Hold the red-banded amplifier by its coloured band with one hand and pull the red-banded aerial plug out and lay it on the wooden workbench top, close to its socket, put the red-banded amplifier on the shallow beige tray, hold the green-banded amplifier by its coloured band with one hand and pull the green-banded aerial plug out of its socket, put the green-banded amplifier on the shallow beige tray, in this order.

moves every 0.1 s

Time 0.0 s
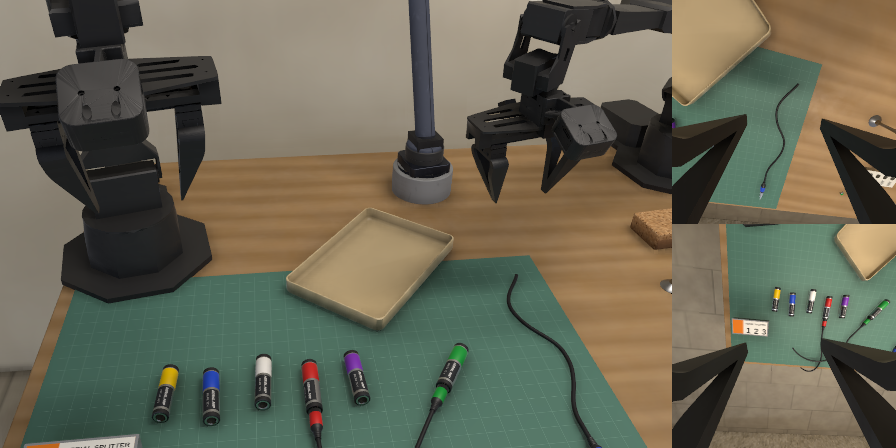C533 R463573364499600502596500529066 L559604420502600502596498528066

R500494500498500499500 L499487499498500502500
R503499501
R508506502498501499492
R516518505498502499500 L499488499
R526530508498503499494
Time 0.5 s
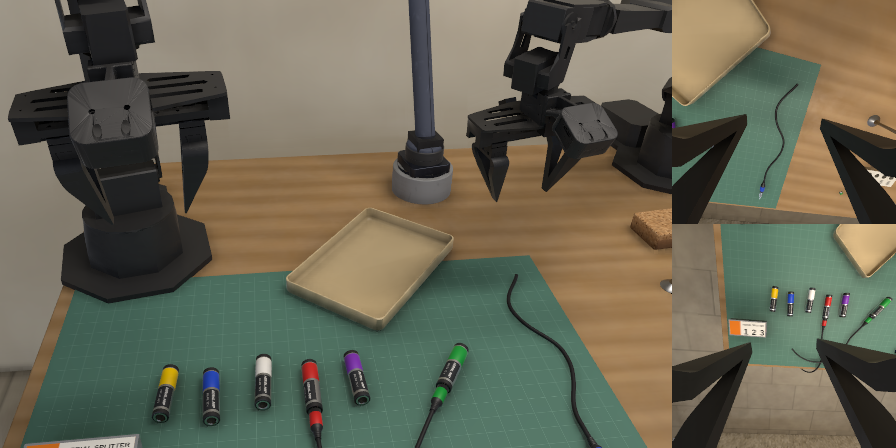C533 R465577364499600502596500527054 L559603421502600502596497528066

R533540509498504499500
R537545510498504499494
R538549509498504499500 L499489499
R538552509499504499494
R538553508499504499500
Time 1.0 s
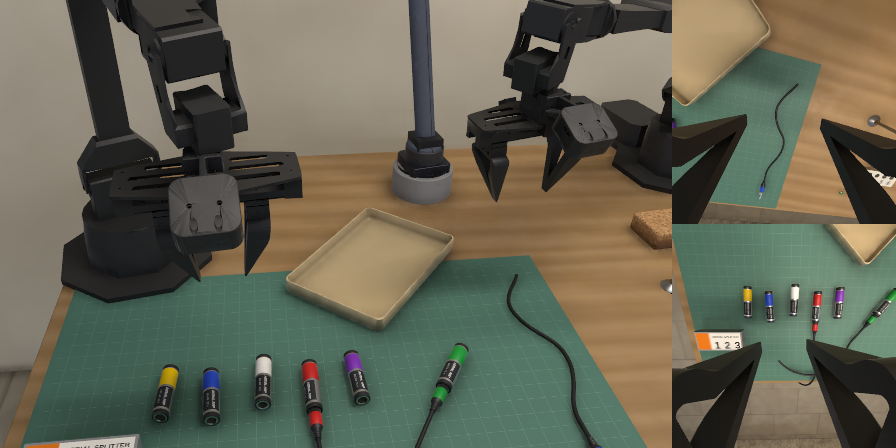C533 R479597368499600500598501521040 L559603421502600502596497528066

R538553509499504499493
R538553509499504499500
R538554509499505499500
R533551507499504499500
R526545506500503499500
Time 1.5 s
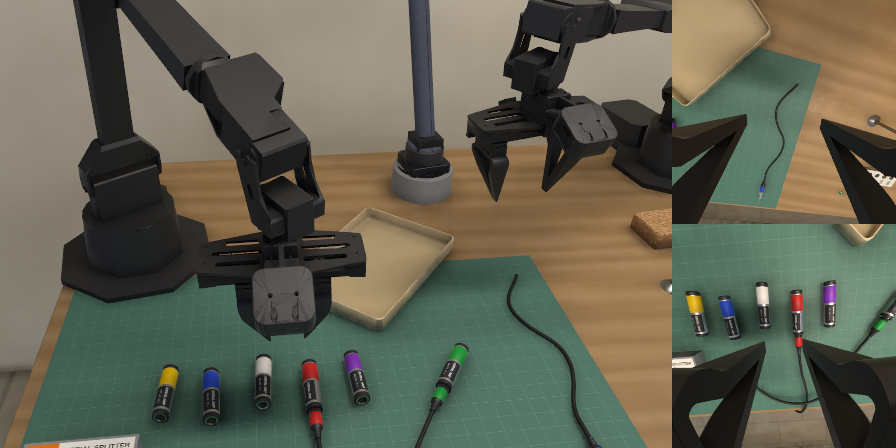C533 R493618371500600500599500514033 L559603421502600502596497528066

R518538503
R511531502
R507522501499501499500
hold
hold
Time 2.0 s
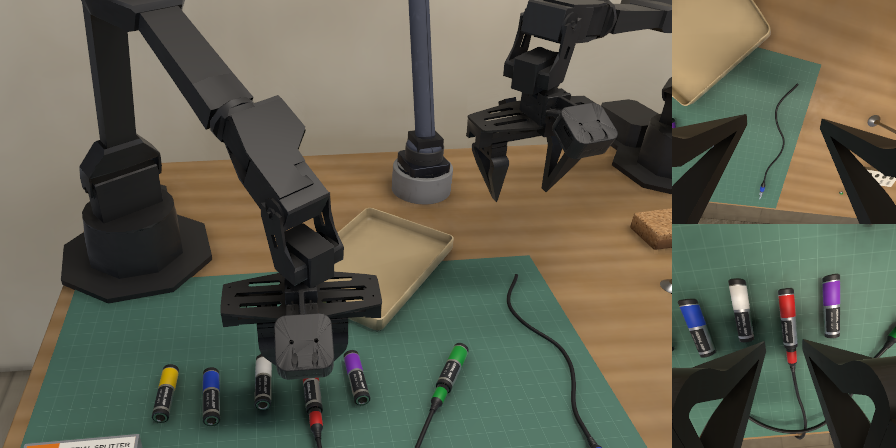C533 R496629371500600500599500513033 L559603421502600502596497528066

hold
R502499499
R505502492498499499500
R508506483497498499500
R511510473496496499500
R512512466495495498500
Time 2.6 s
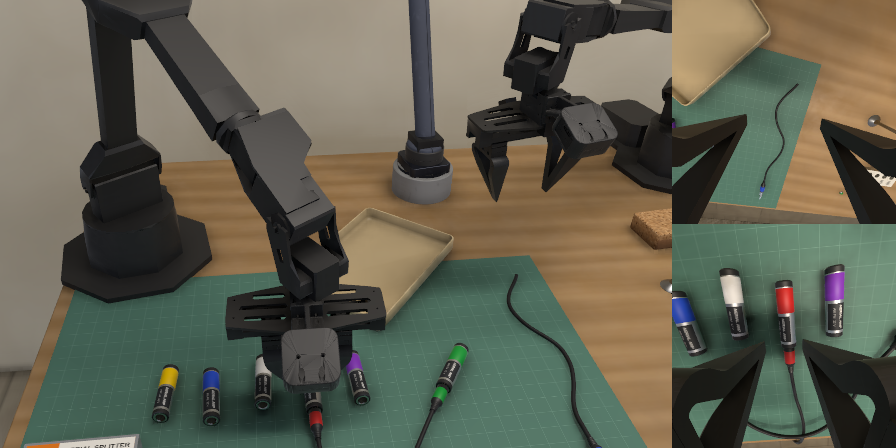C533 R497632369499600500599501515033 L559603421502600502596497528066

R509514471
R505516480
R503516489499500499500
R502514494
R501509496
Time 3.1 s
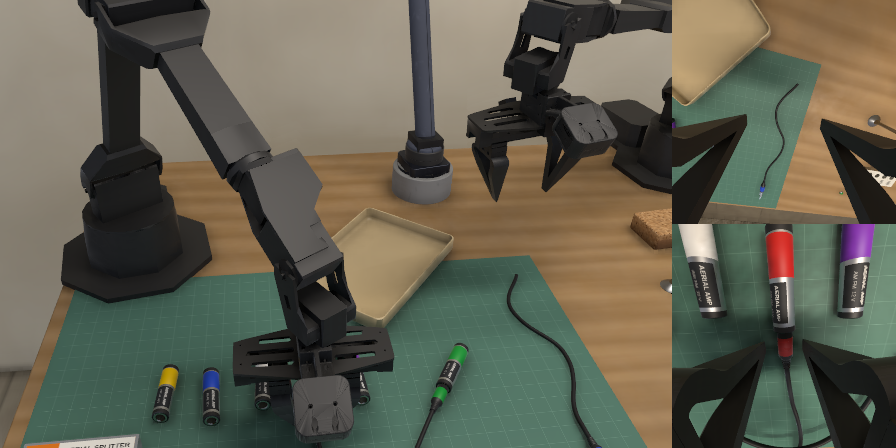C533 R499640363499600498598501518033 L559603421502600502596497528066

hold
R500500498
R499499498499500499467
hold
hold
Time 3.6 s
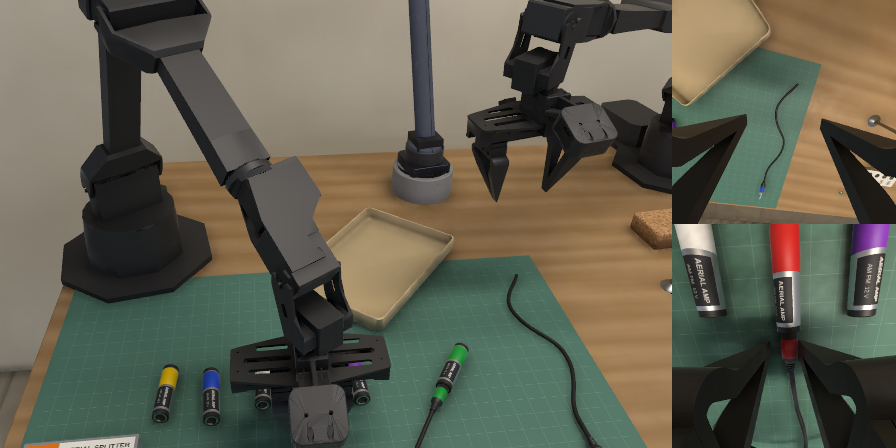C533 R497642362499600498599501517019 L559603421502600502596497528066

R506498499
hold
hold
hold
hold
hold
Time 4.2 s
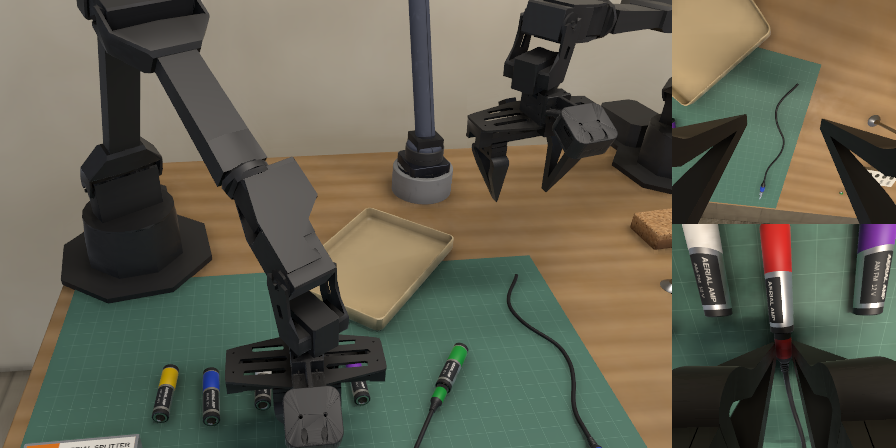C533 R497642362499600498599502516012 L559603421502600502596497528066

R507489501 L500487498497502505500
R506477504498499498500 L501486497497505508496
R503460511497500498500 L504482497496509513500
R500442519495501498500 L508474494495512517494
R496434530494502498500 L510470492494514520500
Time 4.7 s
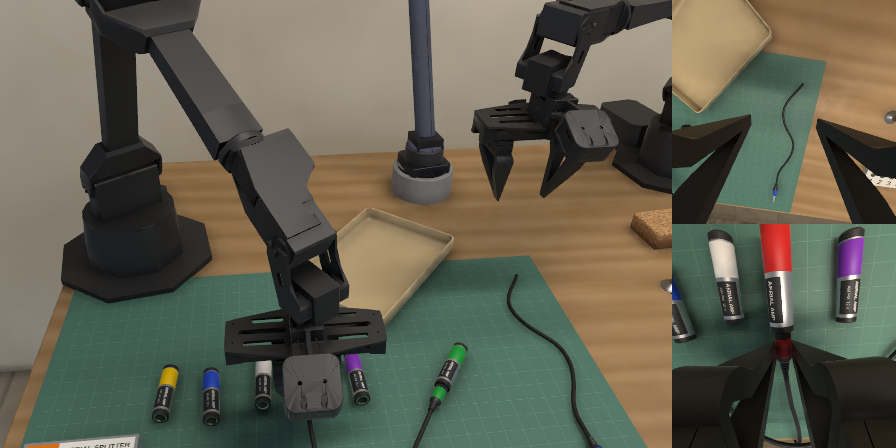C533 R496633366499600497599502515012 L559604420492600501598508517059

R495434540494503498500 L510470492494515521500
R497437546493504497500 L510471493494515521500
R502439547492505496500 L509472494494516522495
R508440544488508495500 L508472495494516522500
R515441540485511494500 L508472495494516522497
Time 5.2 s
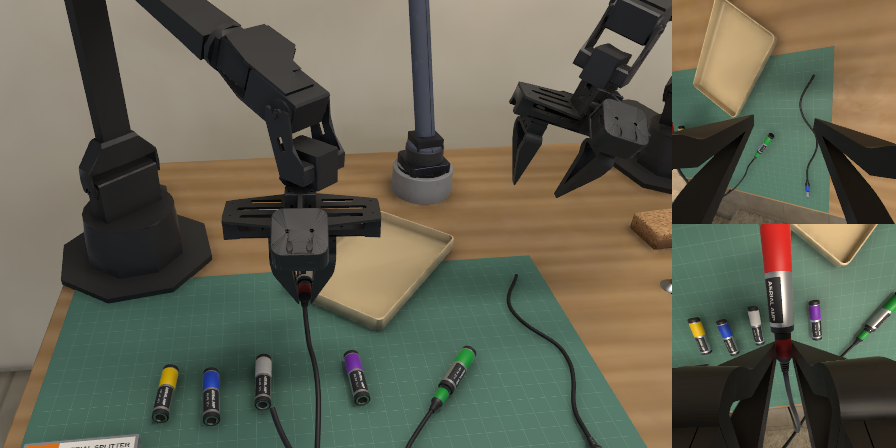C533 R496611383500599488600501506012 L563599418467594502594533493051

R523442536482513493500 L508472495494515521500
R530444533481514493500 L508472495494515521497
R534448527484516493500 L508472496495515521500
R535453523487518492500 L509472496495515522500
R535460518491521492500 L510471495495515522500
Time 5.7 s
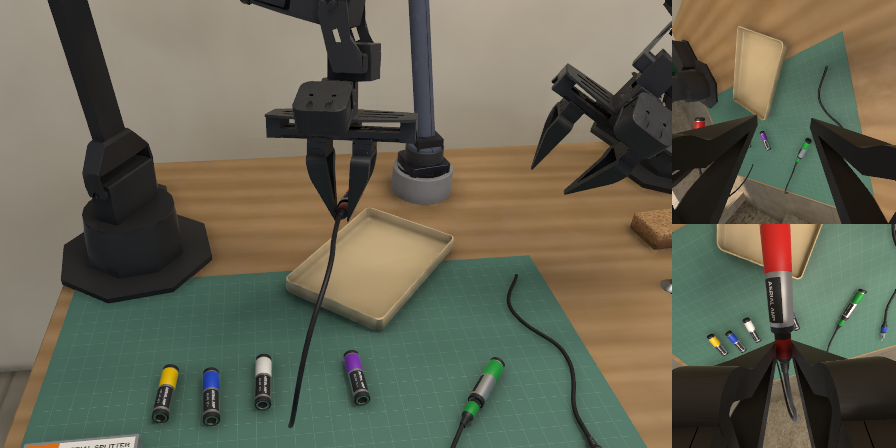C533 R507595395501595469598493483012 L565595416446583509579554471048

R535468516493522493500 L512470494495515522500
R537473516494522494500 L512469494495516521500
R538475516494522494500 L512469494495516521500
R540477517495522493500 L511472495495516520500
R540479517495523493500 L510475493495516520500
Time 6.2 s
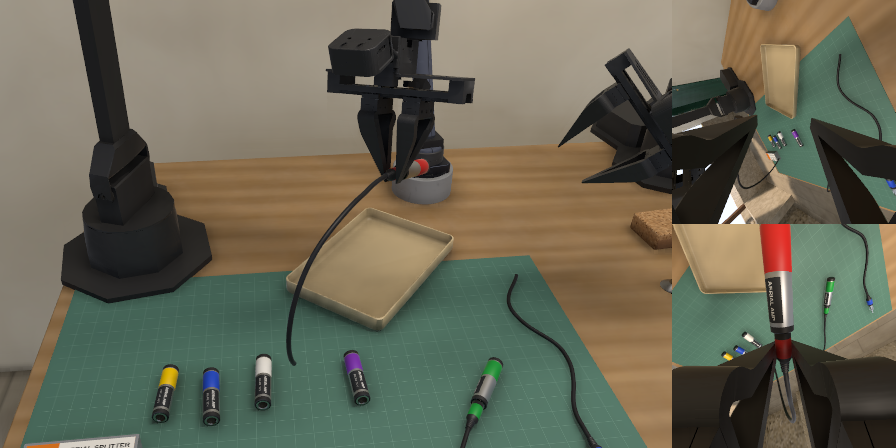C533 R521587402496593463587485453012 L570589414429568520554570453048

R540482517495523492500 L508478493495517520500
R539485517495523492500 L507479493495517521500
R539489517495522491500 L505481495495517521500
R538492516495522490500 L503482496496516520500
R538495515496521489500 L500485499496516519500
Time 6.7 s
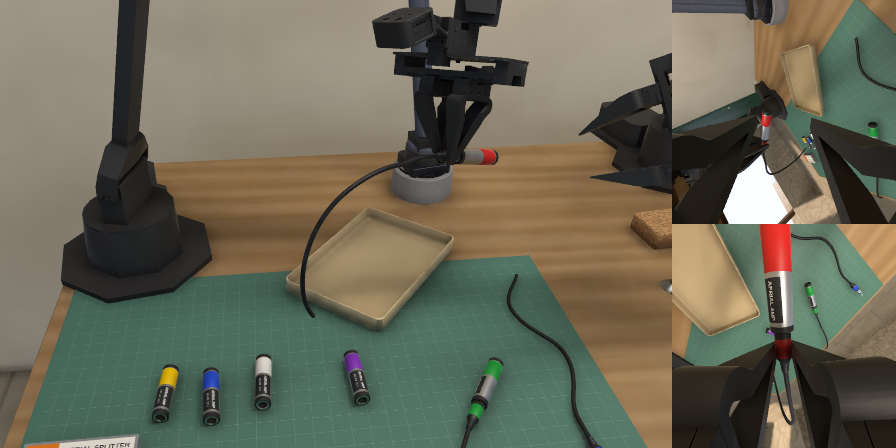C533 R535586408491591460565475429012 L572586413421550536523578442048

R537497514496520488500 L496487501496514517500
R532498512496517490500 L490492506497511514500
R525497510497513491500 L485495509498508510500
R516495507498508494500 L486495509
L488494508
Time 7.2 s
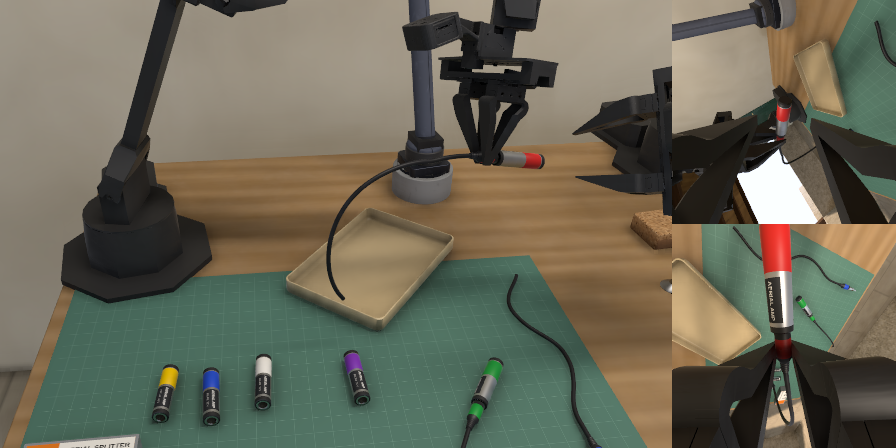C533 R545588412491591459547467418012 L569586415420540545505579439048

hold
R502490500499501497500
R502490500
hold
hold
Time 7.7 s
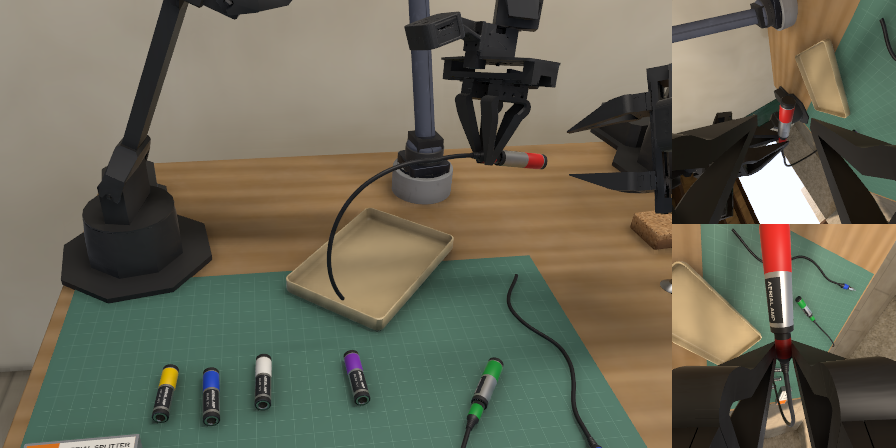C533 R546588412491591459547467418012 L568586415420540546505579439048

hold
hold
hold
hold
L488495503497501503490
L479498505496502504500
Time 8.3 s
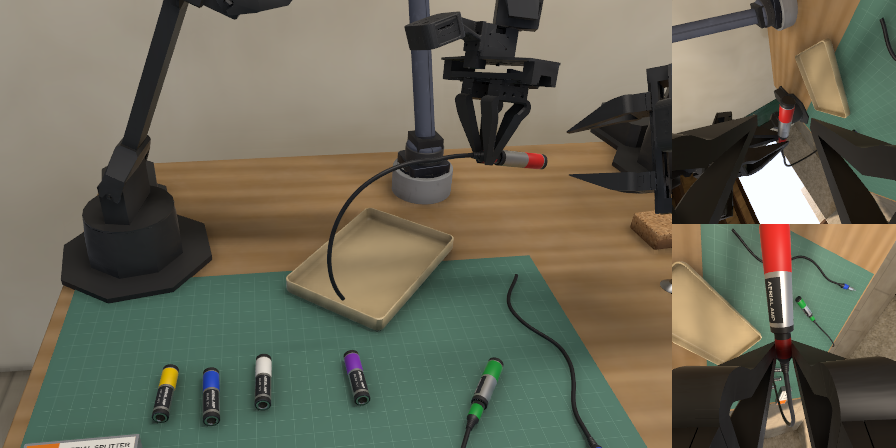C533 R546588412491591459547467418012 L568587415420540545505579439047

L471502509496503505500
L469502513
L473502513
L479501513499501502500
L486501509
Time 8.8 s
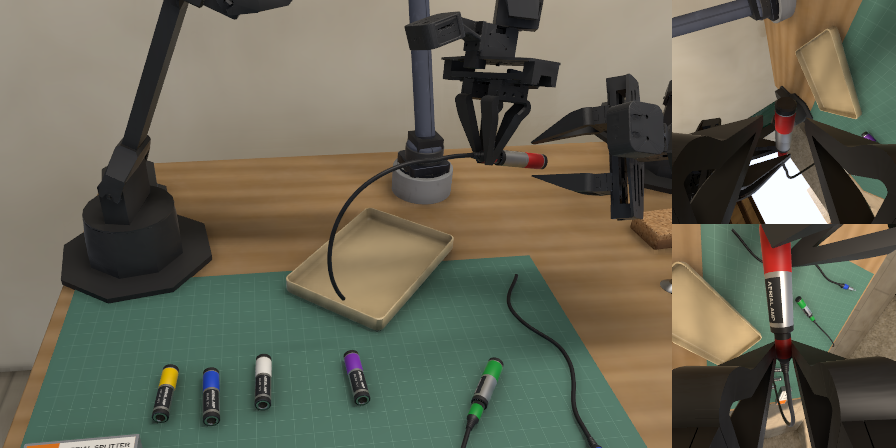C533 R546588412491591459547467418012 L559590419420539547501578437038

L492498506
hold
L498494502499501502462
L498493502
hold
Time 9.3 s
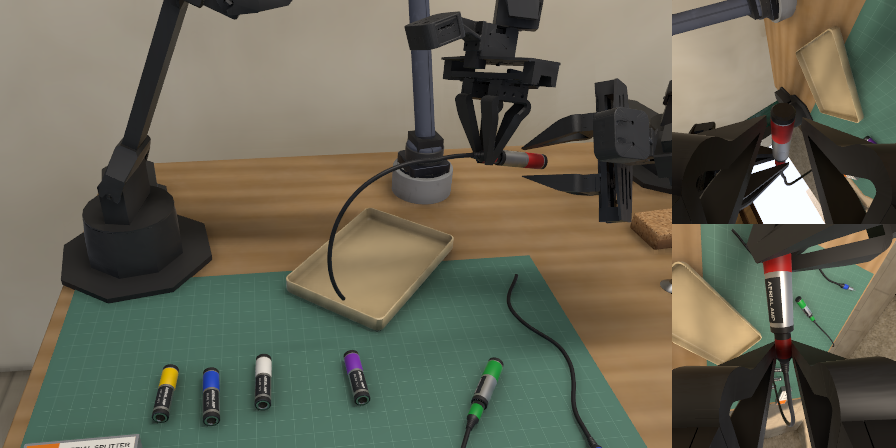C533 R546588412491591459547467418012 L557592420421539547501578438027

hold
hold
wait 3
R496489497499501497500 L499492501
R490488493 L500492500
R483486488499503498500 L502493499
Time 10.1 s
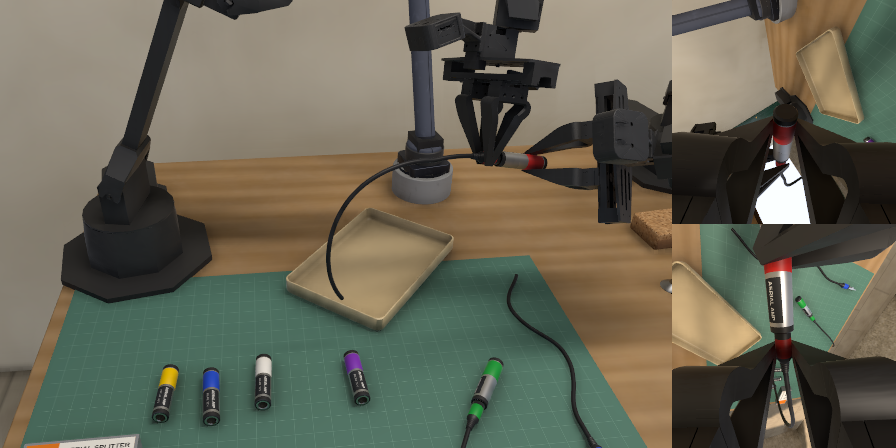C533 R546588412491590458547467418012 L557592420421538547501579438017

R476482483 L505492499499500501500
R471479477499505499500 L509492496
R467477470498507499500 L514493493
R465476465497508500500 L517494491
R464476462497509500500 L519495490
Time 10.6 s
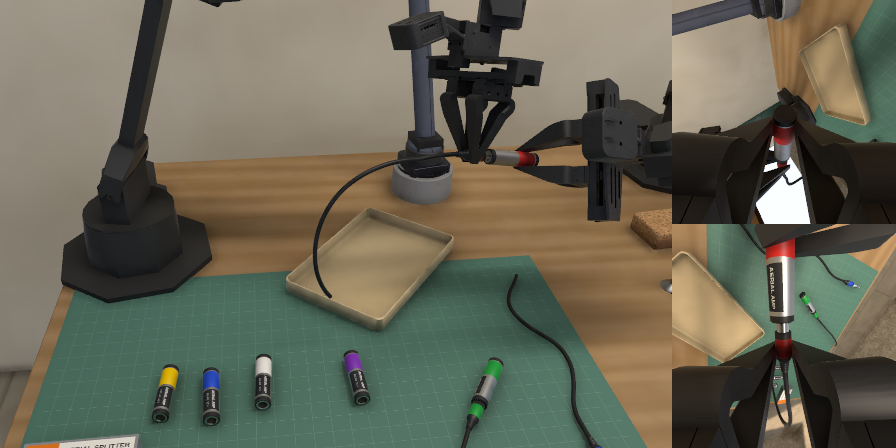C533 R541588412492591459548468418012 L555592421421537548500579439017

R468477463
L517494491
L507492497499499501500
hold
hold
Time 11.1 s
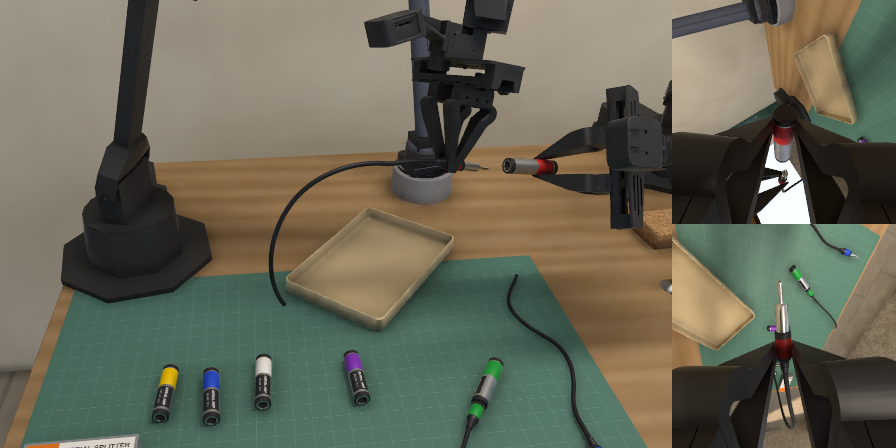C533 R534585403486590459542467415012 L560593418421538547502579439017

hold
hold
hold
hold
hold
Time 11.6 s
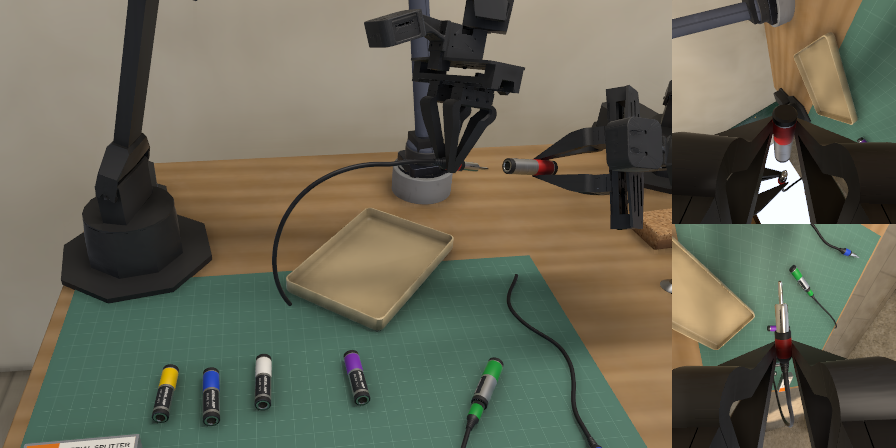C533 R534585403486590459542467415012 L560593418421538547502579439017

hold
hold
hold
hold
hold
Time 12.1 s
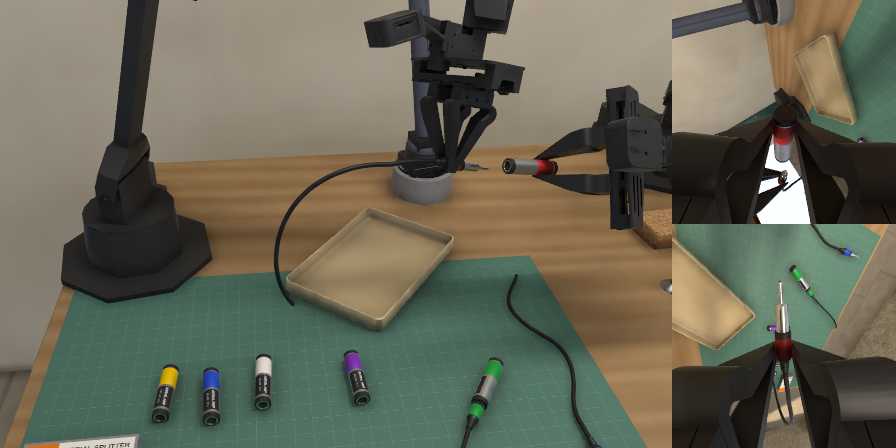C533 R534585403486590459542467415012 L560593418421538547502579439017

R491488500501502497500 L497491502497500501500
R483491498503506497500 L493492503496500499500
R471495495506512496500 L486494505493499497500
R460498490509518496500 L478495509490499496500
R454501488510522496500 L471495511488499495500
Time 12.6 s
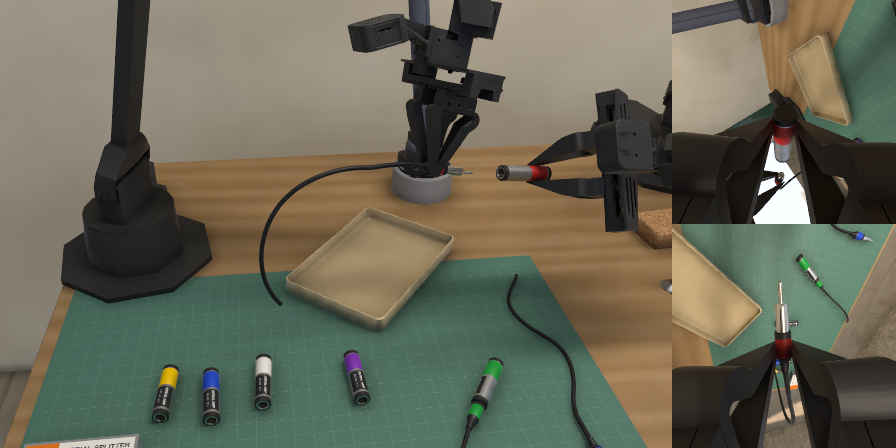C533 R527587403483592465534472410012 L558596418422543545506577436017

R452503488511523496500 L468494513486498494500
R454507491511523496500 L468493513485498493500
R457511493512522496500 L468492512484498493500
R461520493511520494500 L469494511483498493500
R465530493509517492500 L469494510483497493500
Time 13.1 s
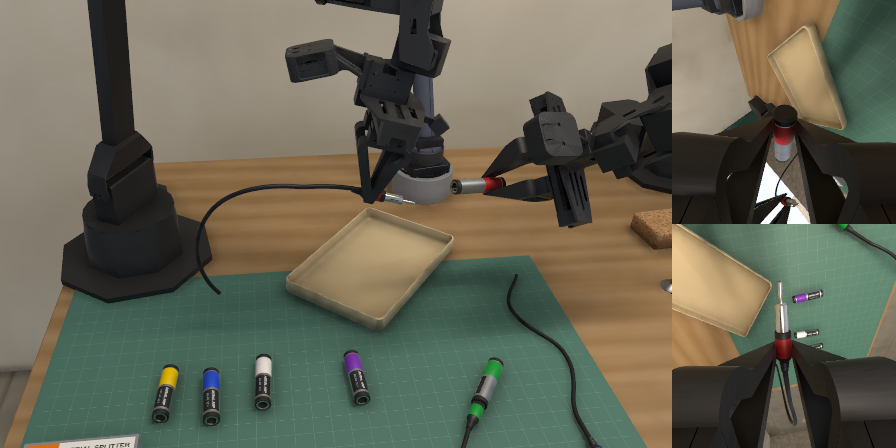C533 R510594399477596487504488401012 L546602423428559536517566426017

R472543494506512489500 L468494510483497493500
R479554496504509487500 L467495510483498493500
R485562498503506486500 L466498510483498493500
R489565498503506486500 L464503509483498493500
R491565497502505487500 L464511508485498493500
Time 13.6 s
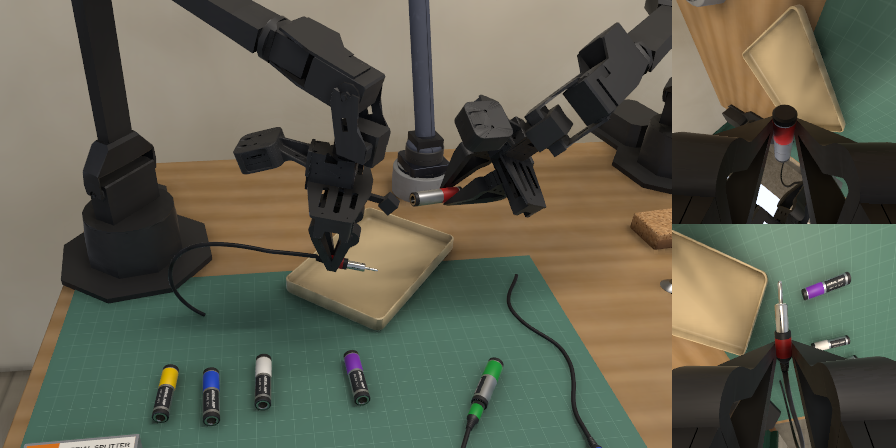C533 R502617397488599497491496401012 L535608427436574521528548417017

R493562496502505488500 L465518508486498492500
R495553496502504491500 L469519507487498493500
R496541497501503493500 L472516505487498494500
R498529498 L477510503489498496500
R499522499500501497515 L482503501491499497500
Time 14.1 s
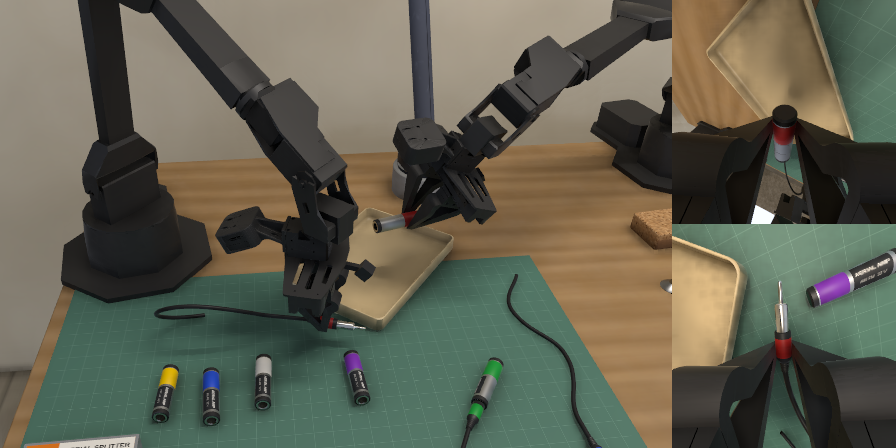C533 R499637396500600500486500401012 L525620430447584508535531412017

R500513499 L487496499
R501506499500500499500
hold
hold
R501498498
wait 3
R502490497
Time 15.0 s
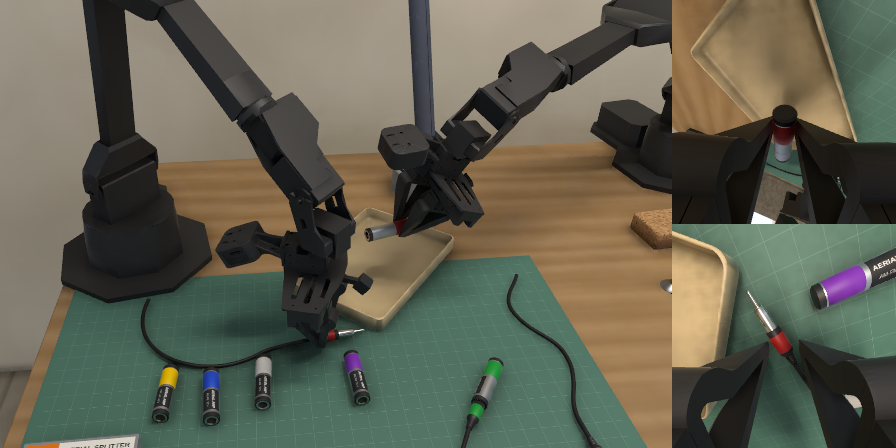C533 R499641396501600500486500401027 L523623431450586505536527411017

R503481497499500498500
R503467496498500497500
R502454493497500494500 L493486498498499503500
R489449493497501495500 L485487497496499501500
R473451493 L475491495494498499500
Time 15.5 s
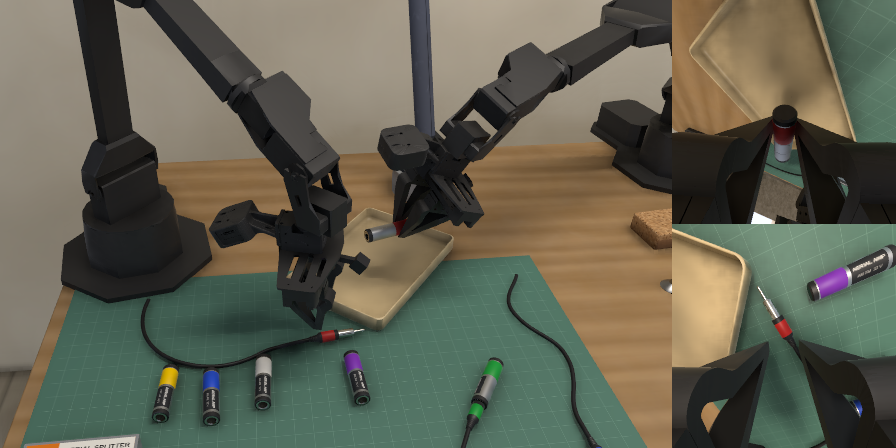C533 R498632397501600500486500401027 L522623430450586504537526411017

R459455494498501498500 L468505496493499497500
R451461496 L466520498493500497500
R455469498 L473527500494501498500
R465476499 L482525500
R479484499 L489516498
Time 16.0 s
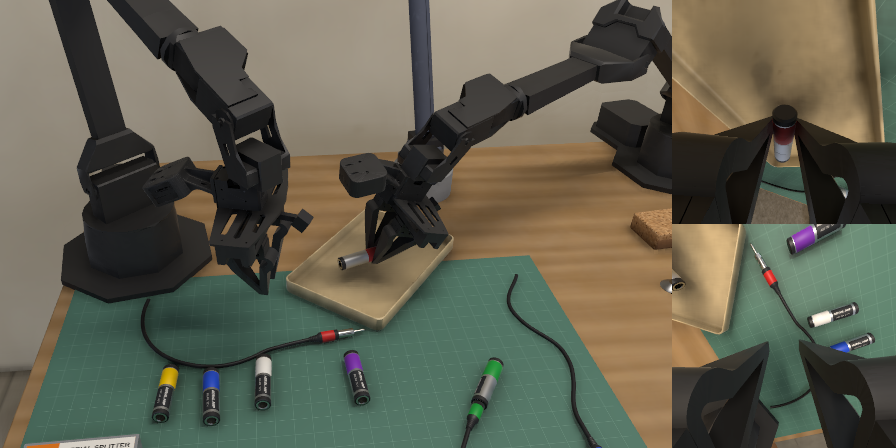C533 R482619395502600499485500401027 L514635430456590499539518410017

R489490500 L492508497498499503515
hold
L496495500
hold
R500495499499500499500
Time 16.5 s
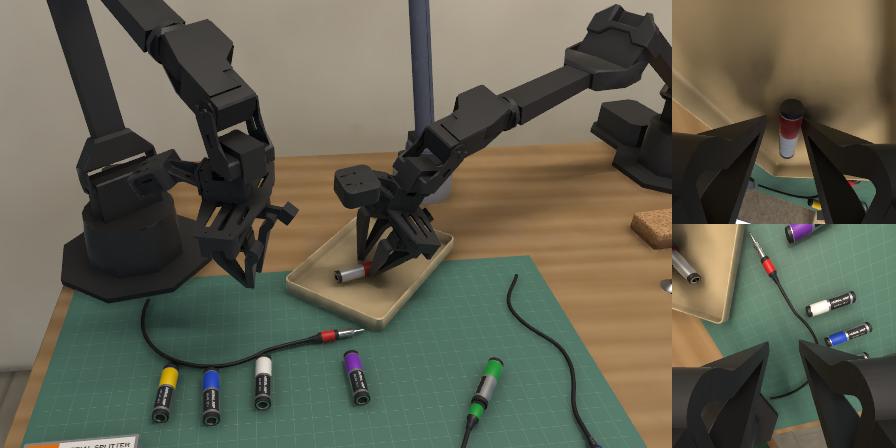C533 R479618396502600499485500401027 L512637430455589498539518410032

hold
hold
R500495498
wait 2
R507496495499497499500 L503486498499500502500
R515496492499492499500 L507475498
R528496488498486499500 L513460498500500503500
R540496485498481499500 L520443497500500504503
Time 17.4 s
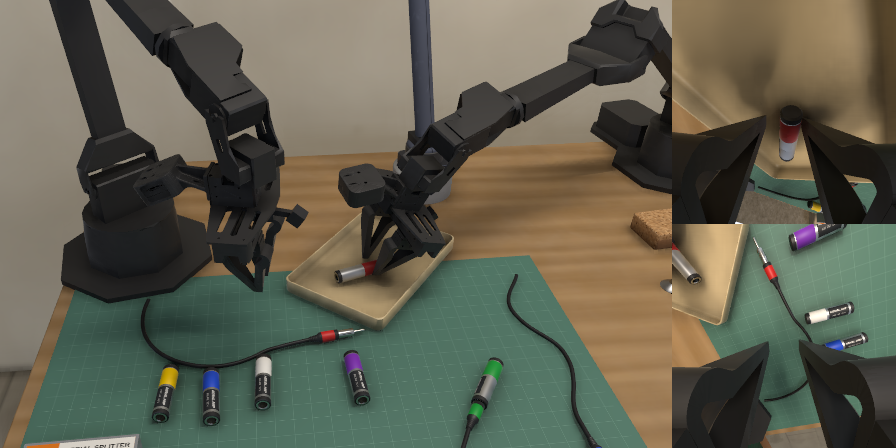C533 R483618394501600500494500400027 L514637431456590500539519410032

R548496483498477499500 L526424492500499507500
R552496482498475498503 L532413489500499509506
R552496482498475498500 L539413487501498509500
R552496482498475499500 L545417486502498509500
R552496482498475499500 L550422486503498510500
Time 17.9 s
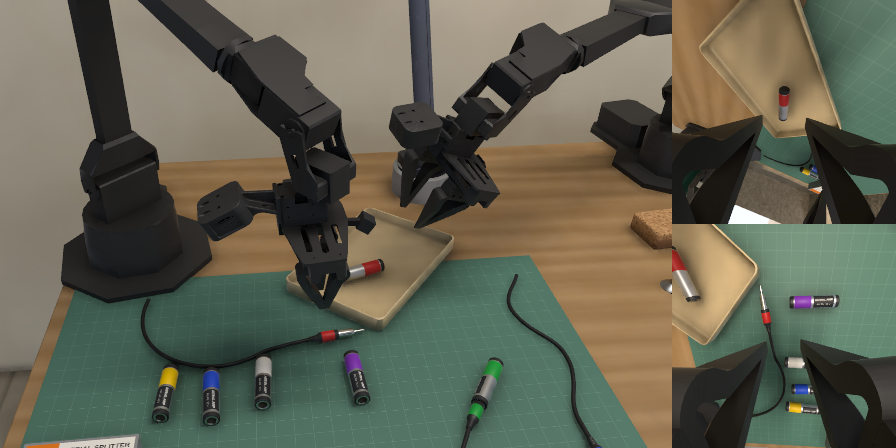C533 R501619388501600500527500404030 L528613428450587503539525411038

R553496481498475499500 L555428485504498512500
R553496481498475499500 L560435484505498513500
R553496481499475499500 L564441483505498513500
R552495482499475499500 L566445483505498513500
R552495482499475498500 L566447485505498512500
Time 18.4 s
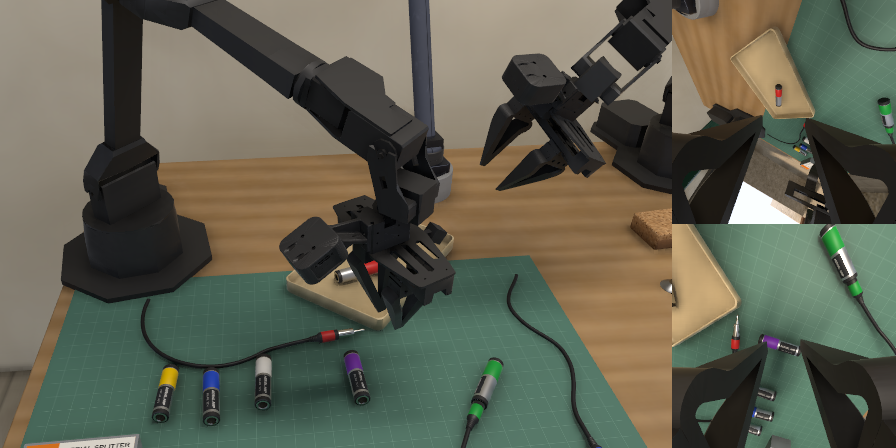C533 R520620381500600500558500419030 L551596421439579510536538415038

R552494482498475498500 L566448486505498512500
R552495483498475498503 L566449487505498512500
R550496484498475498500 L565450487505498512500
R547498485498476498500 L563451487505498512500
R540503488499479499500 L554456490504499511500
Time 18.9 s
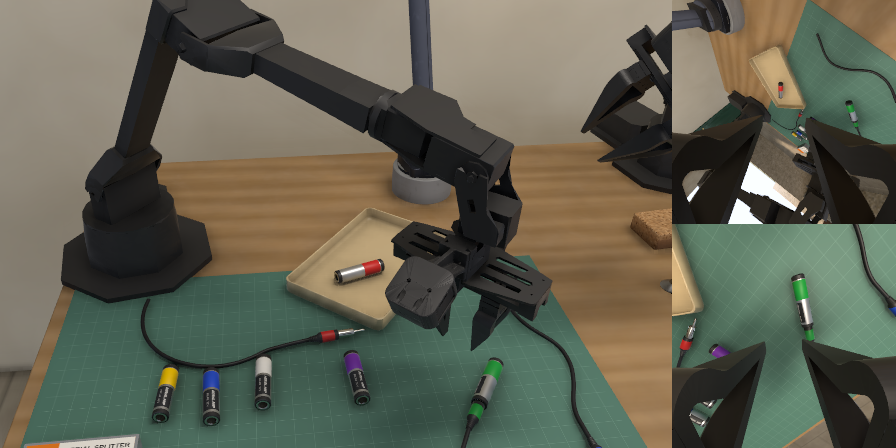C533 R537622374500600500582500443033 L577583415430569516533552421038

R532509490499483499500 L542462493502499509500
R522514494499488499500 L526468497
R515516496499492499500
R510510498
R508502498 L500478502
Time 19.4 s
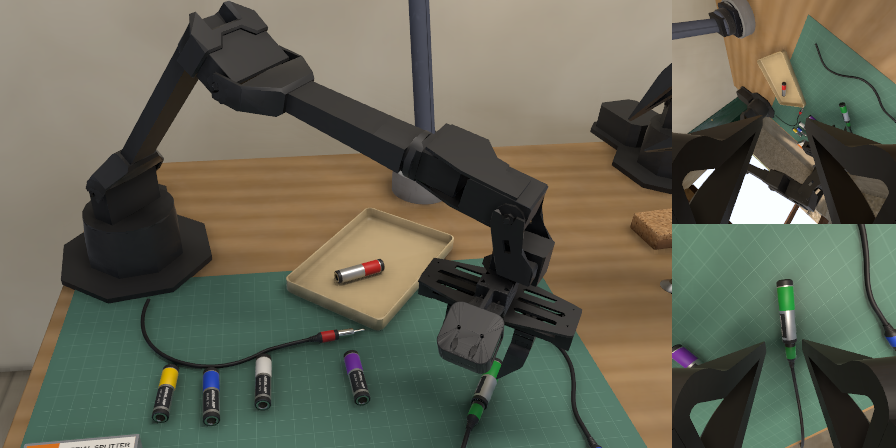C533 R543630373498600501589502454033 L585579413427565519532557424038

hold
hold
R503496493497498497500
R501501487
R497508481496497498500
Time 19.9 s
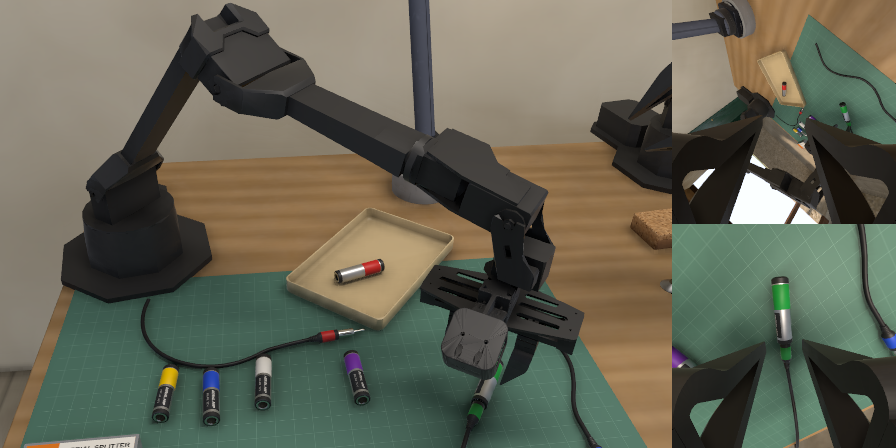C533 R544631371500600499590500456033 L585579413427565519532557424038

R492514476496498500500
R492516478
R494516484
R497515491
R500513496
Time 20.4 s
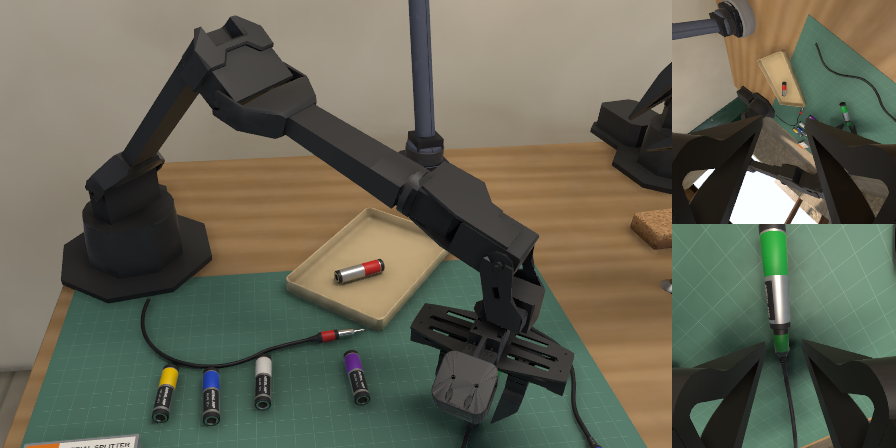C533 R541640366498600496590500457033 L585579413427565519532557424038

R501508497
hold
hold
R500496498499499499468
hold
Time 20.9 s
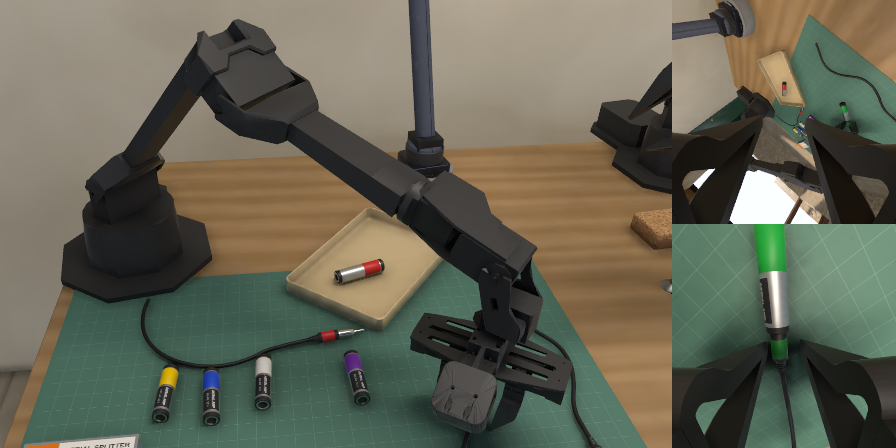C533 R542642365499600496591499458025 L585579413427565519532557424038

hold
R499496499500500500500
hold
hold
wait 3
R500487498499500499500 L499480500
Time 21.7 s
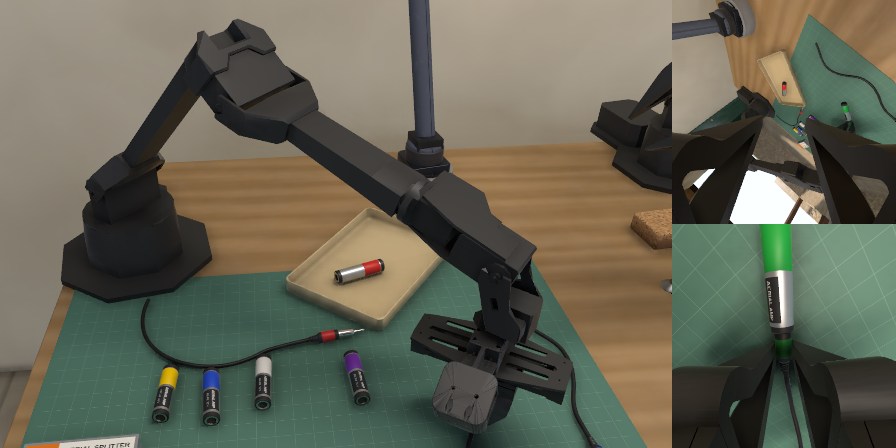C533 R542642365499600496591499458012 L585579413427565518531557424038

R501476498497501499500 L498481499495501503503
R503457498495501498500 L496482498
R507436498492502496500 L495484496496500502505
R511416501488502495500 L492487494
R513406505486503495500 L490491492498500501504
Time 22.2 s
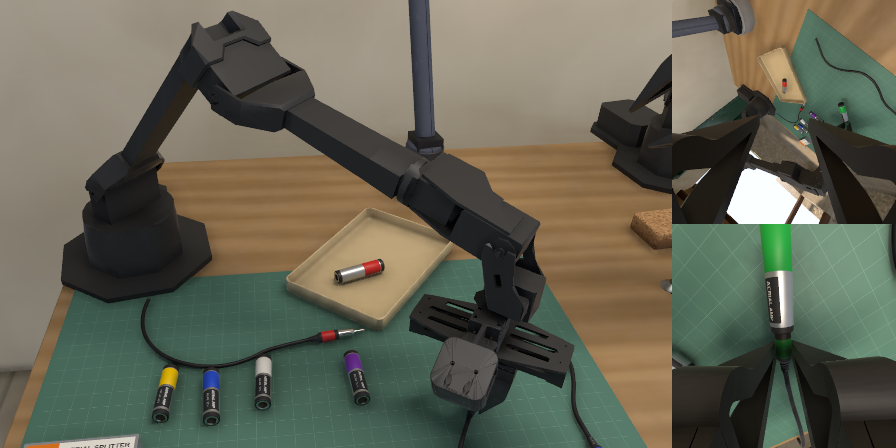C533 R540633365496600492590500456012 L585577412426565517531556423044

R511405510485504497500 L487493490
R509406514484504497500 L486494489499501501500
R508407517484505498500 L485493487498501501500
R507409520483506497500 L484493487
R507417523483507492500 L483493488
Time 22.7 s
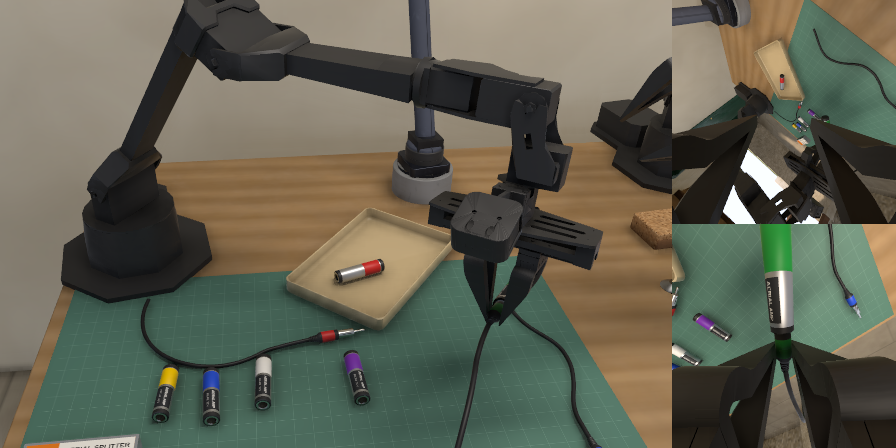C533 R543606370492597476587495451012 L581578407426565518531556423048

R507426527482508487500 L483494491497501501500
R507435529481508483500 L484496494
R507445532481509482500 L485497497
R507456535482508481500 L486498499
R508464536482508481500 L487498500
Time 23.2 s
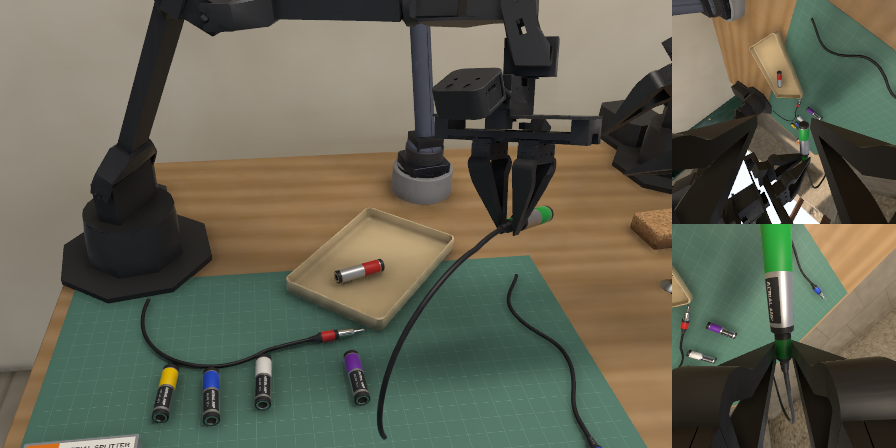C533 R546589381502589455577470444012 L576581404427566518531556423048

R508471533483507480500 L488498501
R507477530483506479500 L489499502
R506482526484505479500 L490500503
R505485524485504479500 L490502504
R504487520487503482500 L492501503
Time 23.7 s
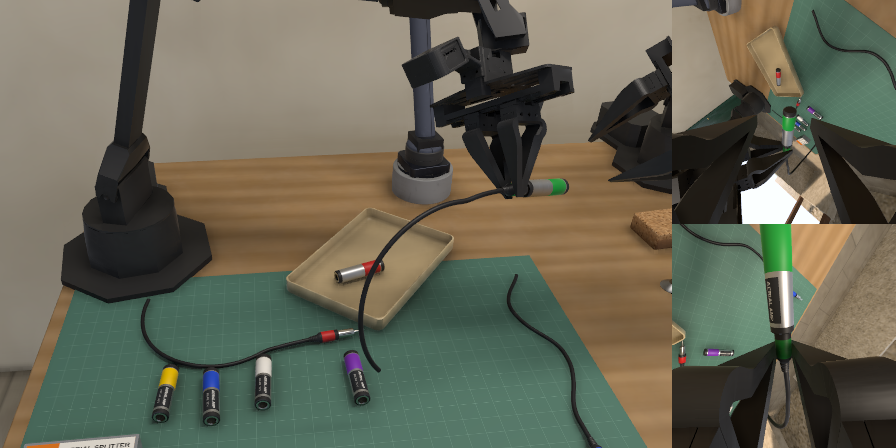C533 R550586393516576437560442445012 L572583404426565517531555423048

R503487516490501485500 L493500503
R501486510493500489500
hold
hold
hold
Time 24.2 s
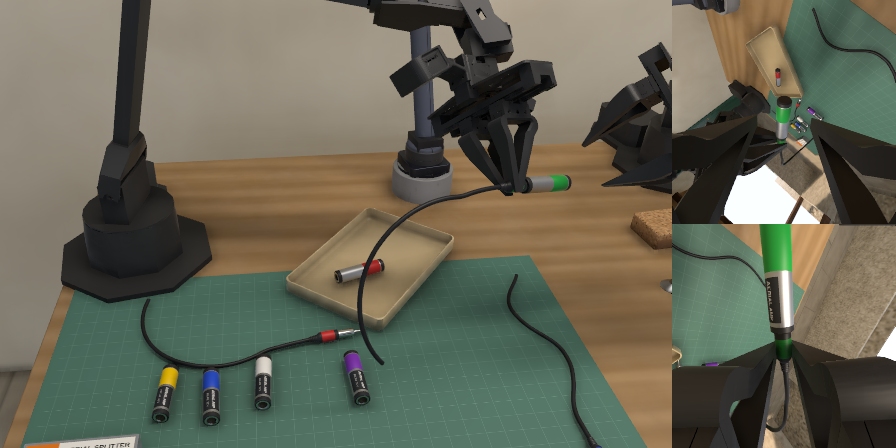C533 R551588397522569431553432449012 L571584405426565517531555423048

hold
hold
hold
hold
hold
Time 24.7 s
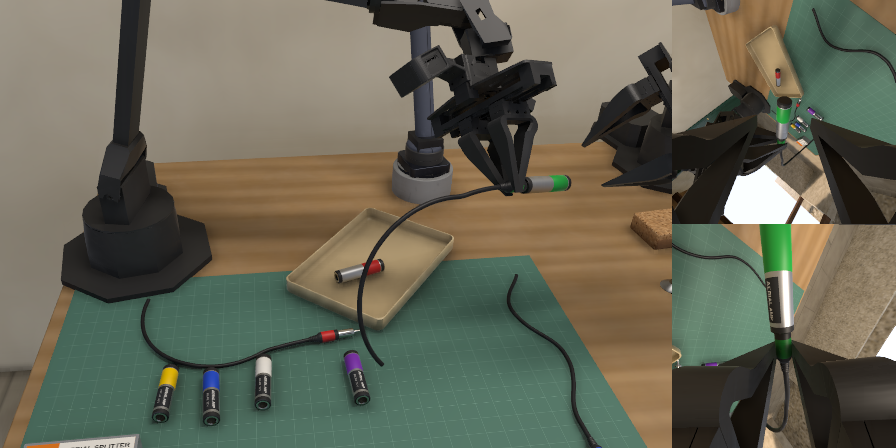C533 R551588397522569431553432450012 L571584405426565517531555423048

hold
hold
hold
hold
L491497502498502501491
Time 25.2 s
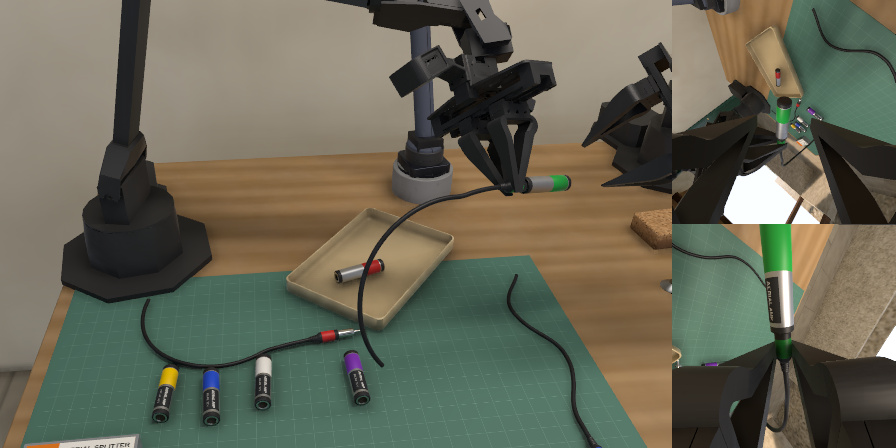C533 R551587397522569431553432450012 L571584405426565517531555423048

L484500501497502501490
L476502501496503501500
L471501501495503502500
L473501502
L477502503497502502500
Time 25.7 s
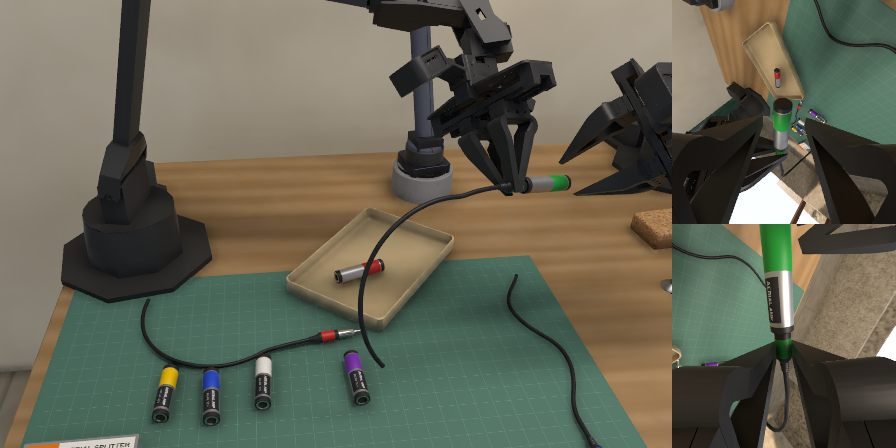C533 R551587397522569431553432450012 L565589405427566519530555422038

L482502503
L485501503498501502500
L489498502
hold
L495494502
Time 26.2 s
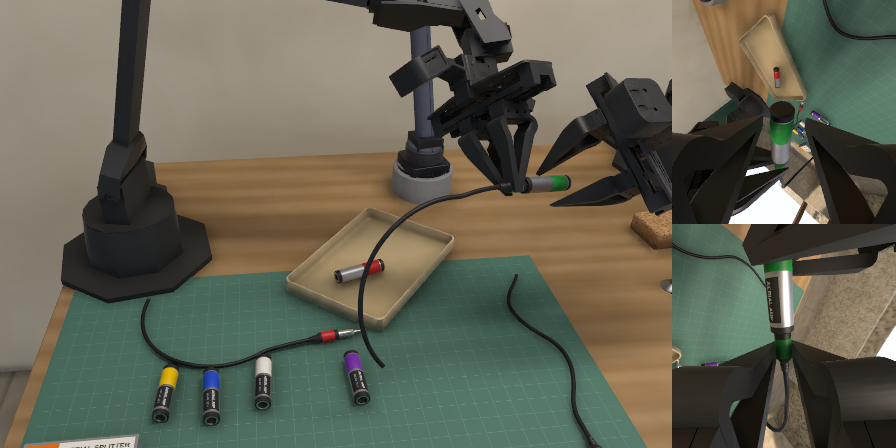C533 R551587397522569431553432450012 L560592406427566519529554421038

L496493502498501502462
hold
hold
L497493502499501501500
hold
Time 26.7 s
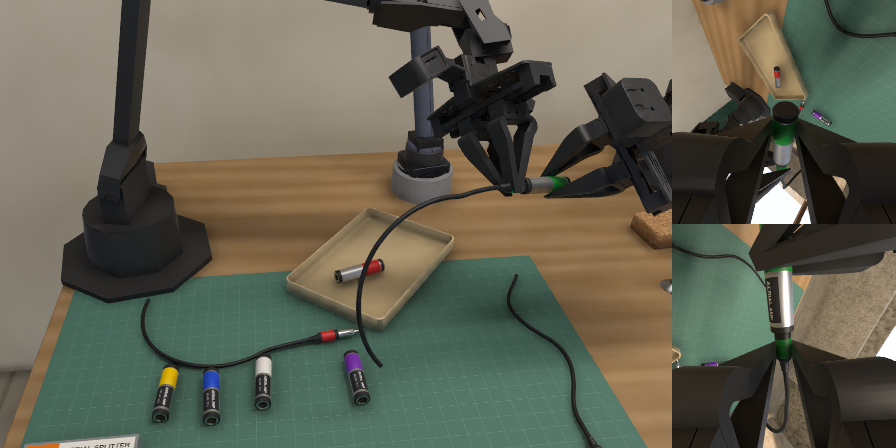C533 R551588397522569431553432450012 L560592406427566519529554421017

hold
L498493501
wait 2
R495481496498500496500 L499493500
R490480492498501496500 L500493500499500501500
R484478486498502496500 L502494500
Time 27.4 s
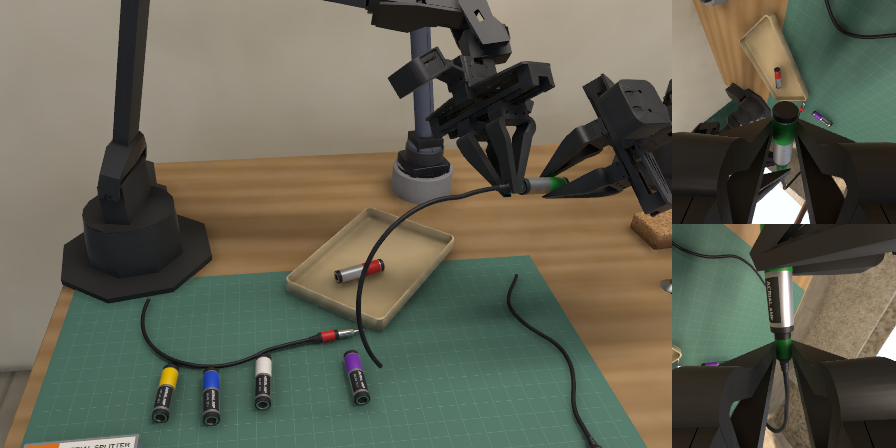C533 R550588397522569431554432450012 L559593406427566519528555421017

R479476480498504496500 L504494499499500500500
R474475474498505497500 L508495498
R470474468498507497500 L512496496500500499500
R466473461497509498500 L515497494500499498500
R463472455 L519498493
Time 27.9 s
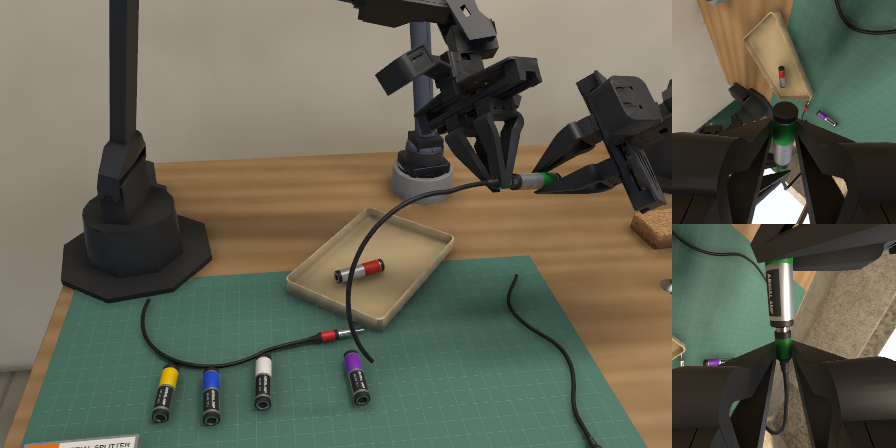C533 R547587398524569432555433450012 L557592407426565520527555421017

R461473450496511498500 L520499491
R461473449496512498500 L521499491
R465475453 L520499491500498498500
R480480475
hold
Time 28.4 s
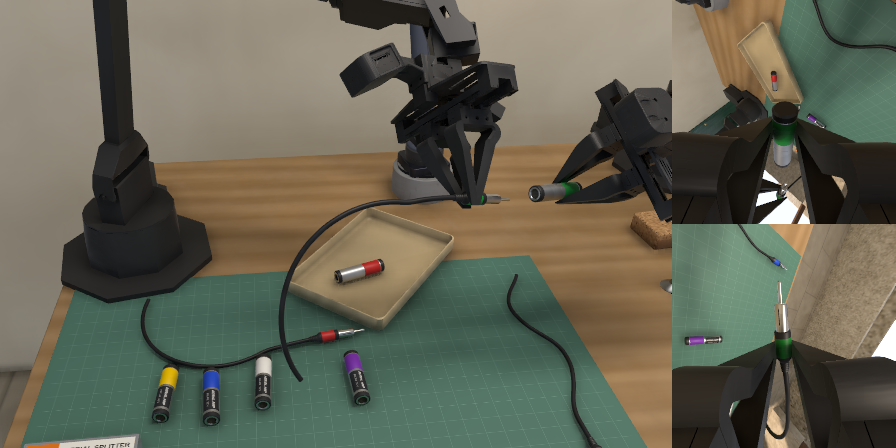C533 R537583384515568428549432446012 L563594405428567520530555422016

L499492502499501501500
hold
hold
hold
hold
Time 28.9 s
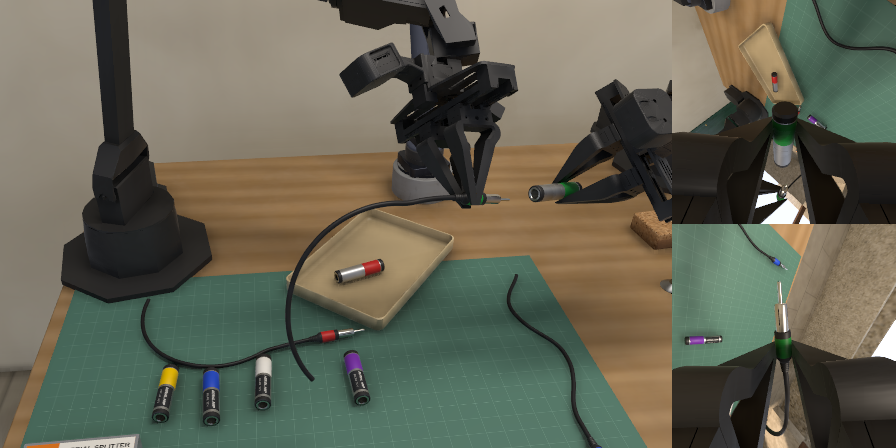C533 R537583384515568428549432446012 L563594405428567520530556422016

hold
hold
hold
hold
hold
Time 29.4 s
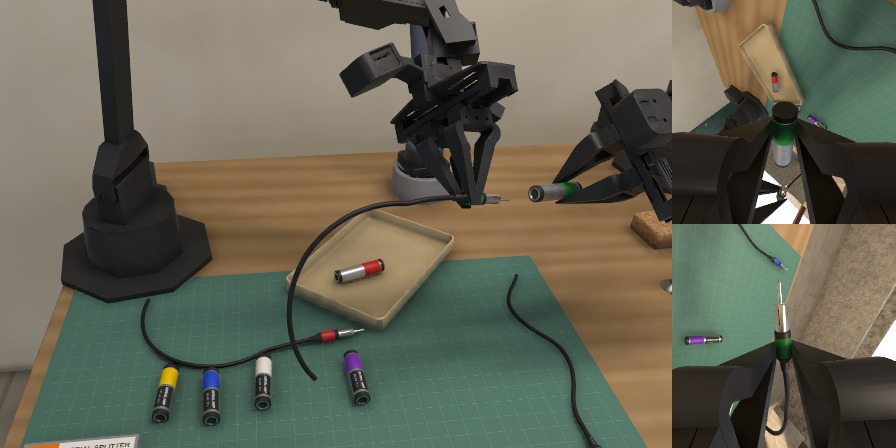C533 R537583384515568428549432446012 L563594405428567520530556422016

hold
hold
R500487503501497499500 L499491501
R501489505504495501500 L500491502
R504493508508492504500 L502491503
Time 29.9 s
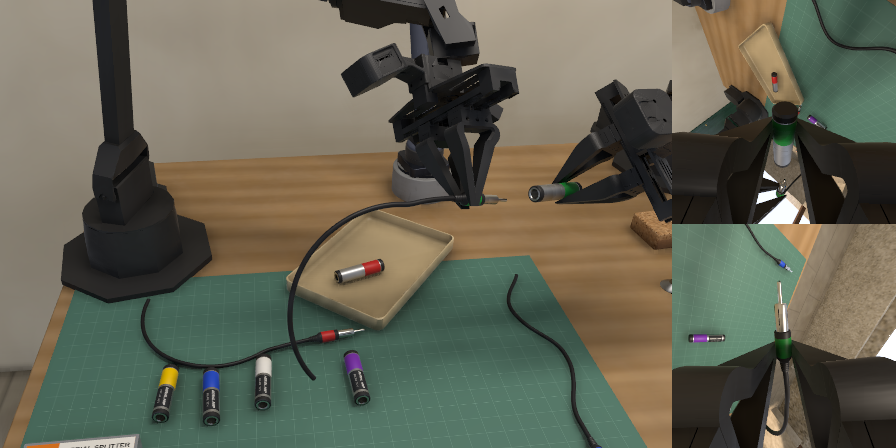C533 R537584386515571431554435446012 L563594405428567521530556423016

R506494509512490506500 L504490504
R507498509514489509500 L506488505
R508503509516488510500 L508484505
R508505509516488511500 L510480506
R508506509516488510500 L512478507495499503500
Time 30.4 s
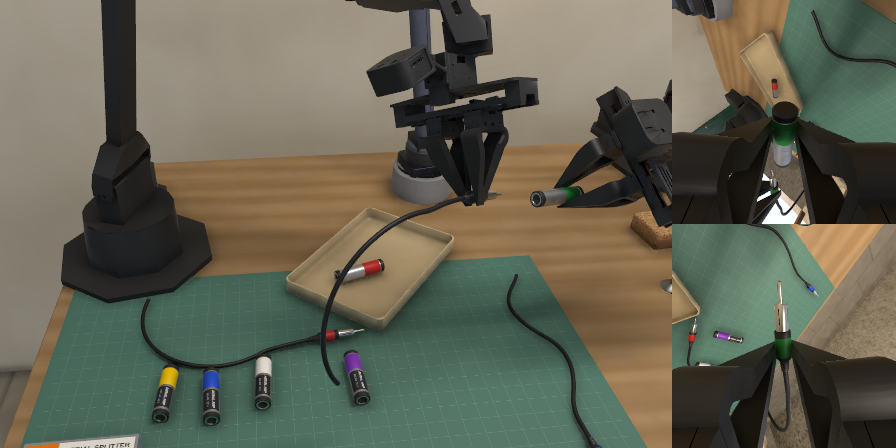C533 R539588390513585449572457446012 L565597407429567522530557423016

R507506508516488511500 L513478509
R507509508517488510500 L512479511495499503500
R507518509517489509500 L505481510495500502500
R509530510516491506500 L496484509495500501500
R509545510516493504500 L490487508495501500500
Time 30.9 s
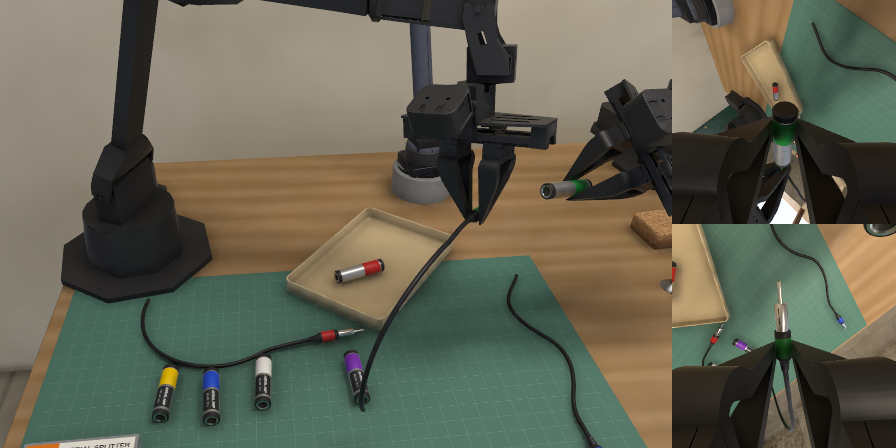C533 R542598395505596472585481451012 L568596410429568520531555423016

R508555509515494502500 L485488510495502500500
R505565506515495502500 L485489512496503500500
R502568504514496502500 L488490512496502500500
R502568503514497502500 L492491512496502500500
R502564503513497501500 L495491512
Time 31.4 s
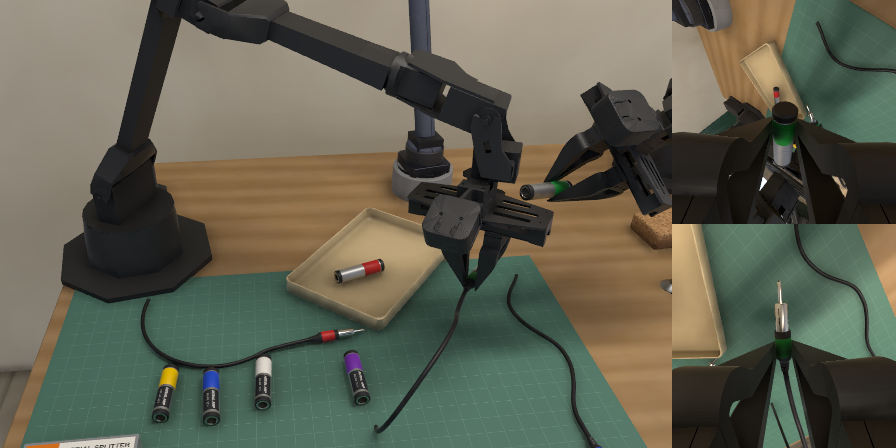C533 R543624398502600492589495455012 L563599414432570521530553421016

R502553502510498501500 L497488511496501501500
R501539501507499500500 L498485510496502501500
R501527499 L498485509
R501519498502500499515
L498483506
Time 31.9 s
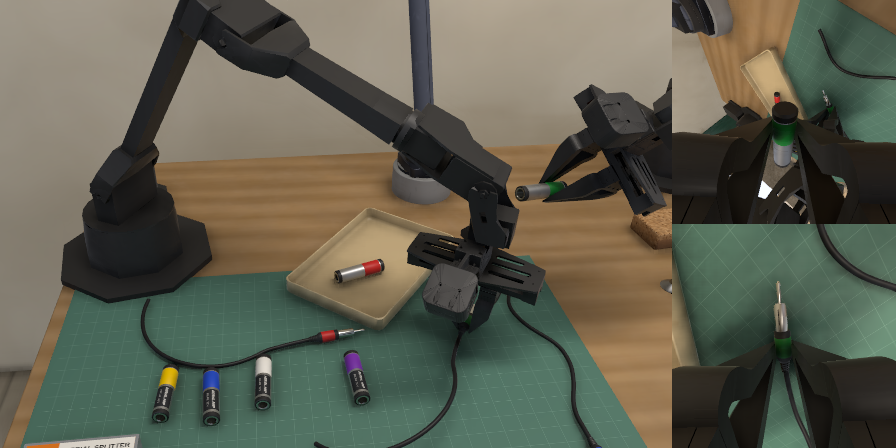C533 R543640399500600500590500457017 L563600416433571522530553421016

hold
hold
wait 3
R502487497499500498500
R503477497499500497500
R502463496499500496500
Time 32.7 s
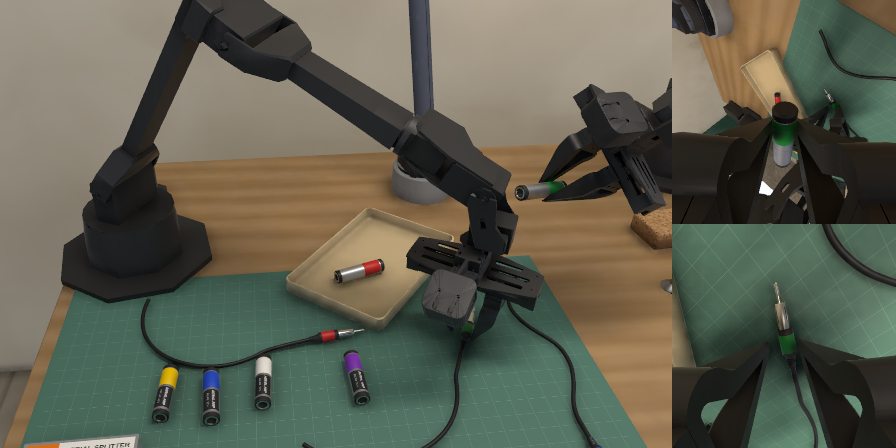C533 R543641399499600501590501457027 L563600416433571522530553420016

R499448494498500494500 L497483504495501502500
R485441491 L490487508495502501500
R468444488 L480492513494503500500
R450454487498501496500 L464501522494505498500
R440463486 L450510529494506495500
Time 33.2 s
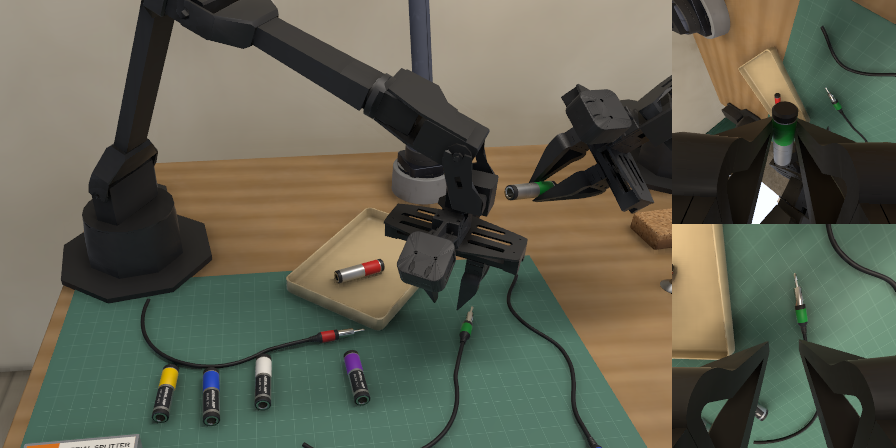C533 R535627397502600500590499457027 L560601418435573521530549418016

R437466486 L440519533494507493500
R439468487 L435523533494507493500
R449472489498500498500 L433522531493507493500
R461477492 L434522529493507494500
R476483496 L436524528493507494500
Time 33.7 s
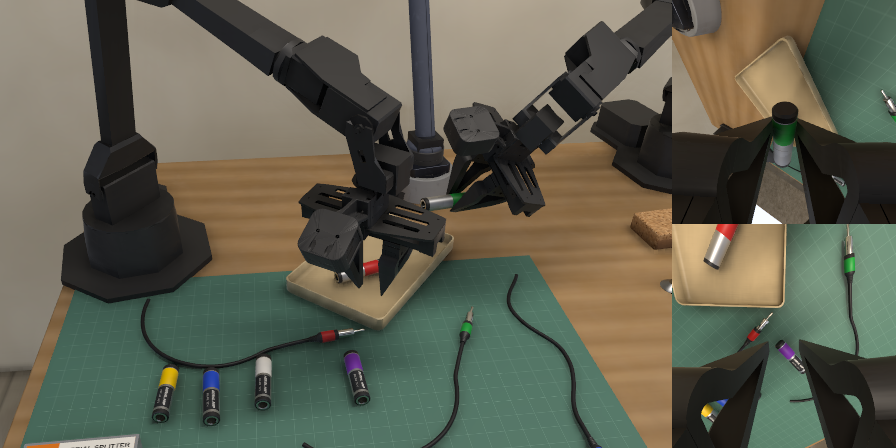C533 R512619393502600500590498457027 L537614431447582522528542413016

R488487498499500498500 L440528526493507494500
L451534521494506495500
L463537516495505496500
L477531509
L487522503497501500500
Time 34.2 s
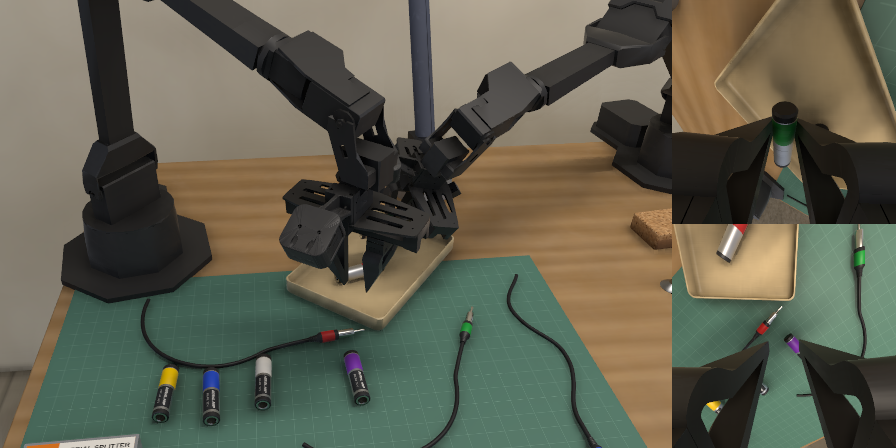C533 R509618393501600500590499457027 L520632441458588522524535409016

L492512500498500502500
L495507500499500502516
hold
L497497502
hold
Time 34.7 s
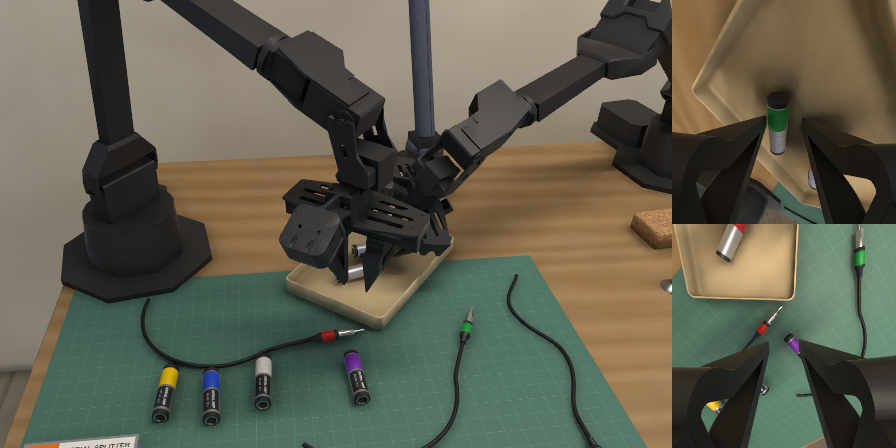C533 R509618393501600500590499457027 L519637441457588522525535409032

L498494501
hold
hold
hold
hold
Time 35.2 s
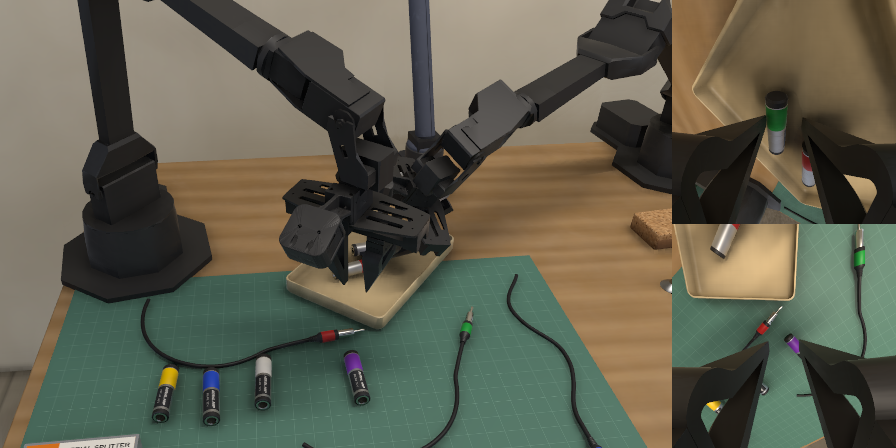C533 R509618393501600500590499457027 L519637441457588522525535409032

hold
L502485498
L506475496499501502500
L512460494498500503500
L518443491
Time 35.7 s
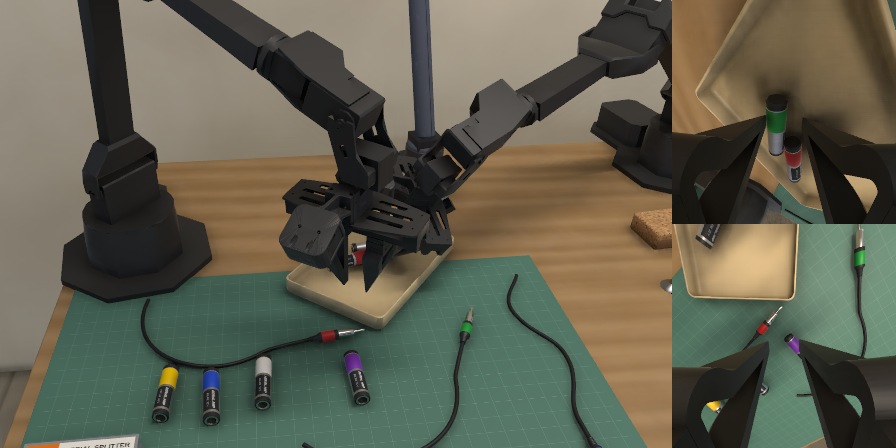C533 R509618393501600500590499457027 L520637441459588523524535410033

L521425492
L524417496
L522423501497499504500
L518435504
L511453504
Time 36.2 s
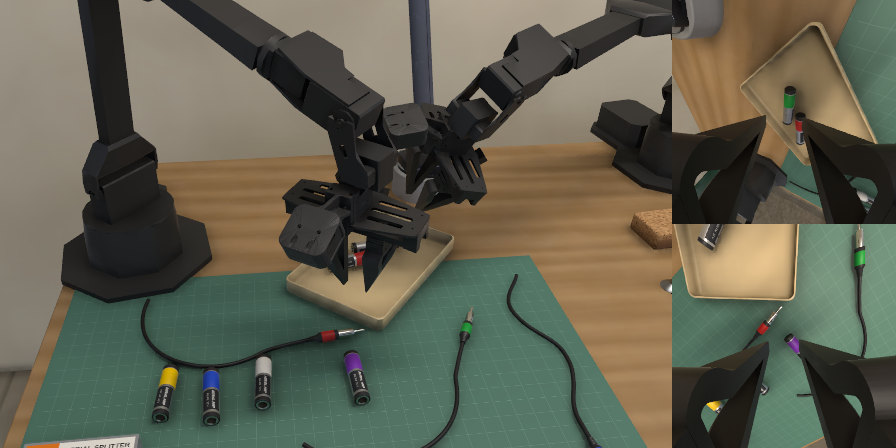C533 R509618393501600500590499457027 L529616441457588522524534409032

L506467502
hold
hold
hold
hold
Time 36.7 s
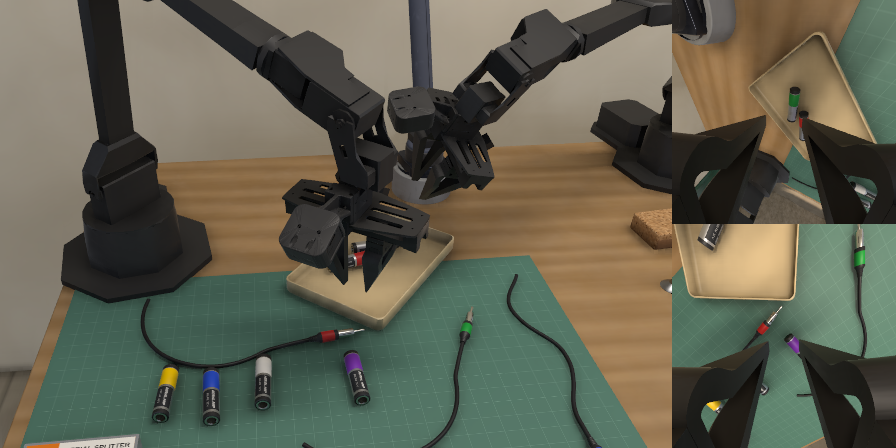C533 R509618393501600500590499457027 L530613442458588522524534409032

hold
hold
hold
hold
hold
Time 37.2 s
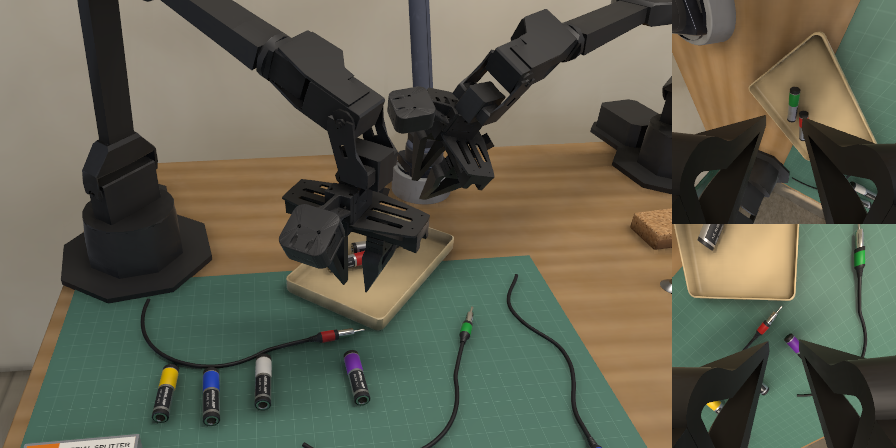C533 R509618393501600500590499457027 L530613442458588522524534409032

done
